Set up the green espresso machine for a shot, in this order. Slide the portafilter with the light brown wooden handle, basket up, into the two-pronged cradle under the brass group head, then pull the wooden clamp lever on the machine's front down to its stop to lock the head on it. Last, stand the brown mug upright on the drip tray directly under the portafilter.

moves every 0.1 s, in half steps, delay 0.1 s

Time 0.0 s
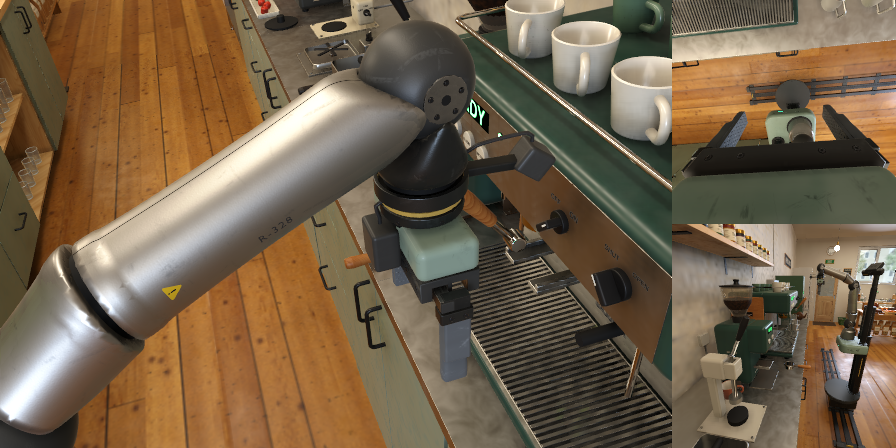C538 R506603345500600500526500403110e432582309

hold
B500503502
B500509508
B500519515
B500528522
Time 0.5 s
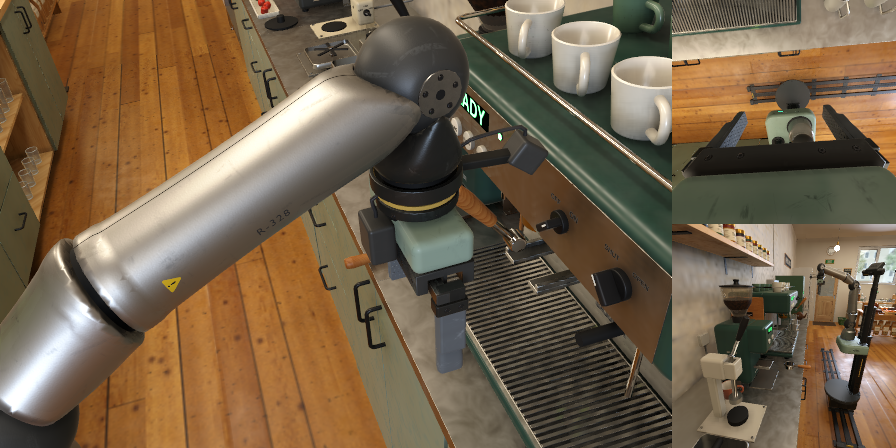C538 R505603349500600500528500404110e431582311

B501537529
B502544536
B503551541
B506556545
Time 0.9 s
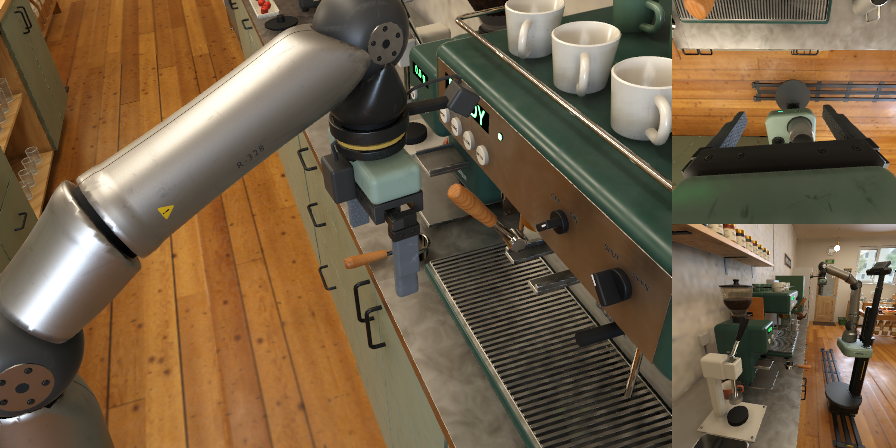C538 R494603379500600500539500408110e425582333

B508560549
B510562552
B513563554
B516562554
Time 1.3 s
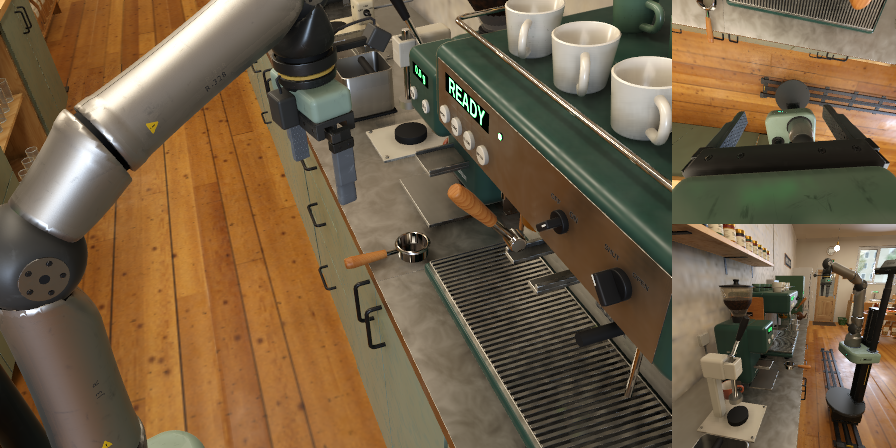C538 R477603418500600500553500415110e416582362

B518559553
B519556552
B520552549
B521547545
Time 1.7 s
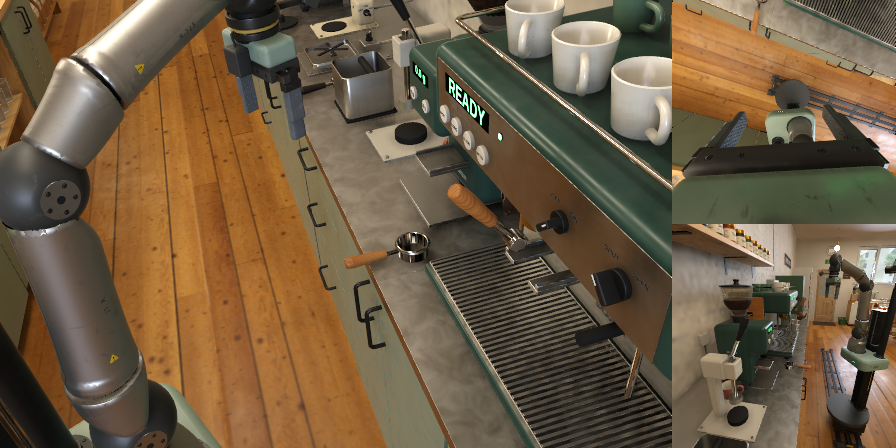C538 R460603451500600500564500423110e409582384

B520540541
B517534536
B515527529
B510515522
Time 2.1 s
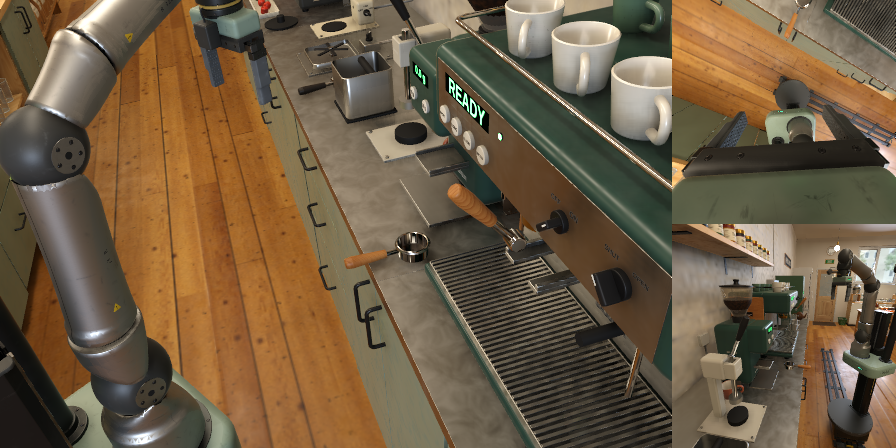C538 R444603479500600500574500433110e401582408

B503505516
B499499509
hold
hold
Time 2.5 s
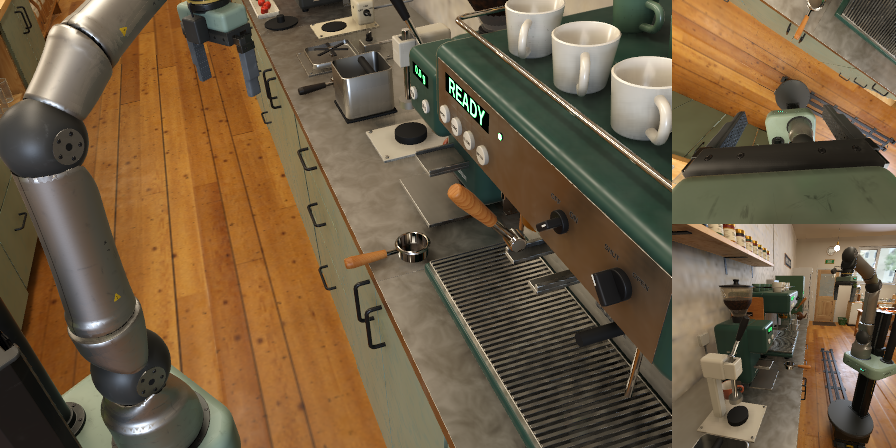C538 R442603481500600500576500435110e400582409

hold
hold
hold
R500504500
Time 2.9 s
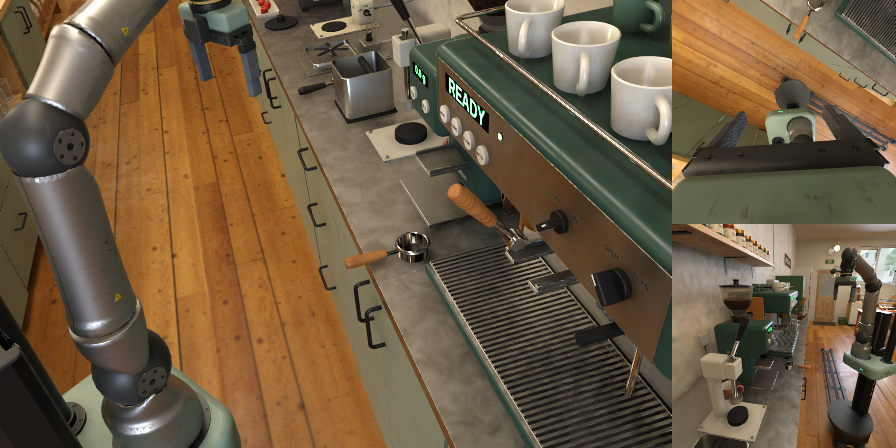C538 R442603481500600500576500435110e400582410

R500518500e500518500
R500534500e500536500
R500546500e500542500
R500550500e497540497
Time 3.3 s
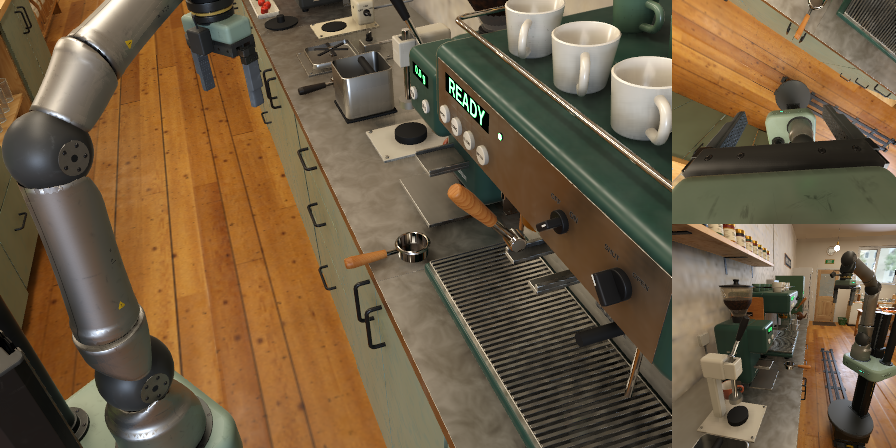C538 R441609481500600500576500435110e400586409

R500544500e497540499
R500538500e500540500
R500530500e503540503
R500514500e504528505
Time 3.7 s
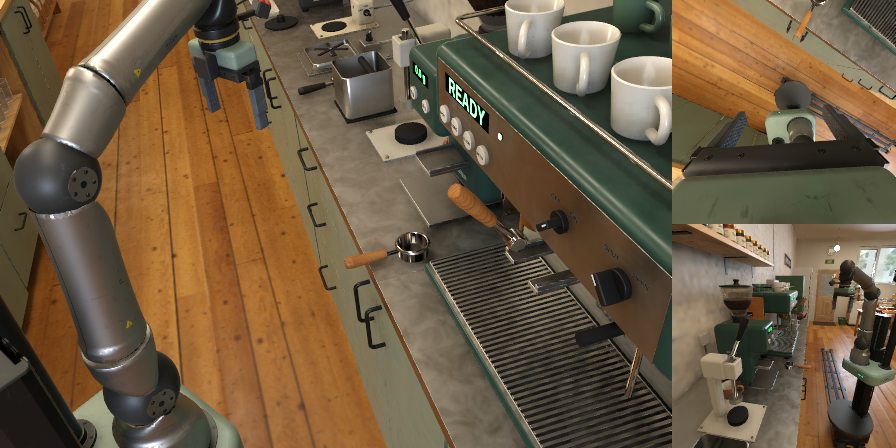C538 R441619481500600500576500435110e400597409

hold
hold
hold
hold
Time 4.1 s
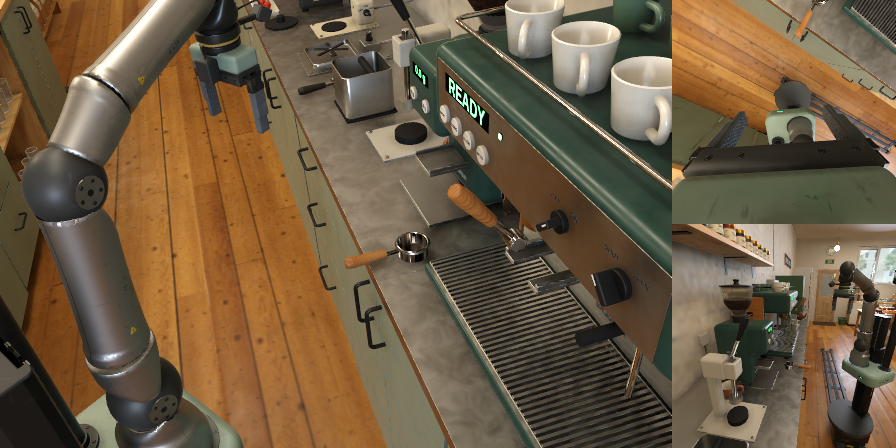C538 R441619481500600500576500435110e400598410

R513518508504496499460
R528540518507492495460
R544560527511488494464
R555574536514484491500
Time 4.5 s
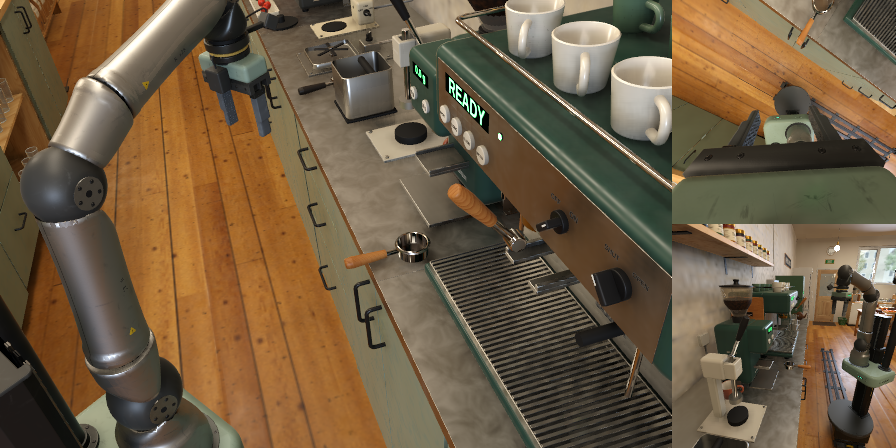C538 R447627485502600505580501439060e400598409

R560580538514484491500
R562582537516484490500
R562582537516482490500
R560580538516482490500
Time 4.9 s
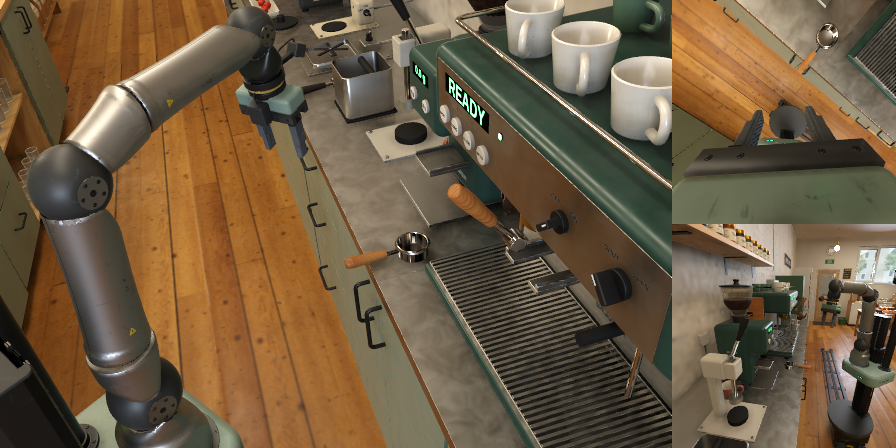C538 R459643492507599515586501449060e402598410

R560582538517484490500
R561582533521486488500
R561584527525488487500
R561582521531490487500
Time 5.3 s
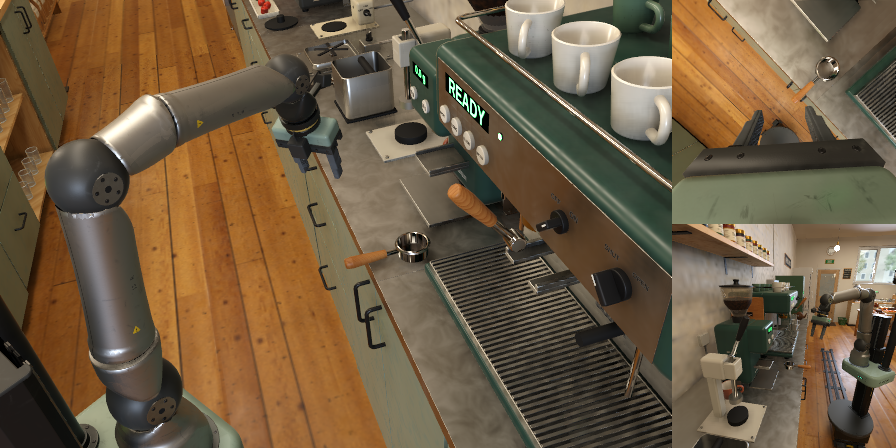C538 R472662500512595530592501460060e406599413

R556578514533494486500
R550574508533500484500
R542564504530510483500
R535556502527520482500
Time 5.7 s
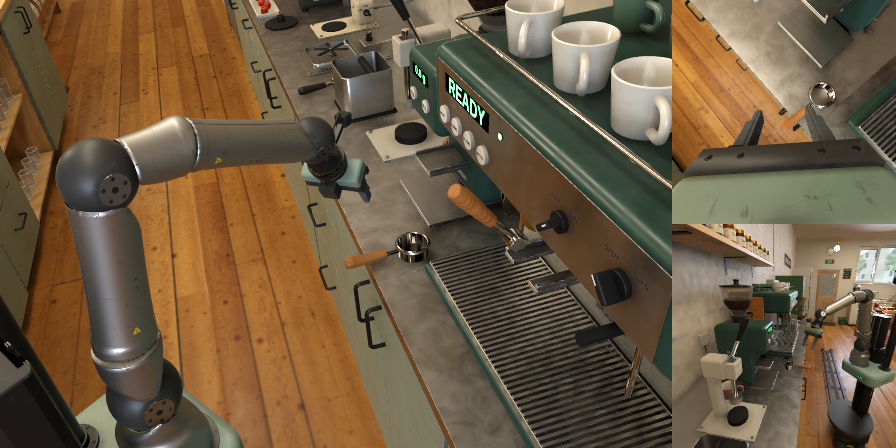C538 R485680503523581553592499461060e410599414

R526548501524526483500
R520540501518528485500
R513526500511522490500
R506516500506514494500
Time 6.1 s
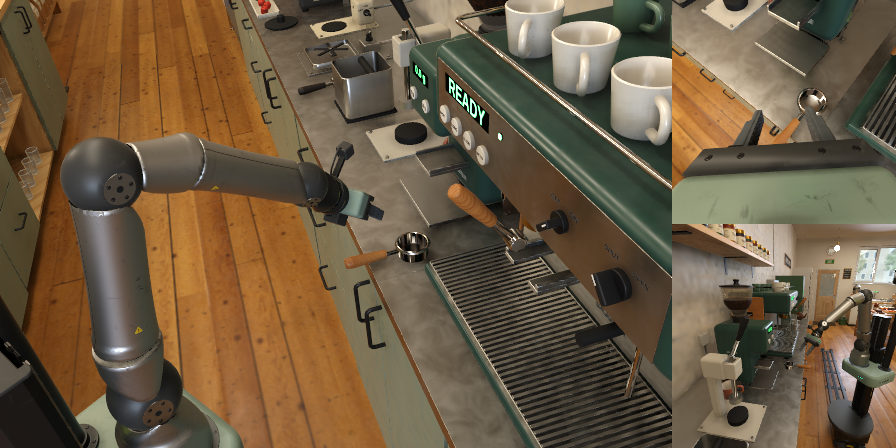C538 R489688503541571558584496445060e410599415

R504510499504510494500
R504510501504510494500
R504512501505510496500e518502496
R504512499505510496500e526502489
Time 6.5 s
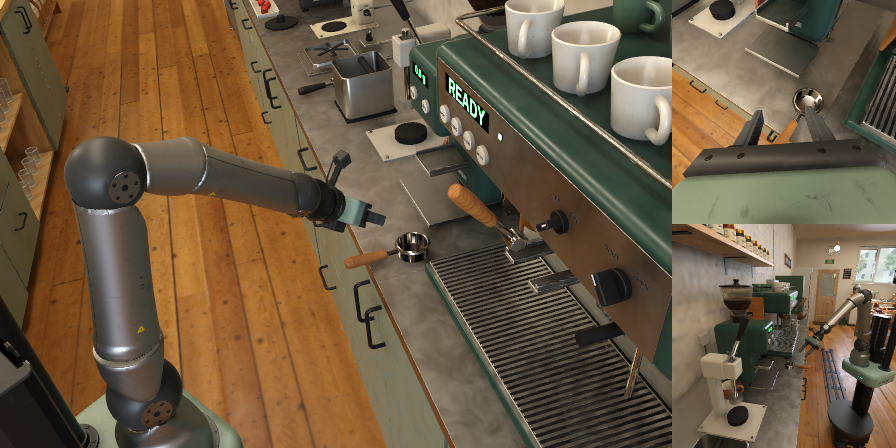C538 R490691503549567556578495438060e411599416

R508516497508518493500e531504491
R506522500511526490500e535508502
R507524502510532488500e536510513
R506524500510534488500
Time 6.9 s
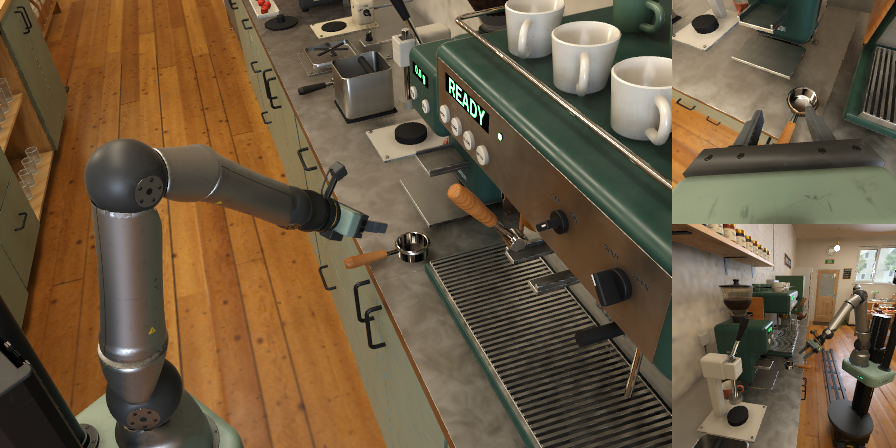C538 R492696503564559550564495424060e420601415

R506526498510534488500
R505524496510534488500
R505524496510532488500
R505524496510532488500
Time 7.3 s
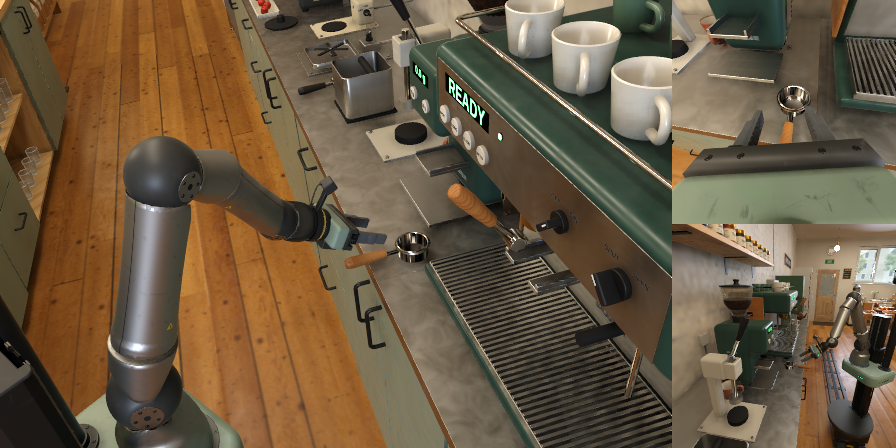C538 R493701502578550538545497411060e427604421

R503520497509528490500
R501516497506522494500
R501508497503512497500
R502502499501504497500
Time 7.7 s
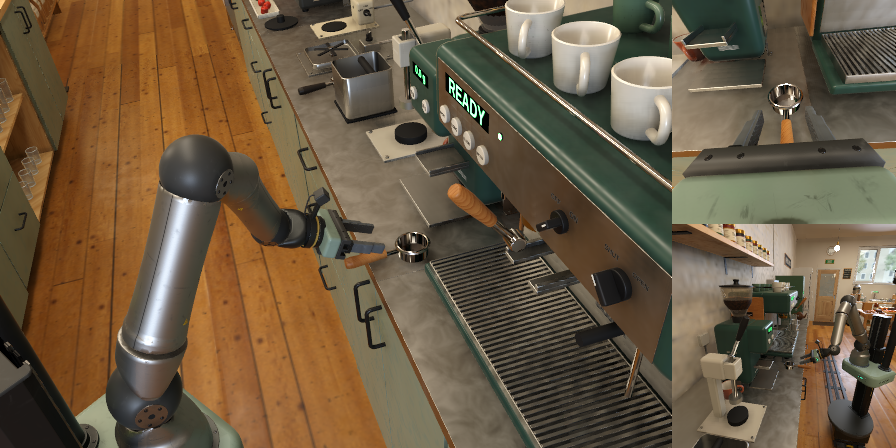C538 R494705501587543525527500404060e436609429

R500500500
hold
R500502500
R510520503
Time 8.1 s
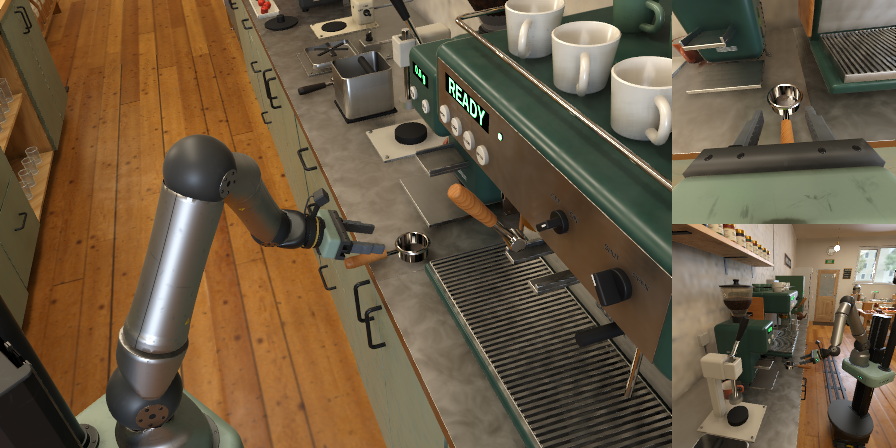C538 R494705501587542524527500404060e437610430

R521544505
R525552506
R519544506e545532518
R510526503
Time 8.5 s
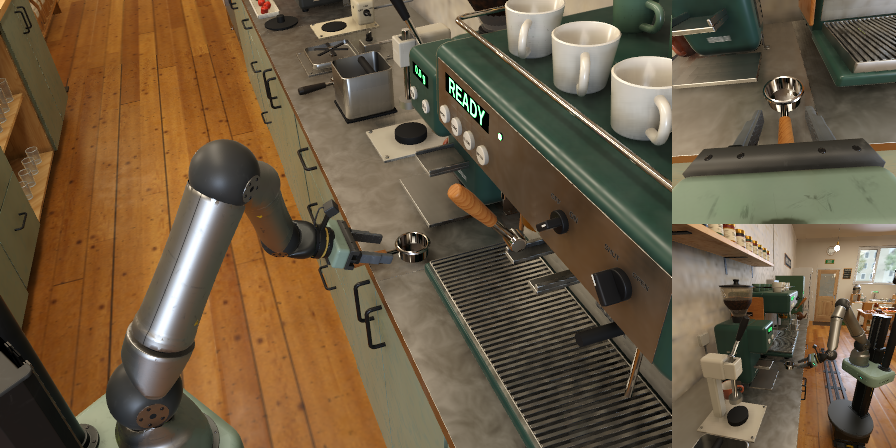C538 R498714503587542524527500404060e443615434

R503510501
hold
R500502500
R502502499500500500460
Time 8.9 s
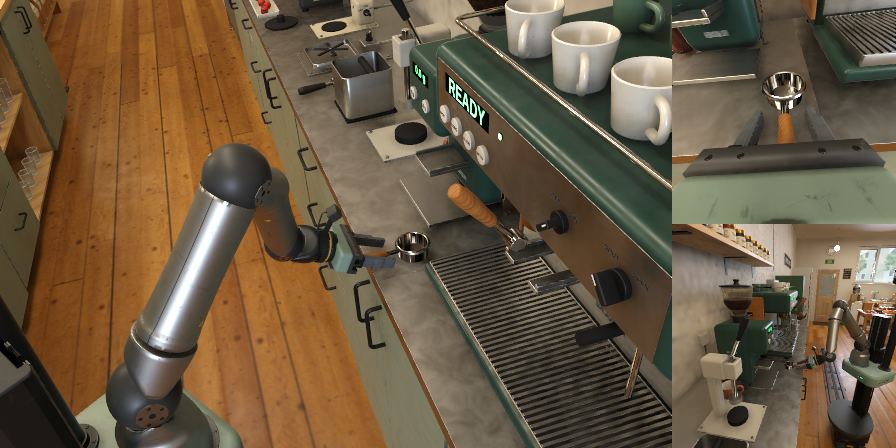C538 R499716503587542524527500404060e447618436

R500500500500500500460
R500500500500500500460
R500500500500500500475
hold
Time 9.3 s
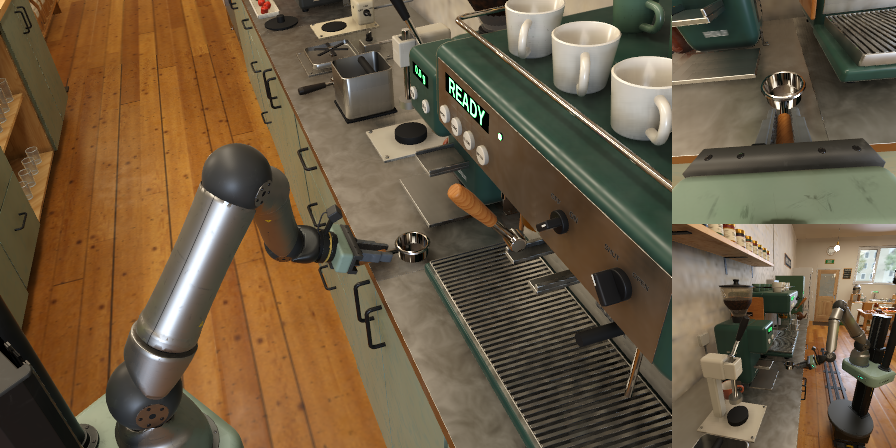C538 R499716503587542524527500404020e447618436

hold
R500498500
R499484498
R501464497500498500500
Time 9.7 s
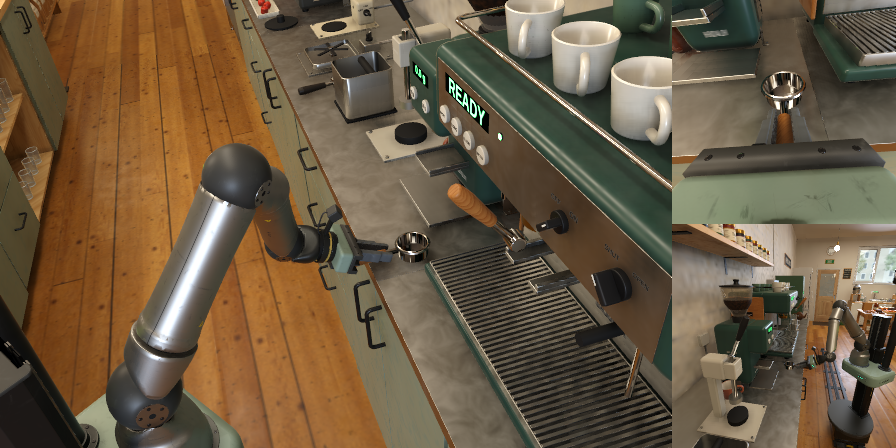C538 R499715503587543524527500404020e446617435

R504440488500496500500
R508422476501494497500
R515418459501490497500
R522424443501484497500
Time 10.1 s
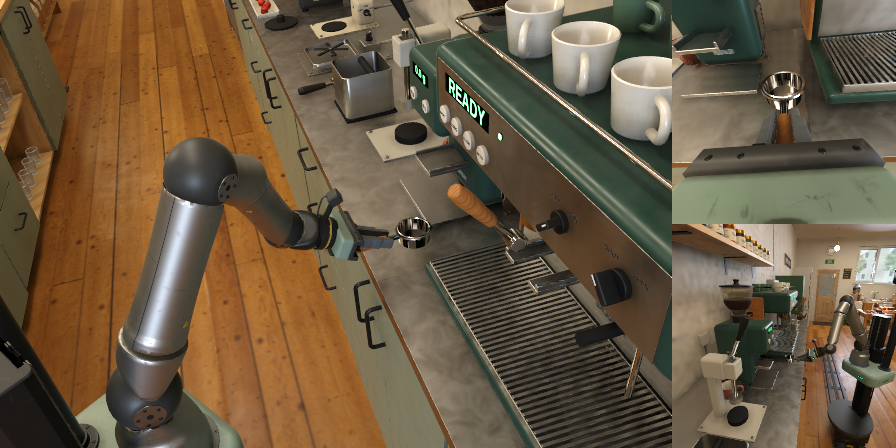C538 R501700498586543529532500405020e433607424

R526432431501484497500
R527436427501486497500
R527442422501492497500
R527446416501498497500
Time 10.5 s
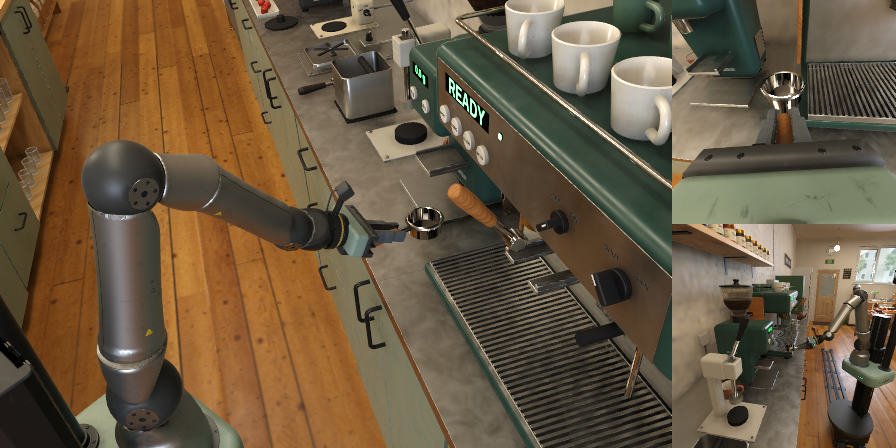C538 R506687484582542538542501409020e417600413

R529454413499502498500
R529460409499506498500
R530464406501508497500
R530464406501510497500
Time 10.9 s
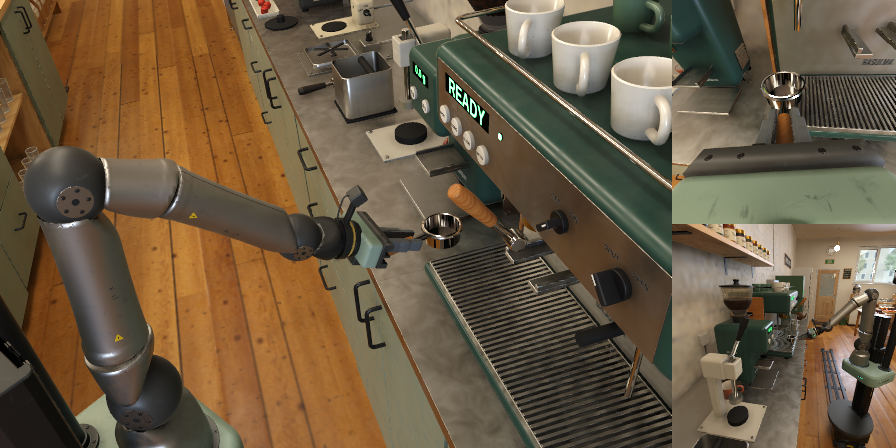C538 R513677461584542536539500408020e399598408

R530466406499512498500
R530466406499512498500
R530466404501512497500
R530466404501510497500
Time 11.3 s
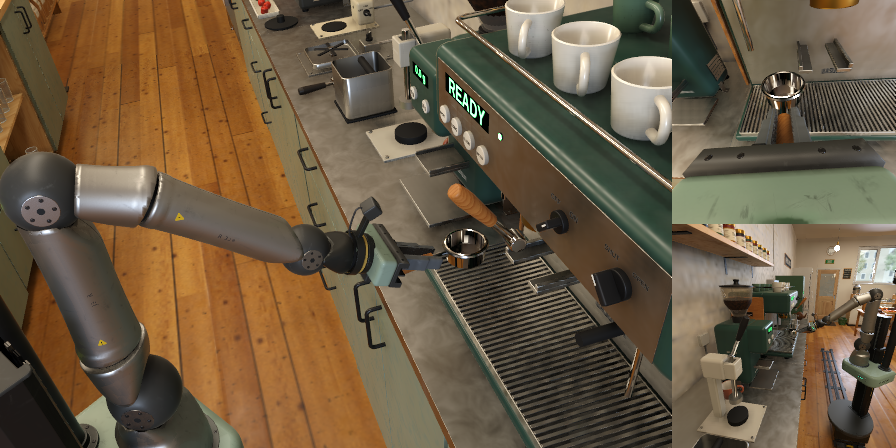C538 R520670440587541528531500405020e394598405

R525472421501508497500
R518480443499508498500
R509488467
hold
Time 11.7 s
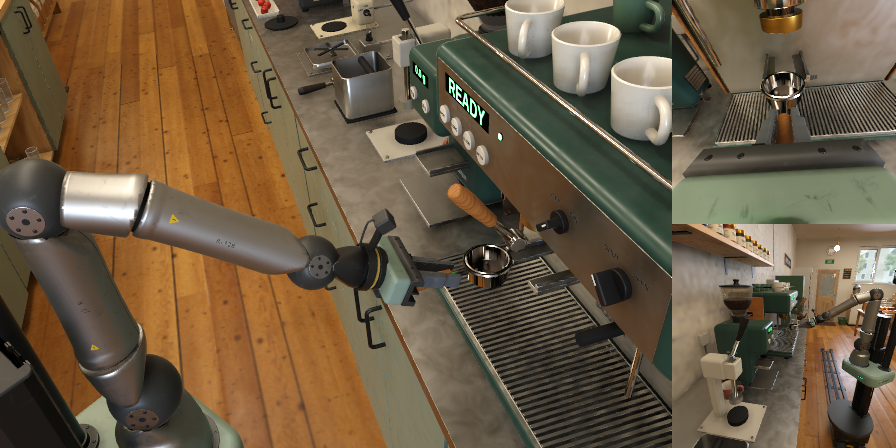C538 R524666427588541523526500403020e393598403

R501496497
hold
hold
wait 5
R513500502
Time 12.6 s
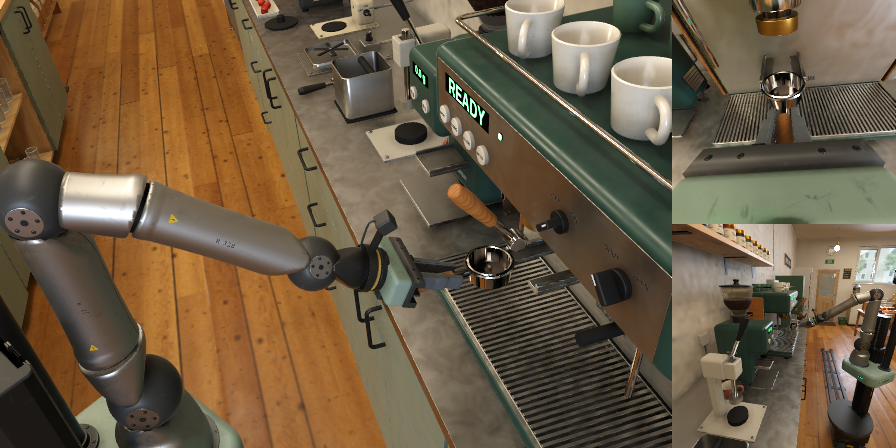C538 R524665427588541523526500403020e393598403

R528502507
R545506512501498502500
R552504513
R554502515
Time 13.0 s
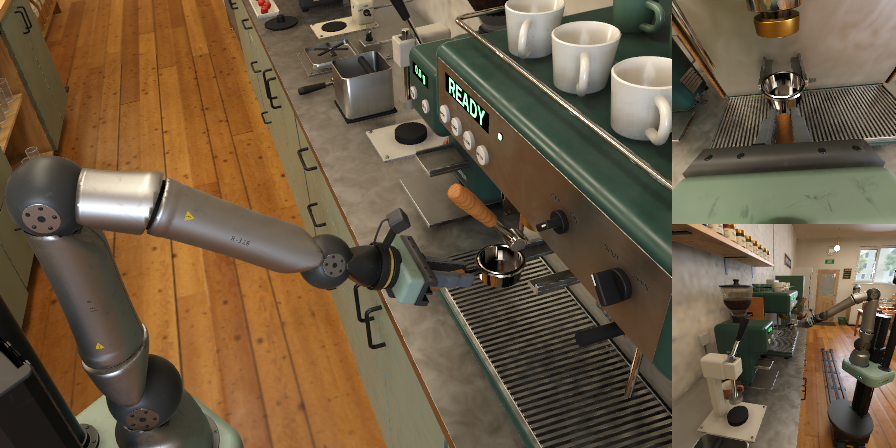C538 R531666428587542524527500404020e403598404

R550500514
R547500513
R545500512
R530502506
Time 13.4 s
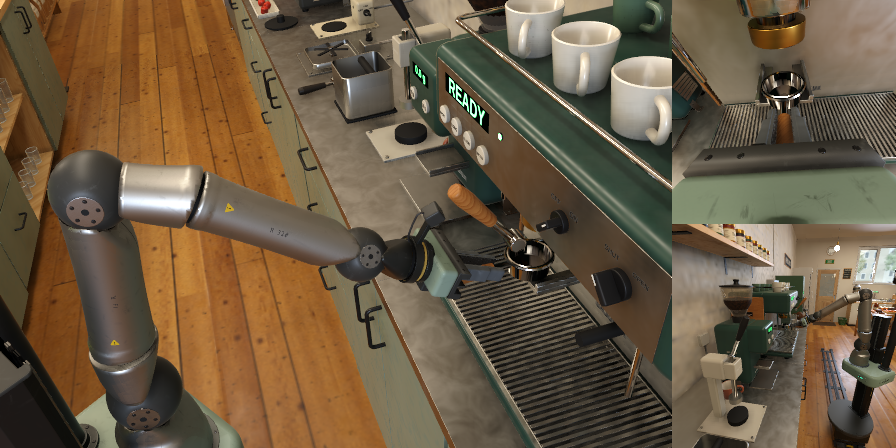C538 R543667432587542524527500404020e414599407

R513502502
hold
hold
hold
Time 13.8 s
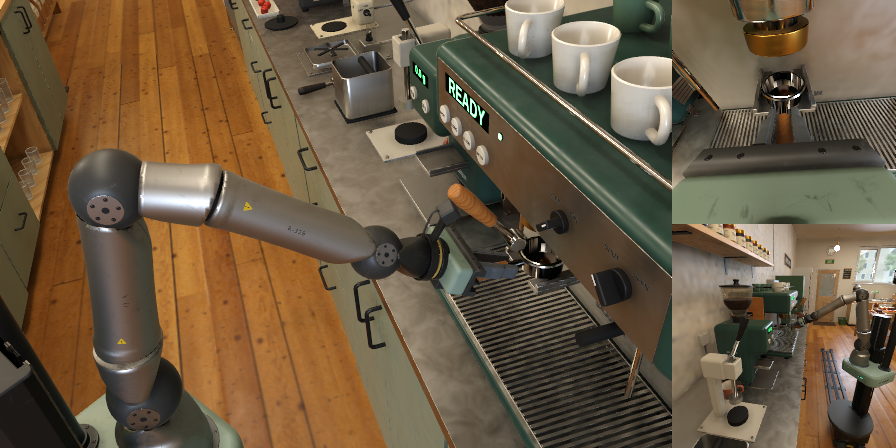C538 R546668432588542524527500404020e416599407

R500502500500500500532
hold
hold
hold
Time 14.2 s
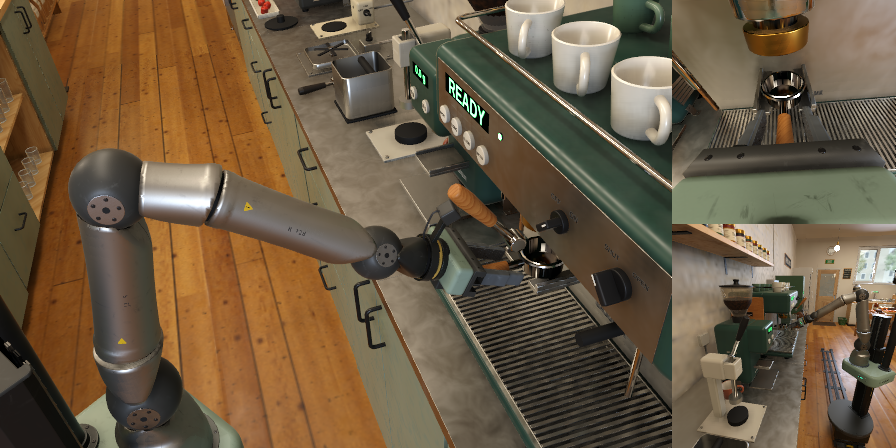C538 R546668432588542524527500404052e416599407

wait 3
Re499500509
hold
Re498500511
hold
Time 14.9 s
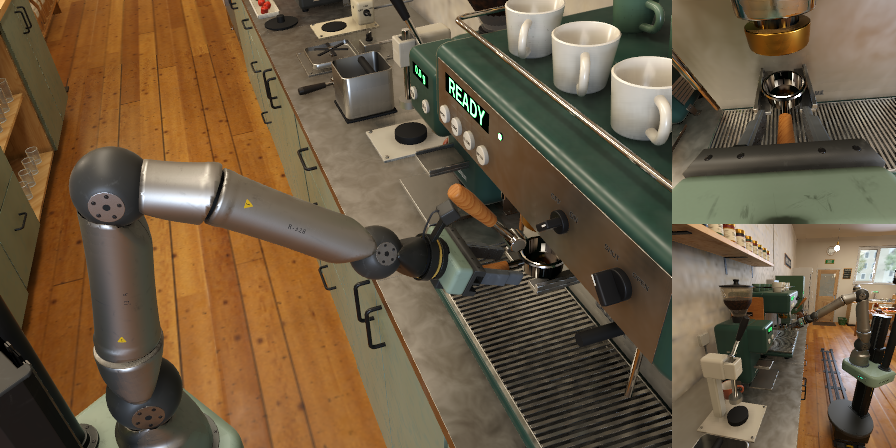C538 R546668432588542524527500404052e416599408

Re498500511
hold
Re498500513
hold
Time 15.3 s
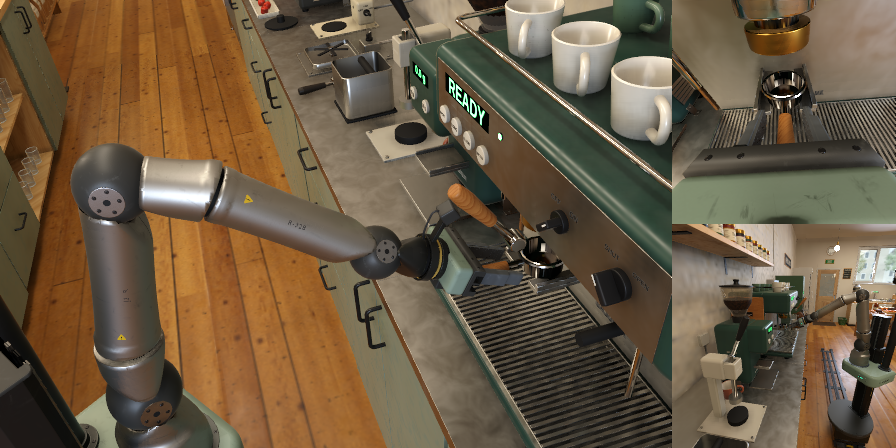C538 R546668432588542524526500404052e415600411

Re499502515
hold
Re497502516
R492490494
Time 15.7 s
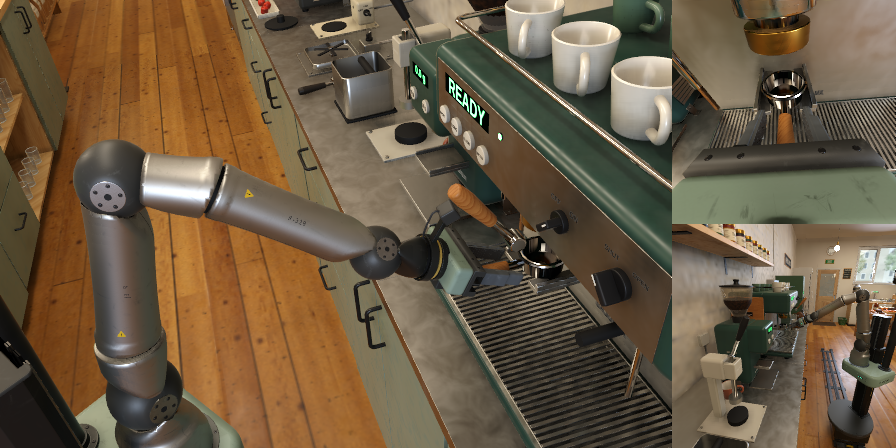C538 R546668432588542524527500404052e415600414

R477478495
R467468484500504500500
R462464484501504502500
R460464483501504502500
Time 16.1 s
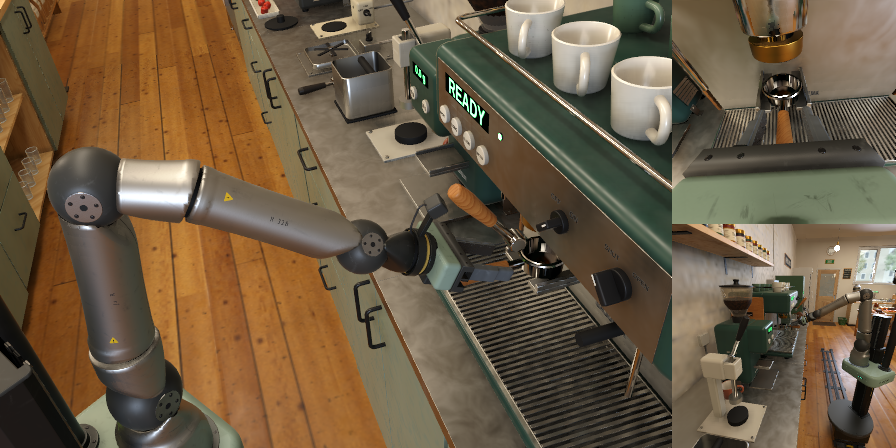C538 R539662430588542523525500403052e407598404

R465466480500506500500
R477472483499508503500
R484478485499508503500
R485478486501508502500
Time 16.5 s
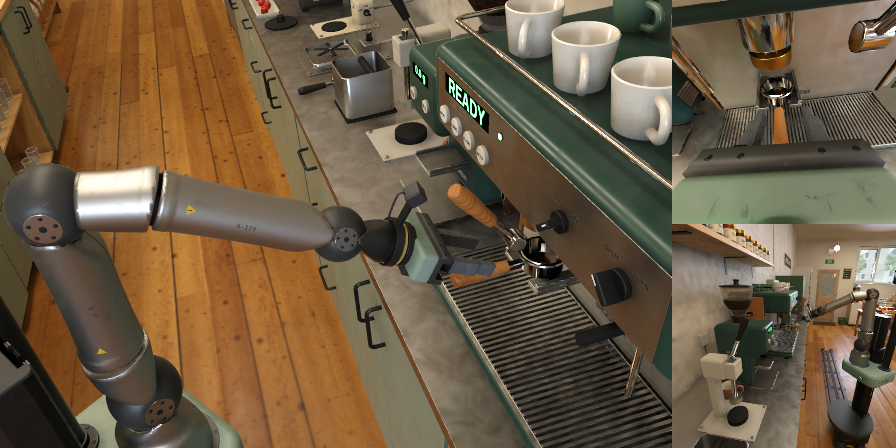C538 R533655426588543518520500402052e398598399

R484480485501510502500
R484480485500510500500e471500521
R483478483498510501500e469500522
R477464472499514503500e461502522
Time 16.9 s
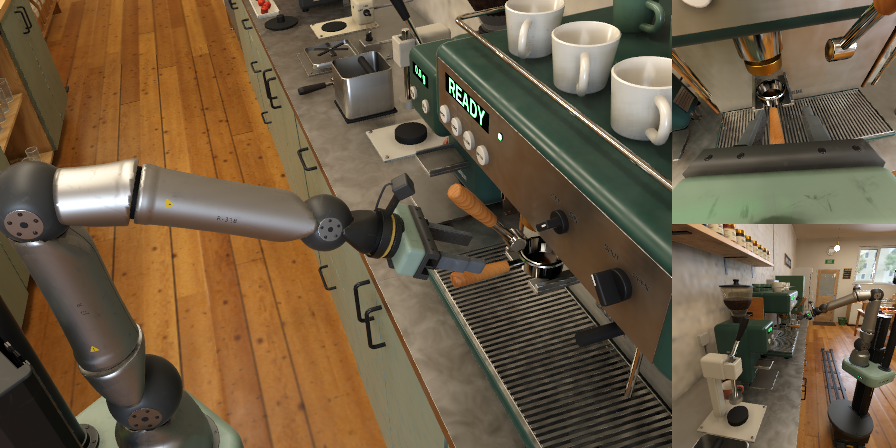C538 R530651423589544512513500401052e393598402

R471450460499520504500e451504524
R464440453499520504500e450506514
R465428451499514504500e451508494
R465418451499504504500e459508474
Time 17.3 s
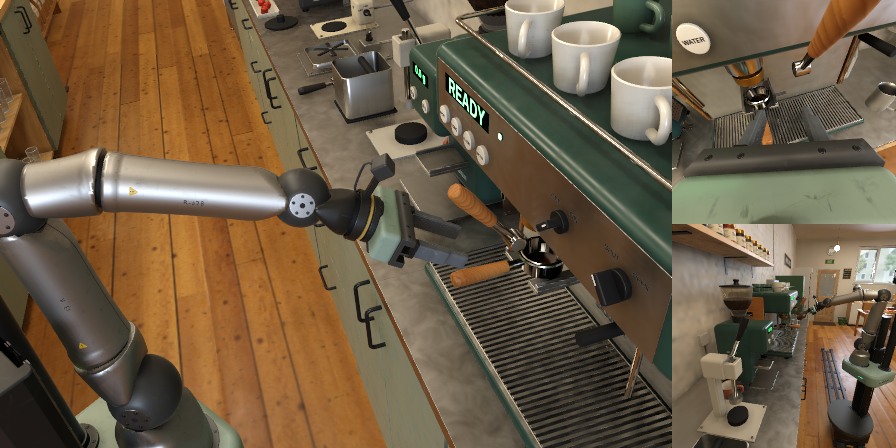C538 R523639414589546500500500400052e383599406

R469414456499492504500
R476412462499480504500
R482408466499472503500
R484414472501470502500
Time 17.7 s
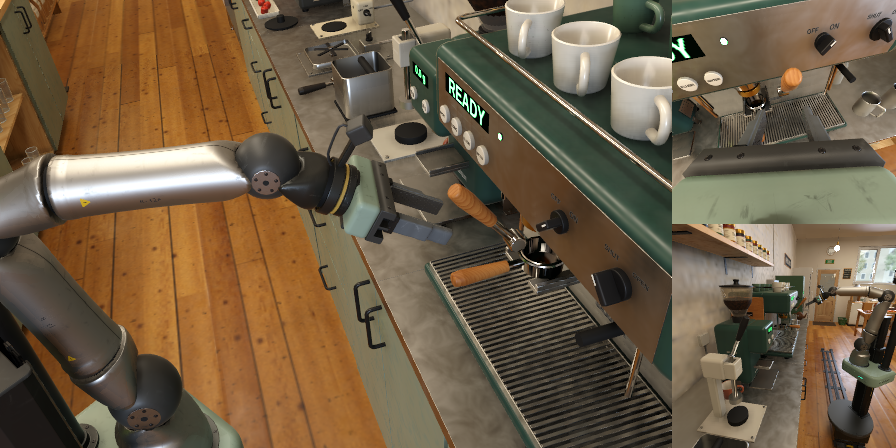C538 R516617404586549511512500401052e376601394

R487434477501474502500
R493456486500482500500
R498480494500492500500
R499496498500498500500
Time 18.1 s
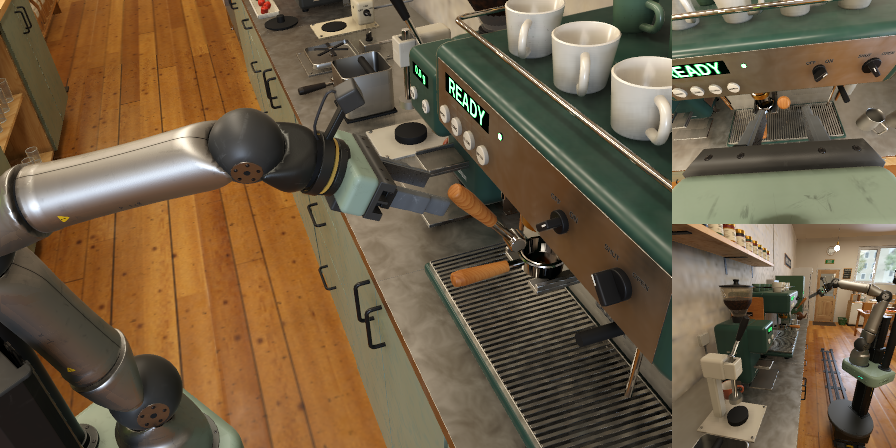C538 R514607400584550523526500403052e378601388

hold
R500500500
R503502501
R512506504
R522512507
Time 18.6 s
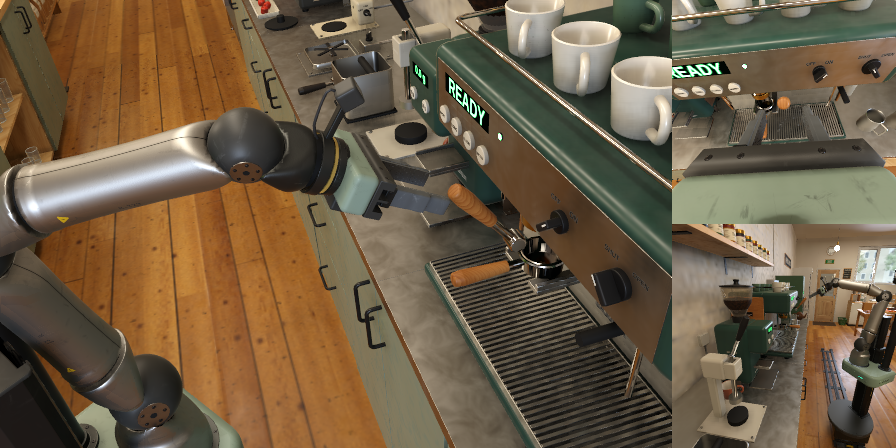C538 R515607401584550523526500404052e379601388

R531520508
R537524508
R540524511
R536522511
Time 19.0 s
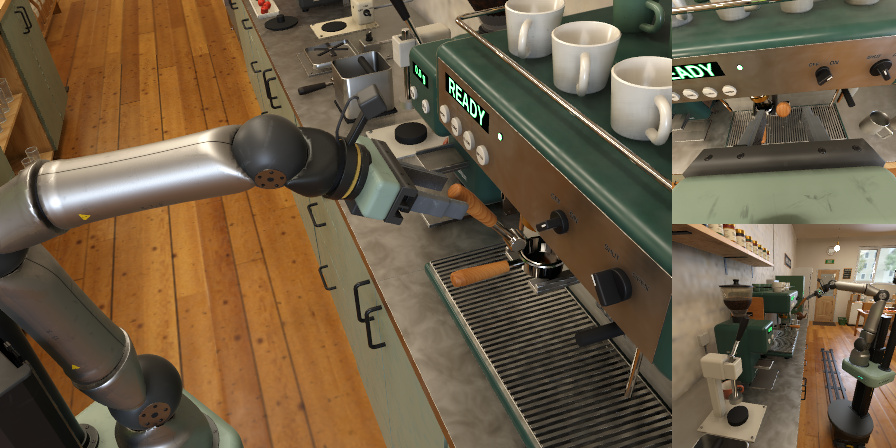C538 R522611402583550523527500404052e385600390

R529516509
R519510506
R509504501
R502502499
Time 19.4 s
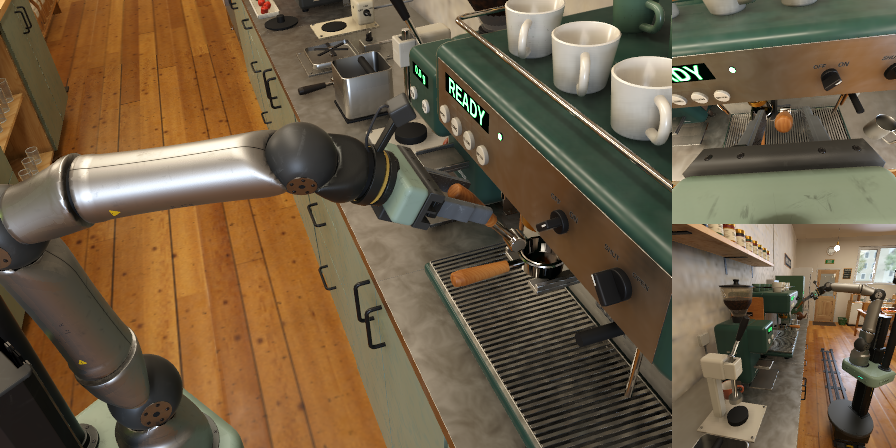C538 R527614404584550523526500404052e389599392

hold
hold
R499500498500500500460
R500500500500500500460
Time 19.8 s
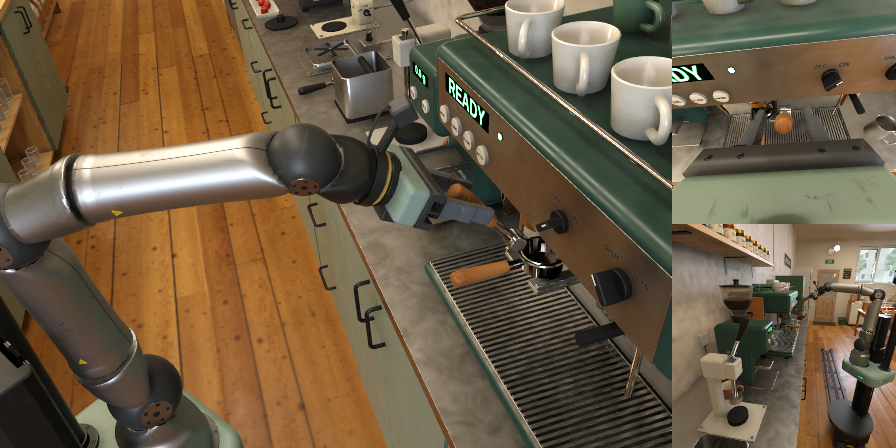C538 R528615404584550523526500404051e389599392

R500500500500500500462
hold
R497502499
R490508497
R483518495
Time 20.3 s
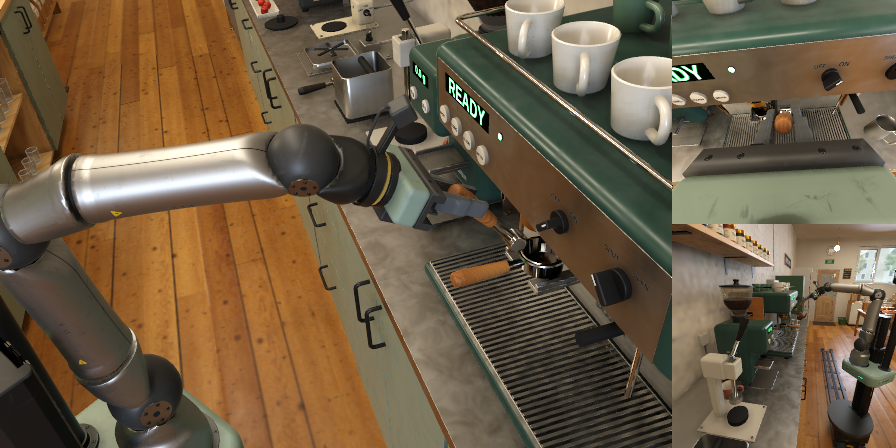C538 R527615404584550523526500404024e389599391

R474528492
R471538491
R472544493
R476546494
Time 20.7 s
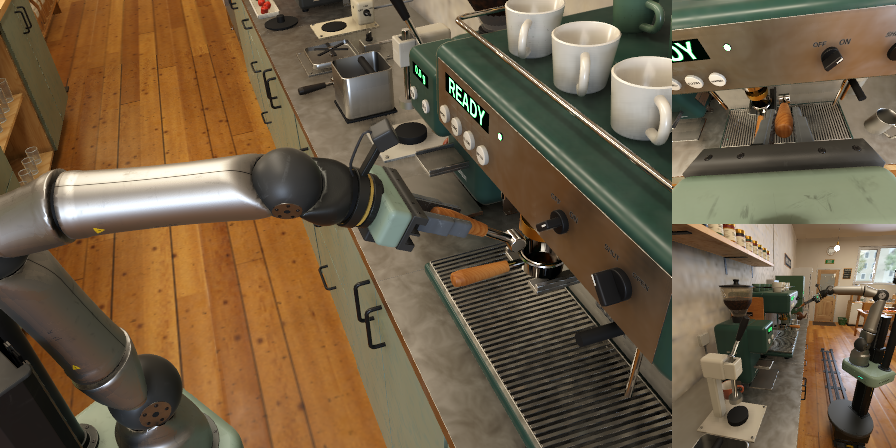C538 R521623402584549523526500404024e381601387

R481550494
R486550497
R490548497
R495544498e497500503
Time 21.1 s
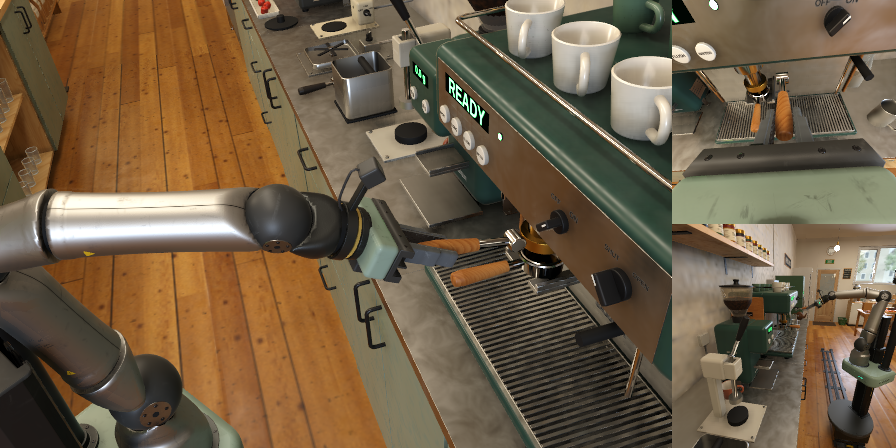C538 R518632401584549523526500404024e378602385

R497536499e502500506
R500530500e504500499
R500524500e505500496
R500518500
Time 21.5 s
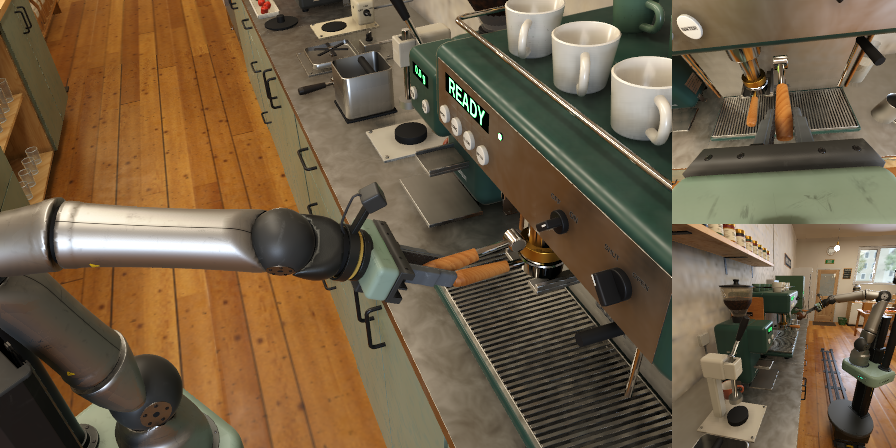C538 R518640401584549523526500404024e378602385

R500510500
hold
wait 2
Re502496516
Re501494527
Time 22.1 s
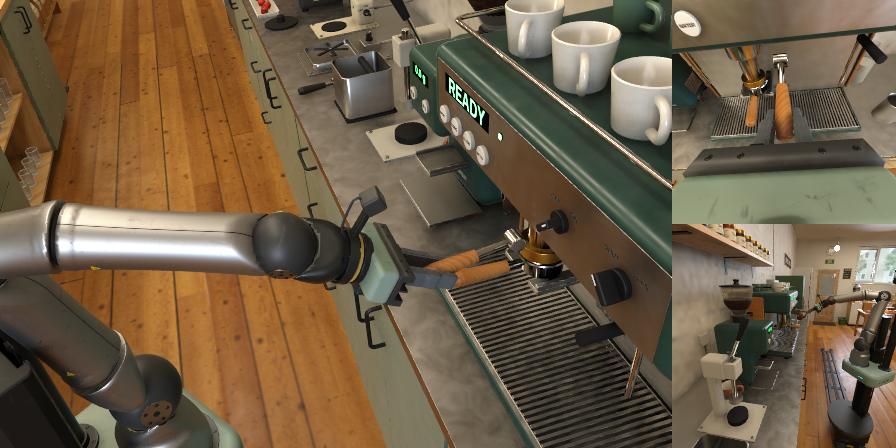C538 R518640401584549523526500404024e379602385

Re504494528
Re504494530
Re504496530
R500510500499500503527e504496528
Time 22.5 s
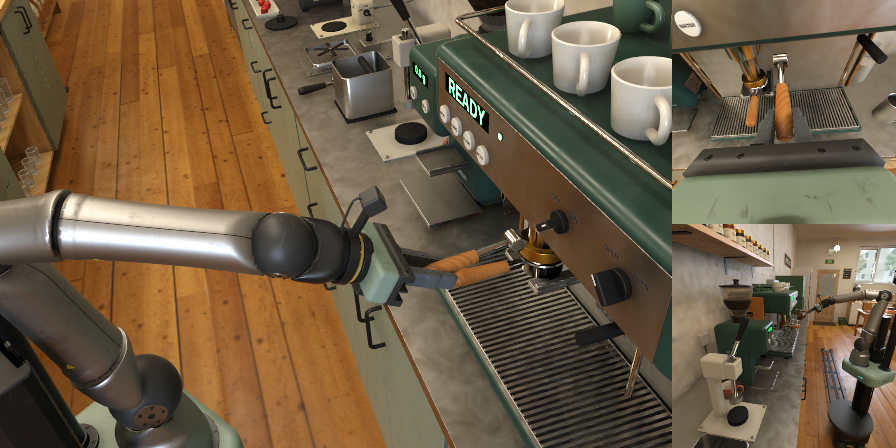C538 R518640401584549523527500404024e379601390

R497510499e503496520
hold
R496498499
R496500499
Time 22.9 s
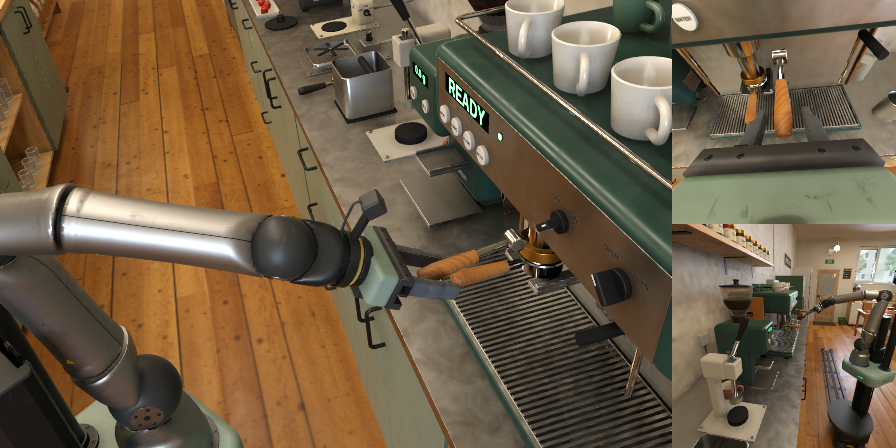C538 R517642401584550523527500404051e379600394

R492512496
R488530496
R477550508505502502500
R469566520510506503500
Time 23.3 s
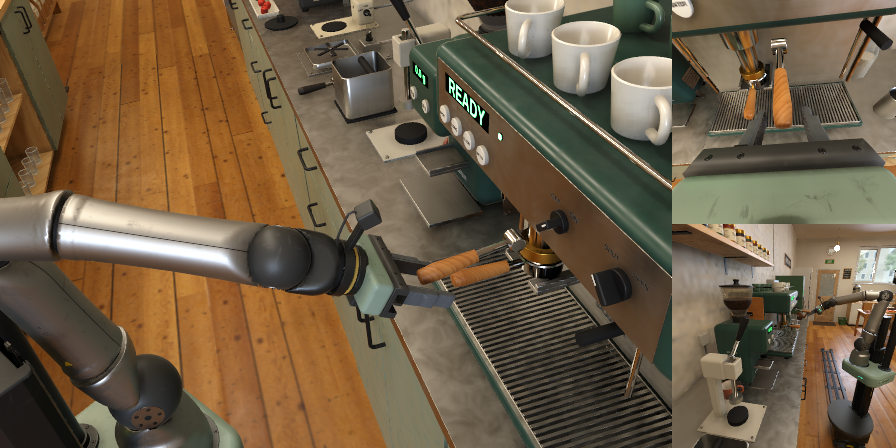C538 R514648402583550523526502403051e376601391

R475558549521510505500
R489542582532512508500
R500532600538514510500
R503528603538516510500
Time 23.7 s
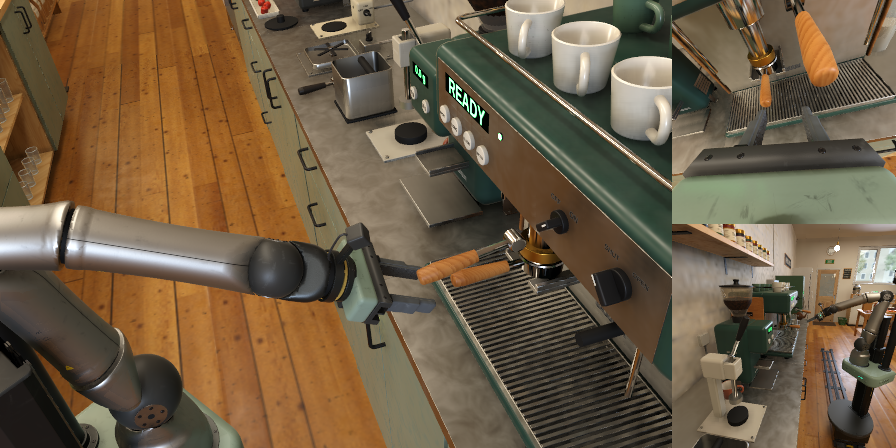C538 R511658415583549526518520404051e376601389

R502528601538516510500
R501528599538516510500
R500526600538516510500e556496484
R498526603540516511500e561496497
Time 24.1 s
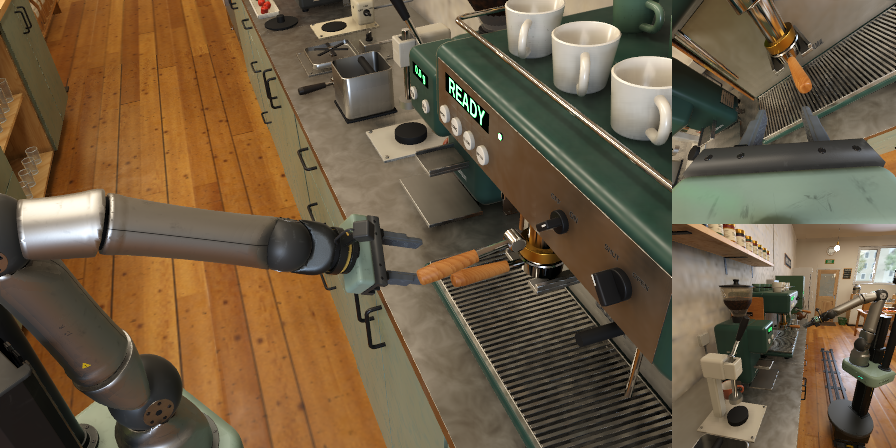C538 R512665440583547529501551414051e388600388

R498526603540516511500e559494522
R497526603540516511500e553492543
R495526604541518513500e546492558
R494526602541518515500
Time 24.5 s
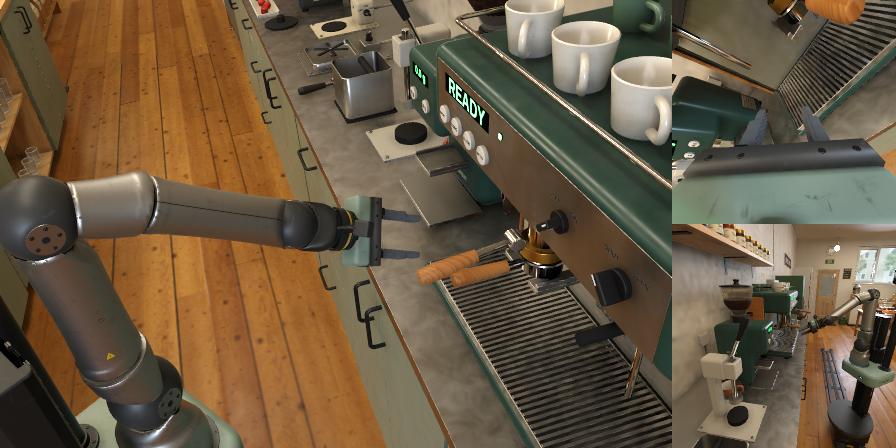C538 R511671463583545533485575435051e400598397

R492526603542518517500
R490526603542518517500
R490526603545520518500
R488528602547520519500
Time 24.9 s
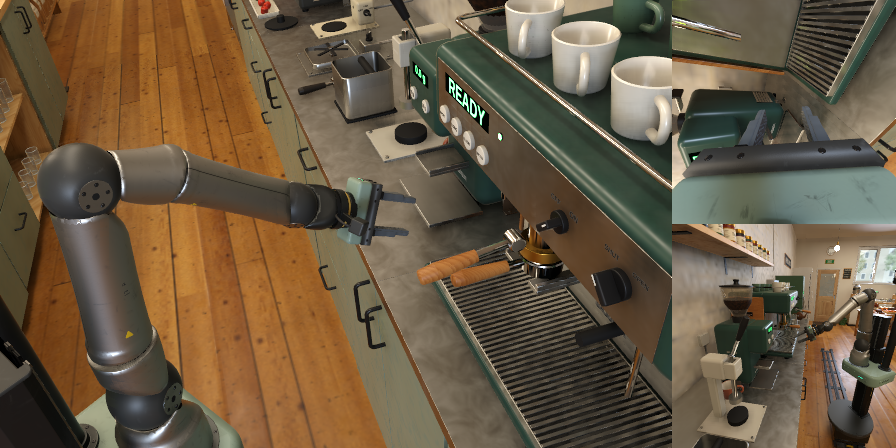C538 R509677486582545535466588466051e406599415

R488526602547520519500
R488526602545520520500
R488526602545518520500
R488526602545518520500
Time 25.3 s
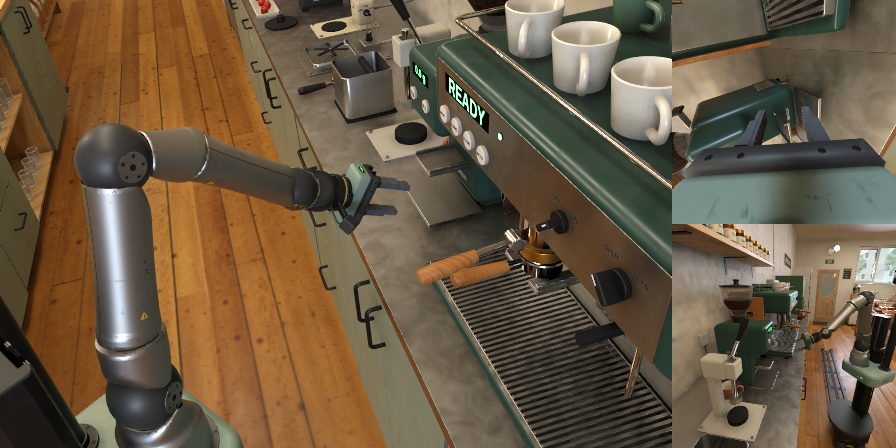C538 R507683509581544539450587504051e410603433

R490526603545518520500
R490526603547518517500
R492526603547516517500
R493526605548514517500
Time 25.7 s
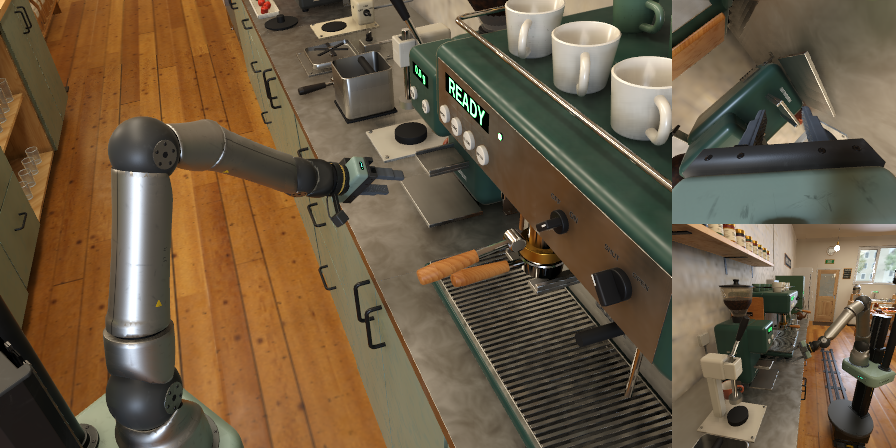C538 R505689532580542543442571540051e415610449

R494524602550514516500
R496524601550514516500
R498522601552512513500
R500522600552512513500e520560563
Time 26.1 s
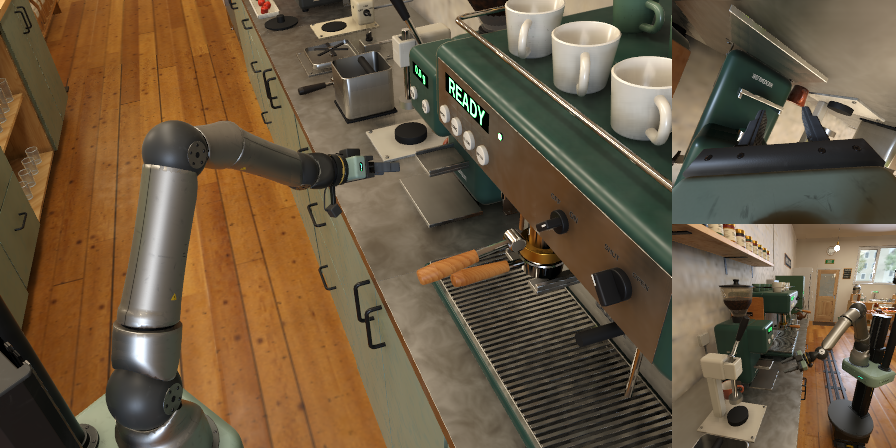C538 R504695555581534549441542569051e421622463

R505522598550512514500e520566563
R511522596548510510500e524572561
R527522586541508507500
R540522577529506504500
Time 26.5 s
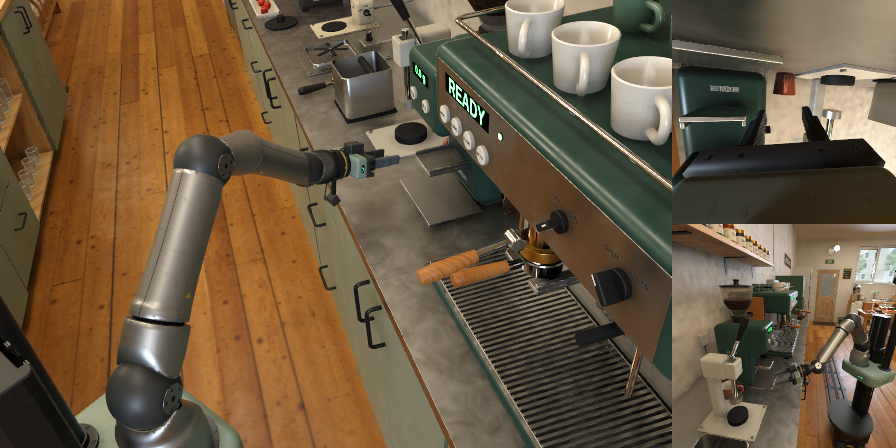C538 R507700576582523552445509583051e426638477

R553522564520502501500
R559520553512500498500
R556514537
R543510525
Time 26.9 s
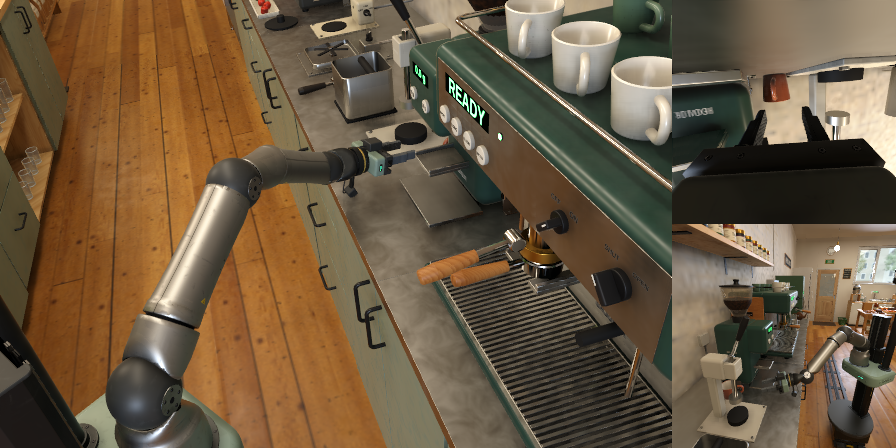C538 R519705588583518552447500585051e434655484

R526504512501498497500
hold
hold
hold
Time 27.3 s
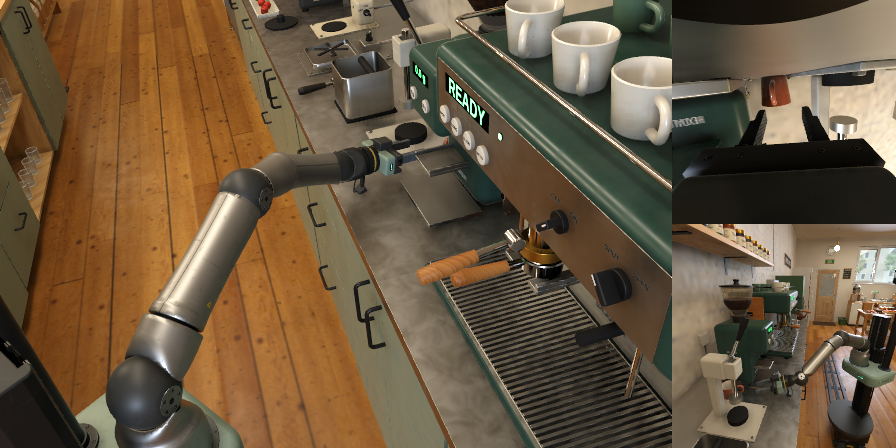C538 R522705590583517553447499585051e435659485

R510500505500498500484
R524500508
R538504510499496498500
R545506512499494498500
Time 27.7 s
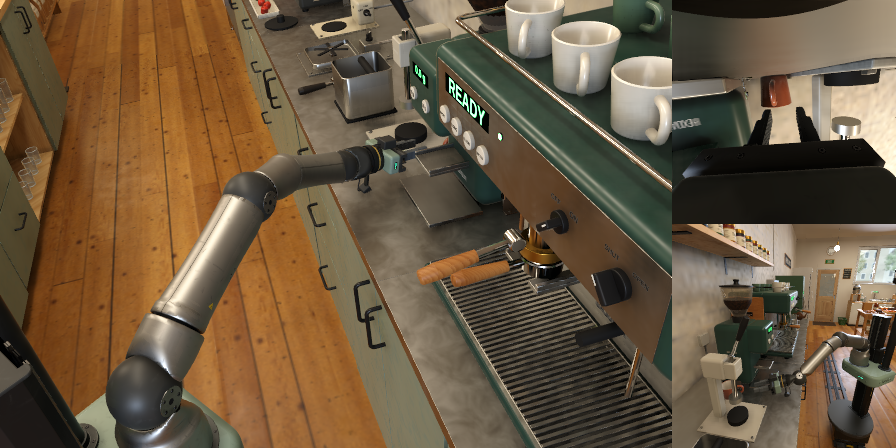C538 R526706591582517554445500583035e438663485

R549506512500494500500
R550504514500492500500
R541502513
R534504511502494499500
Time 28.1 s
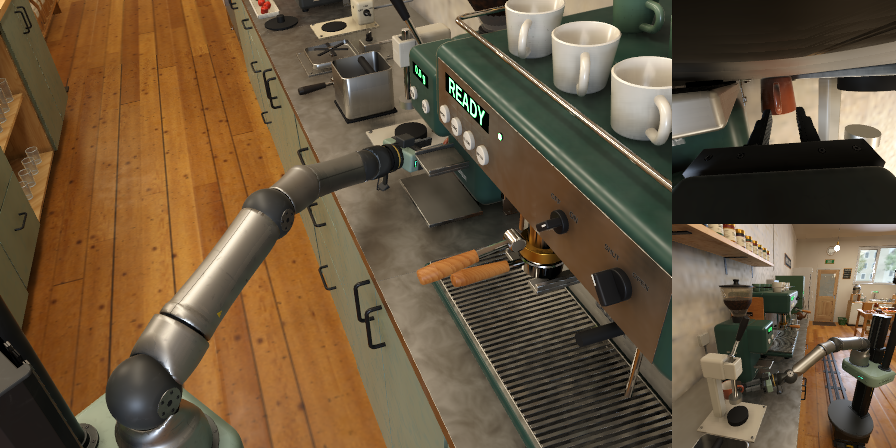C538 R537707594580517558441500581035e445674485

R523502511502494499500
R520502508500496500500
R513500508
R510502505500498500500
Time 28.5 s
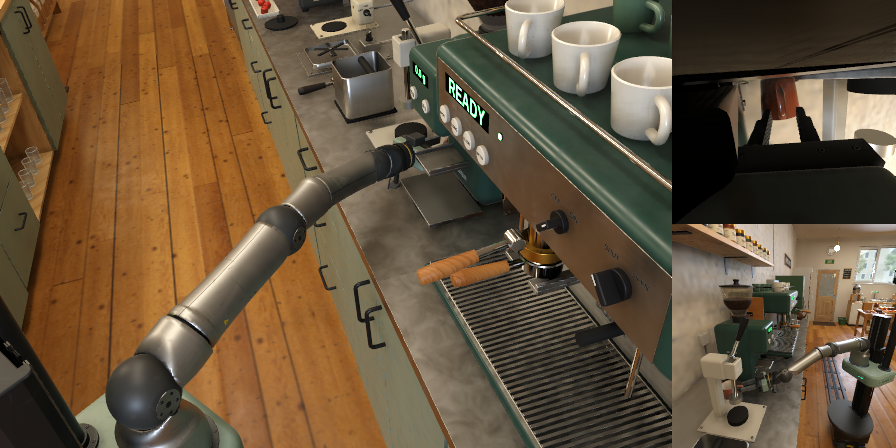C538 R541707596578517560439500579035e448681484

R507500502
hold
hold
hold
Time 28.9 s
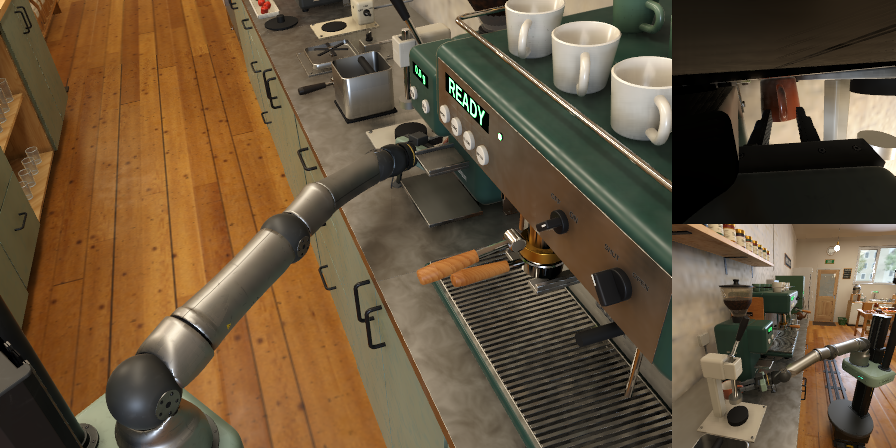C538 R542707596578517561438500579035e449686484

hold
hold
hold
R500502500
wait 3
R500500500500500500466
hold
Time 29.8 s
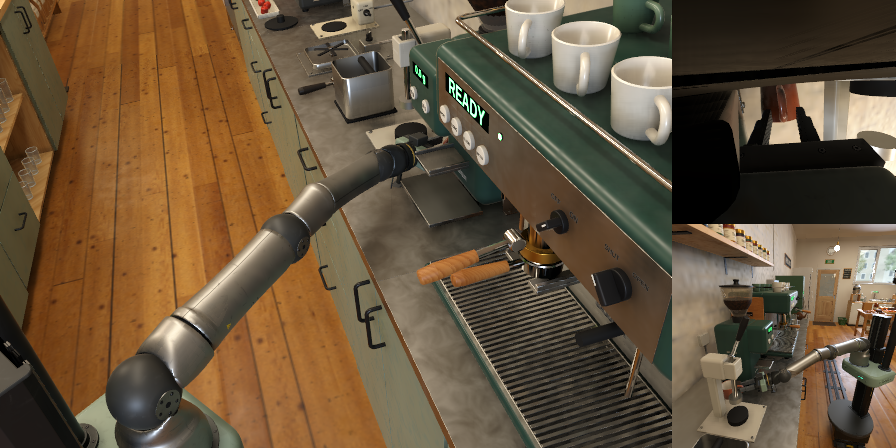C538 R542708596578517561438500579035e449686484

hold
hold
R496500499
R490500497500502500500
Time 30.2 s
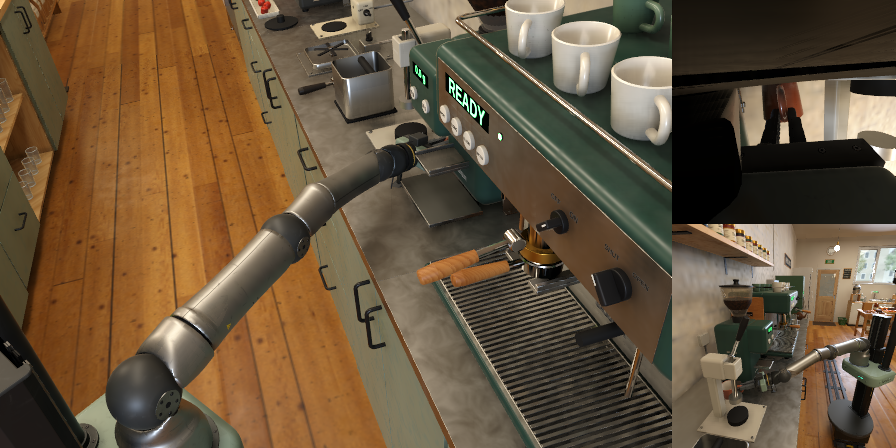C538 R542707596578517561439500579011e449685484

R483500493500506500500
R474498488500508500500
R465498485500510500500
R460498483500510500500
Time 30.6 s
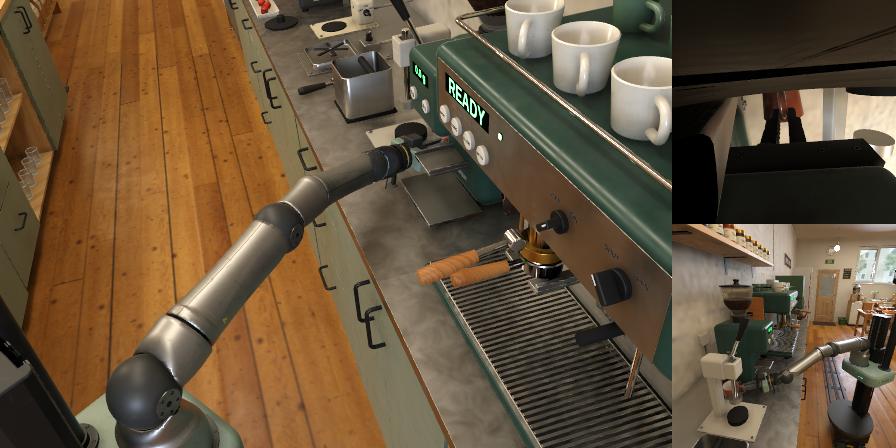C538 R538708594580516557442500582011e445675485

R456498484500508500500
R453498483500506500500e463448503
R452498483e463452503
R452498483500502500500
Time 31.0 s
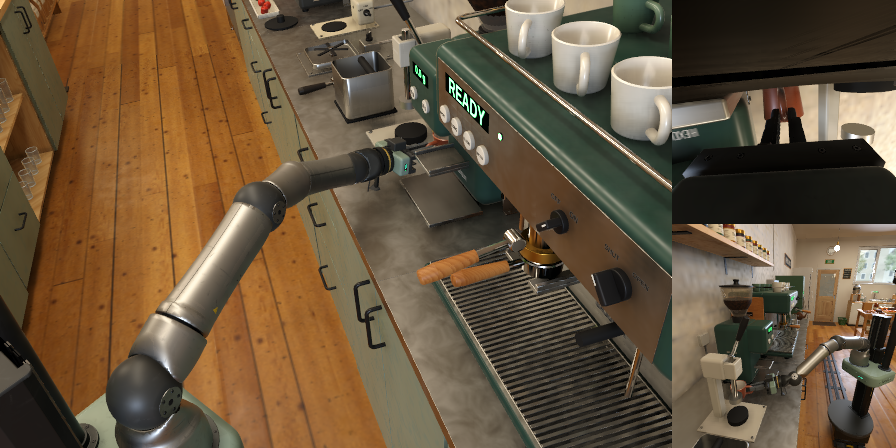C538 R527708590583517553447500585011e437663486

R459498485500502500500
R467498491500502500500
R481498494
hold
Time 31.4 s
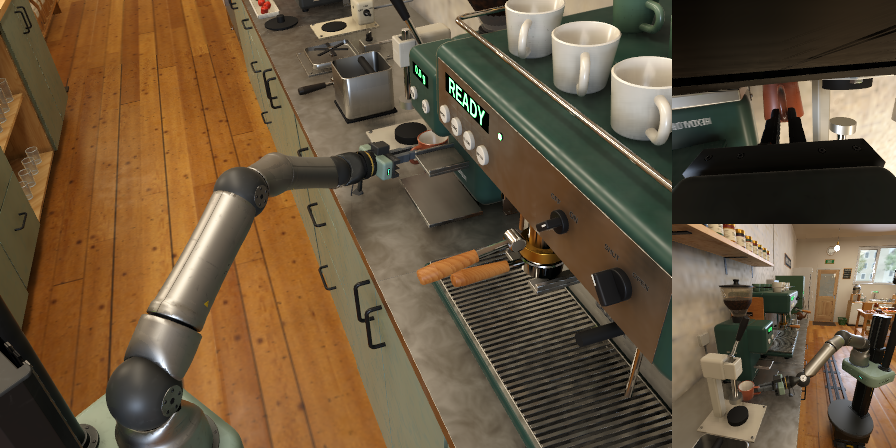C538 R520707588584517552448500585011e433657485

hold
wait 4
R499498503
hold
hold
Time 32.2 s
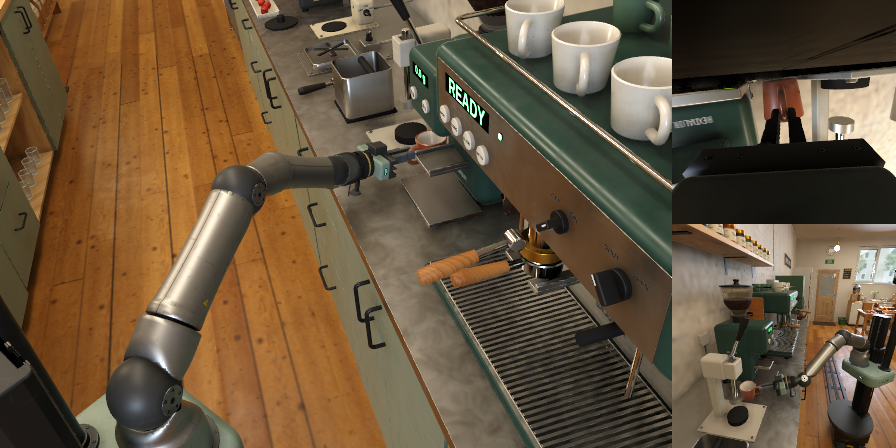C538 R519707588584517551448500585011e433657485

hold
R500498500499500498515
hold
hold
hold
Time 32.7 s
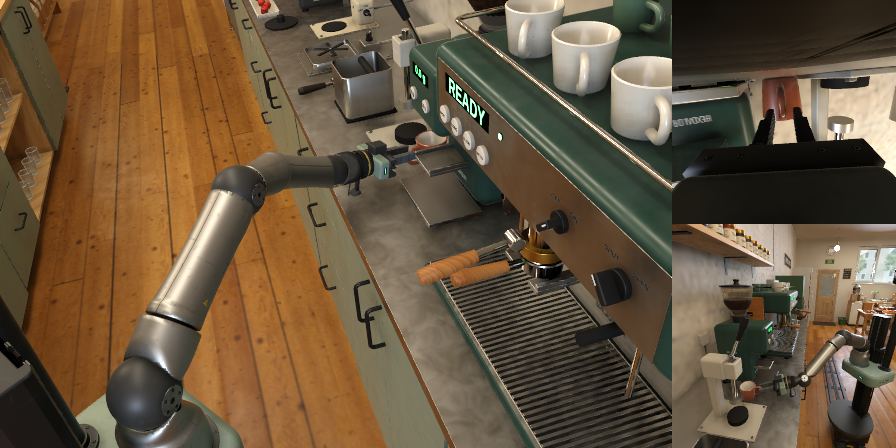C538 R519707588584517551448500585026e433657485

R502504499499502503500
R504508501495502510500
R505514502490502519500
R507518502485502524500
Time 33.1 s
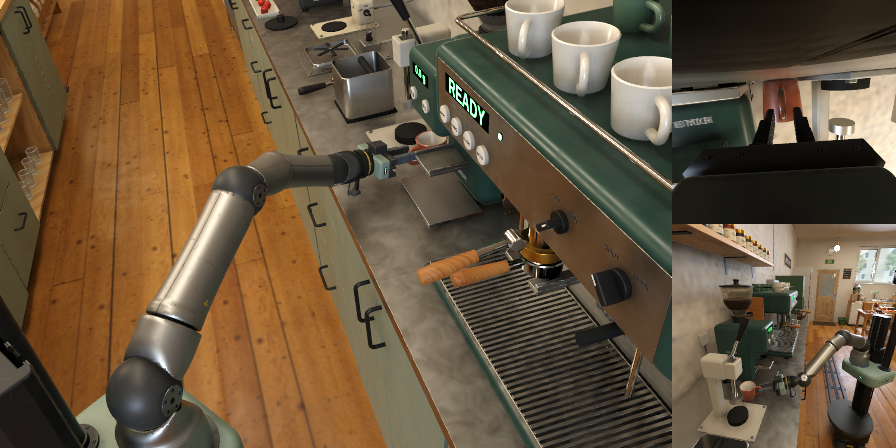C538 R519708588584523550449500586026e434657485

R508522504483502529500
R508522506481502530500
R506518504484502527500
R503514503488502521500
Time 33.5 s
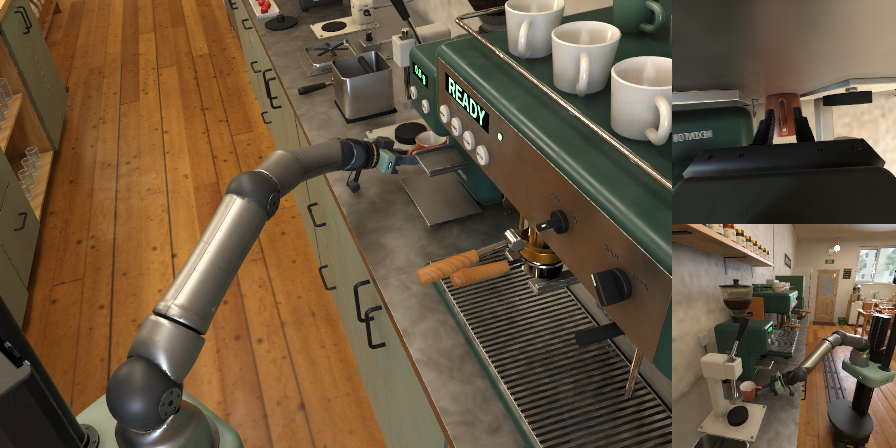C538 R521713589577546544451500587026e442662483

R503508501492500513500
hold
hold
hold
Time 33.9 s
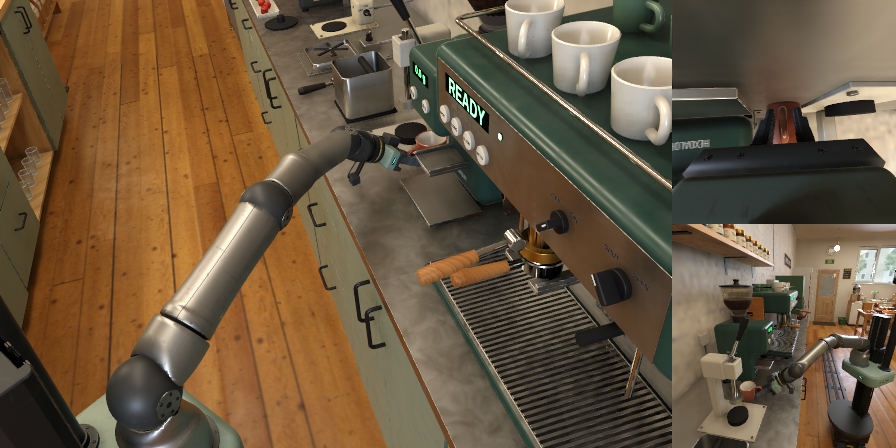C538 R521714589573554541451500587026e444665483

hold
R500500500500500500474
hold
hold
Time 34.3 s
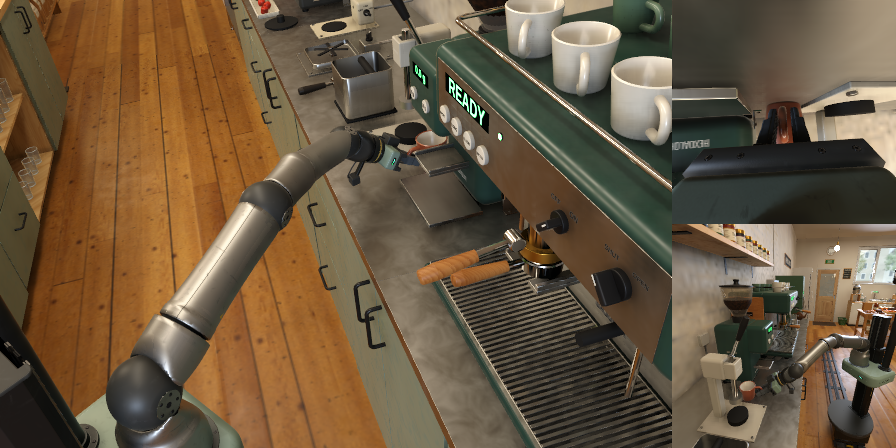C538 R521714589573554541451500587011e444665483

hold
R495494498
R487482494
R471466485
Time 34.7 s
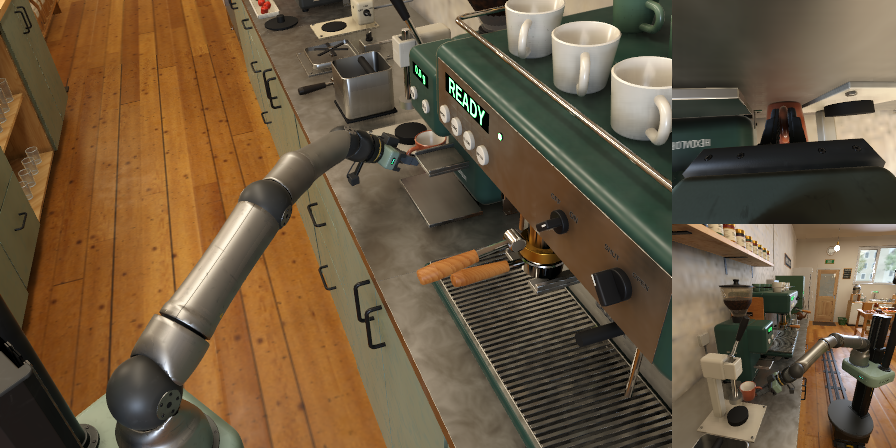C538 R520714589573555541451500587011e444665483

R449458469500502500500
R428462458500506500500
R416472449500506500500
R418478438499508498500e442412468
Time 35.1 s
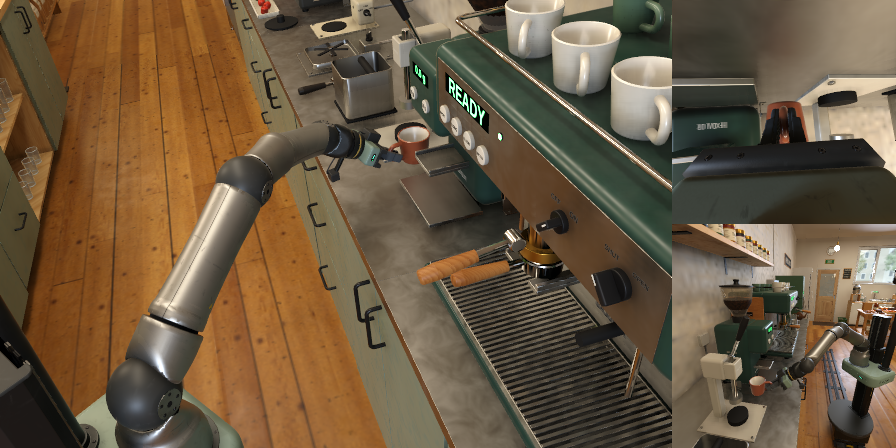C538 R505706580574555539453500588011e435643476

R426478429499510498500e442420463
R439480418500512500500e453426457
R459480404500516500500e463432450
R483478398500516500500e472440446
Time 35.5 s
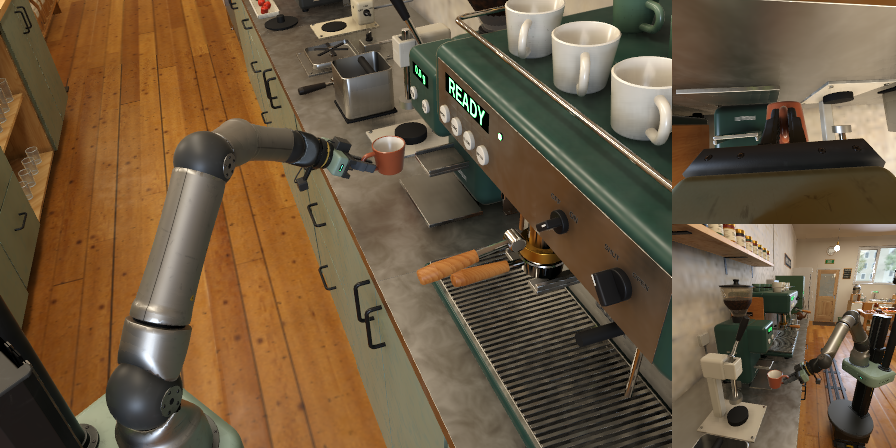C538 R493702564577554534460500592011e426629469

R498480394498518501500
R510480390498518501500
R512482392500518500500
R512482392500520500500
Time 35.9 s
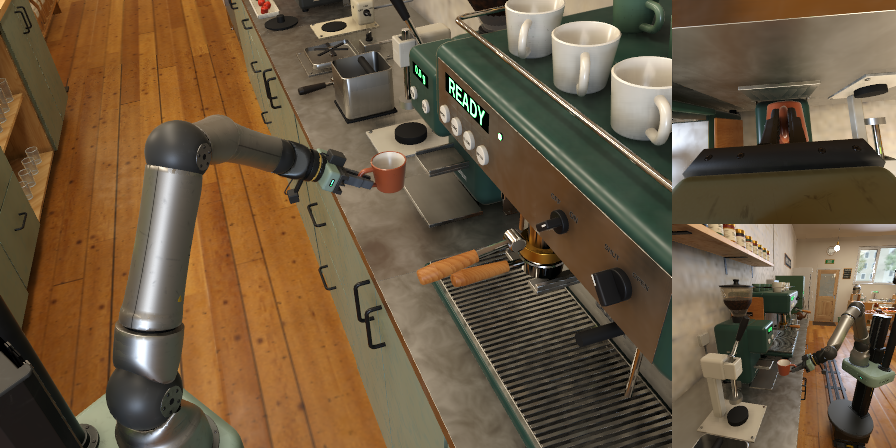C538 R492697541580555524472500596011e421617457

R517482392499520498500
R519484391499518498500
R521486393500518500500
R526488393500520500500
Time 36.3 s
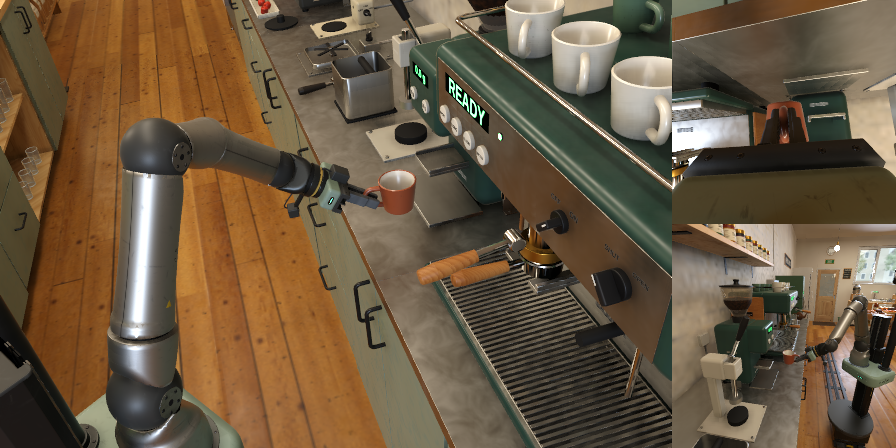C538 R496694514583555511487499599011e417607441

R527490393499520498500
R528492394499520498500
R533492395500520500500
R535494396498520501500
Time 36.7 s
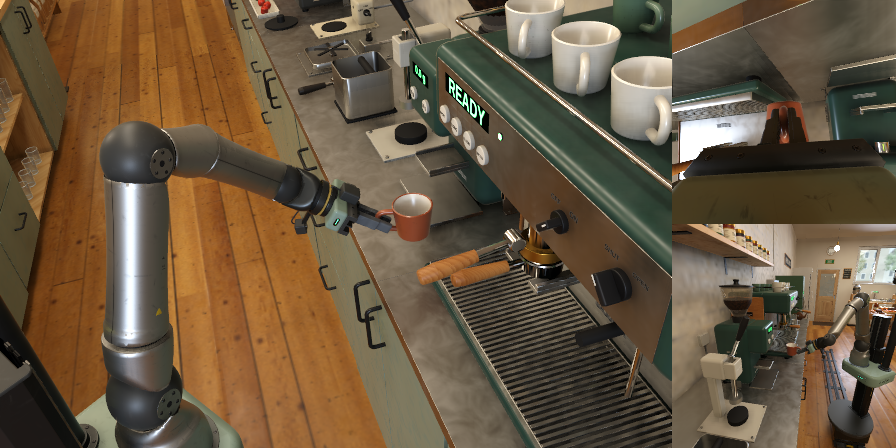C538 R502692490584555499502499600011e415603431

R537496395497520499500
R540500399499520498500
R543502400500520500500
R543502400500520500500
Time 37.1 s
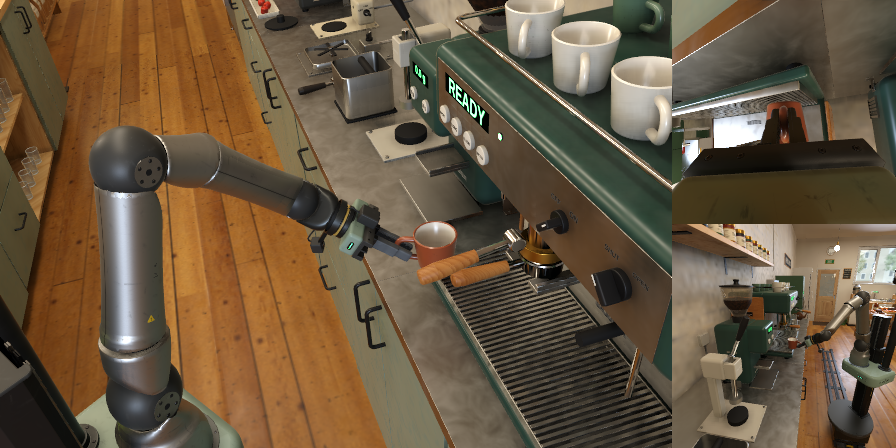C538 R511692467582555485518500598011e415602425

R543502400499520498500
R543500402499520498500
R543500400499520498500
R536500411499518498500
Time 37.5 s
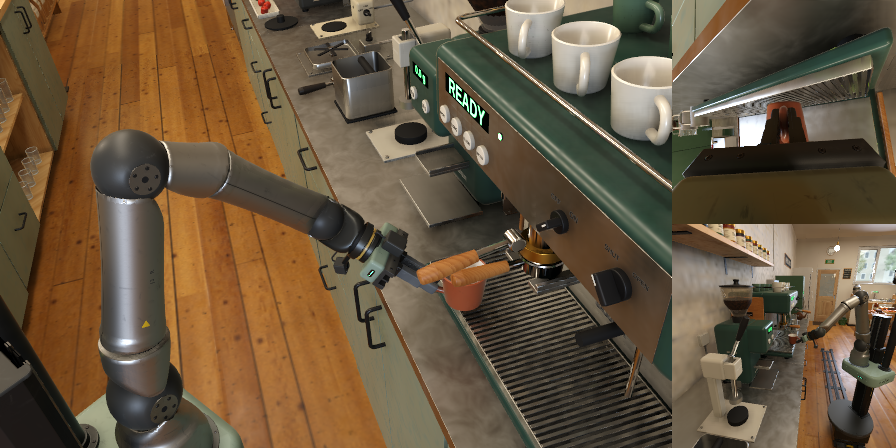C538 R520693448580555474531500595011e417602423

R527502433500512500500
R517500460500508500500
R507498483
hold
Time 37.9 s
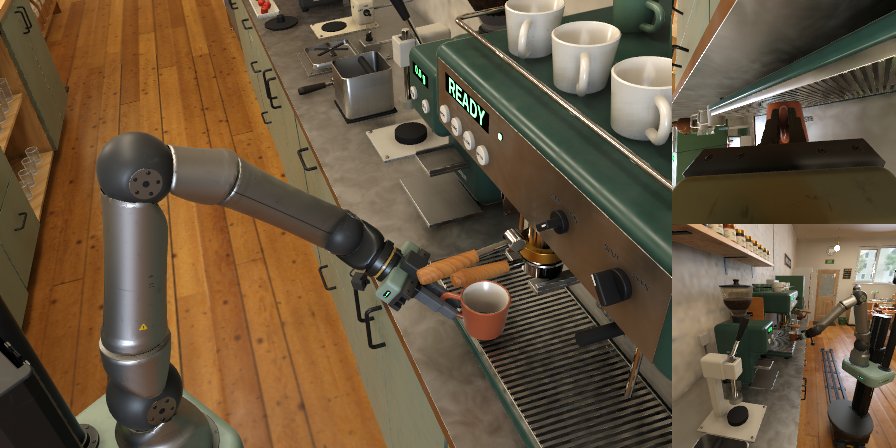C538 R525693435577555468539500592011e419602421

hold
R500498500499500498500
R503498501
R515500505
R529502509
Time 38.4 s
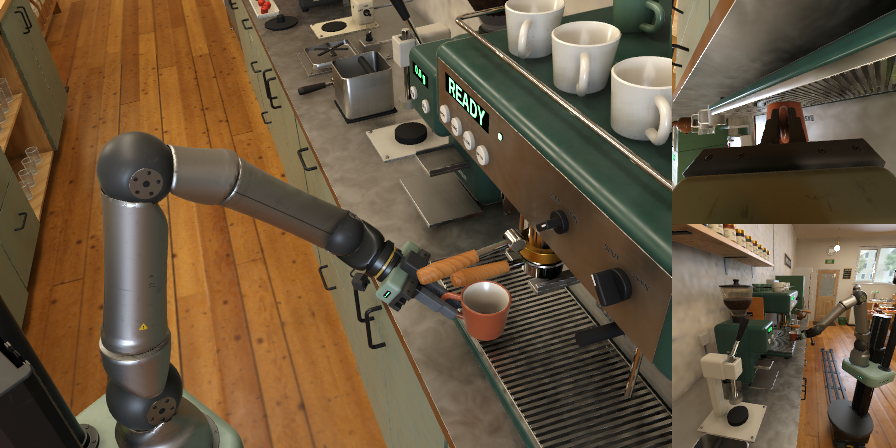C538 R525693435577555468539500592011e419602421

R545504512
R559502515
R566504517
R562504518
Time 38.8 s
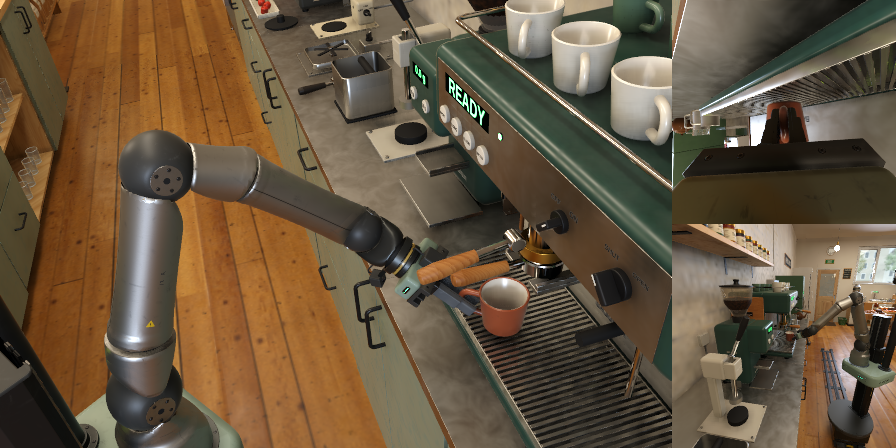C538 R535694437577555467539500592011e426605426

R550510514
R538516510
R519514506
R505508502
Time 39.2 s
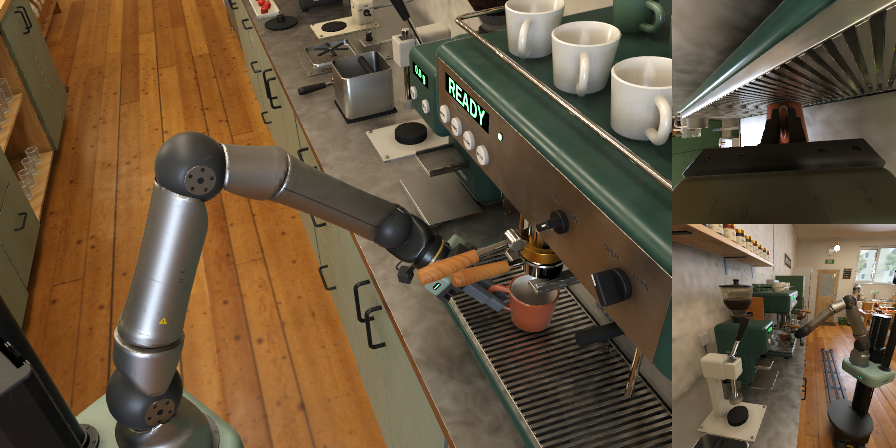C538 R547697440577555467539500592011e435610432

hold
hold
R500500500500500500500
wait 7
R500500500500500500534
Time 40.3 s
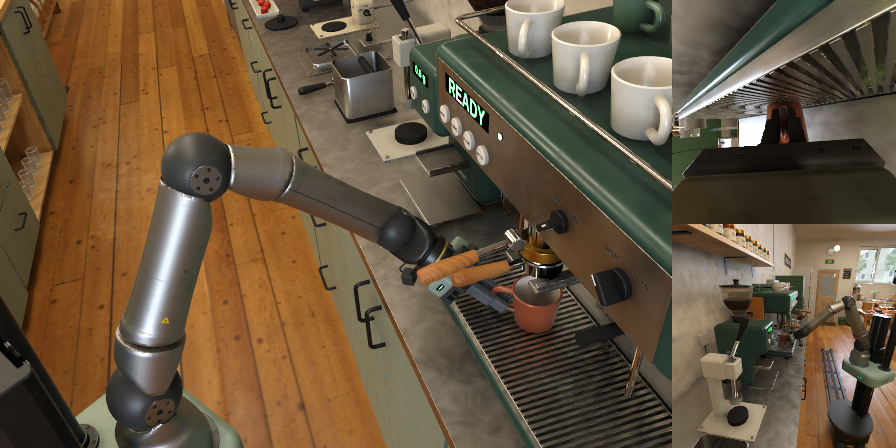C538 R547697441577554467539500592011e435610432

hold
hold
hold
R496500501
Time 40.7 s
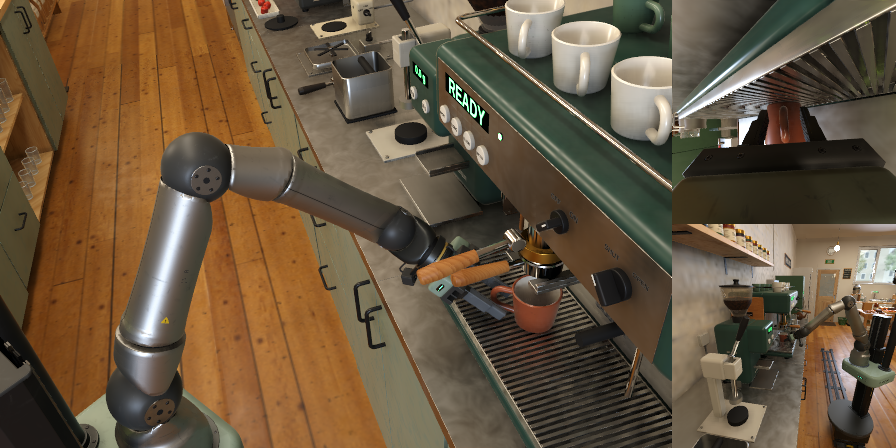C538 R547697441577554467539500592045e435610432

R485496505
R472490512501500502500
R457482517
R443478520500500500500
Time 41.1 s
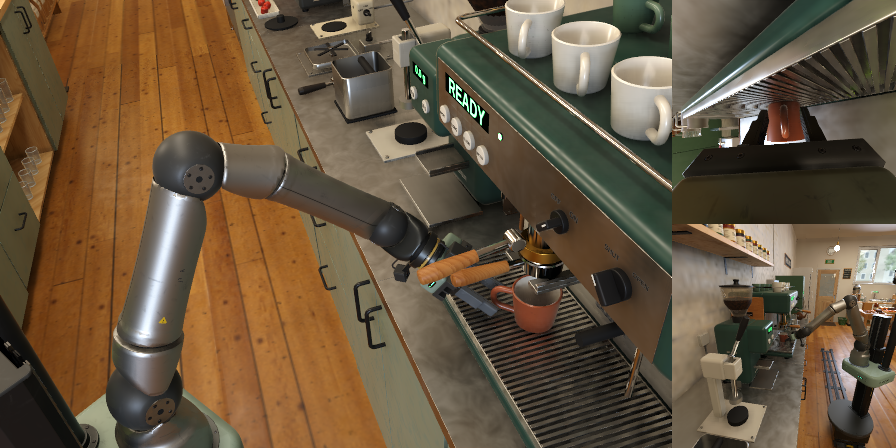C538 R541695443577555467539500592045e431608431

R432472518
R426472512
R420470503
R422470496
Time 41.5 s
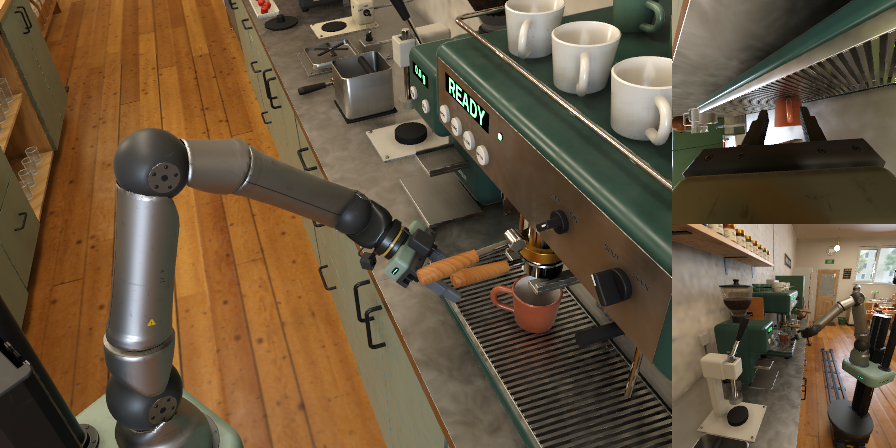C538 R525689446577554468539500592045e419602424

R437476495
R454486497
R478494497
R495496498
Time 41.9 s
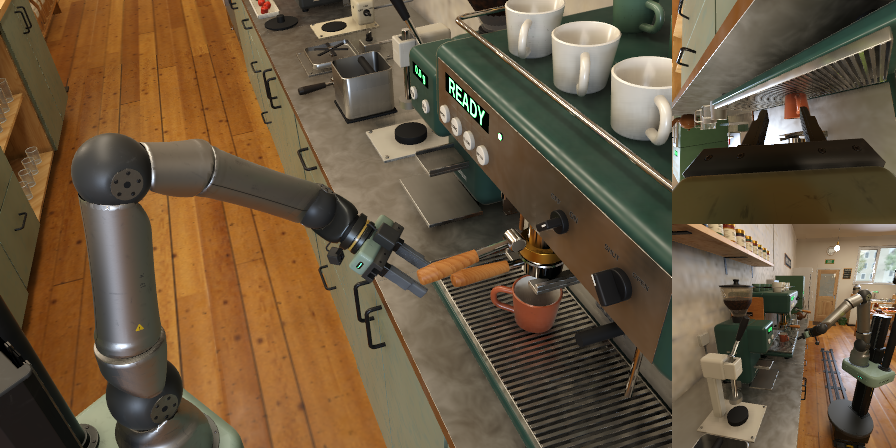C538 R514685445577554468539500592045e412600418

hold
hold
hold
hold
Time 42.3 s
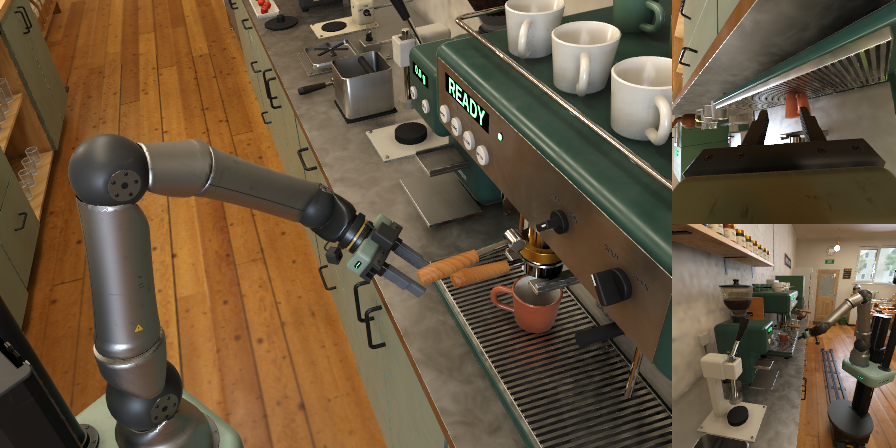C538 R514685445577554467539500592045e412600418

hold
hold
hold
hold
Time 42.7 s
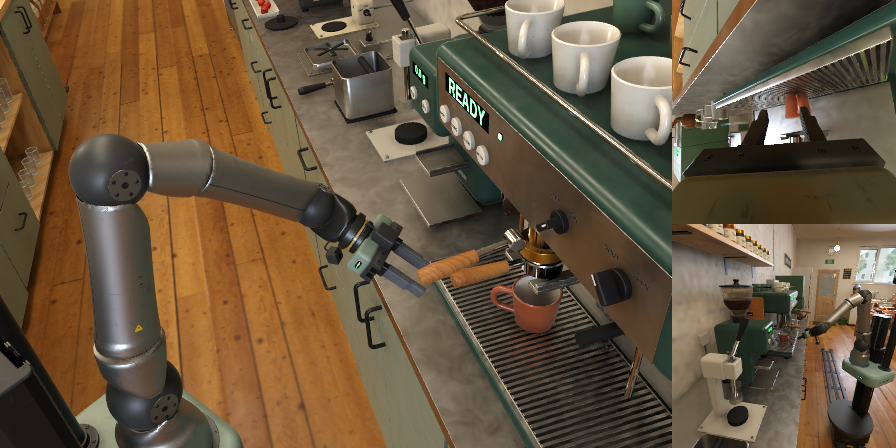C538 R514685445577554467539500592045e412600418

hold
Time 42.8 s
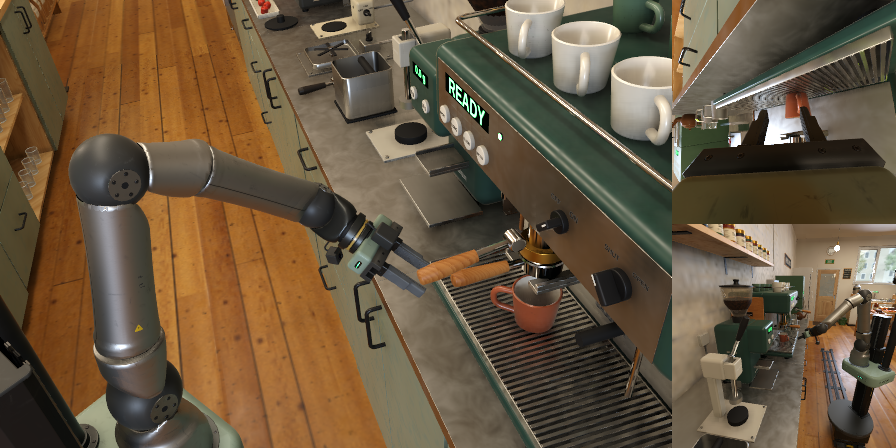C538 R514685445577554467539500592045e412600418

hold
hold
hold
hold
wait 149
done
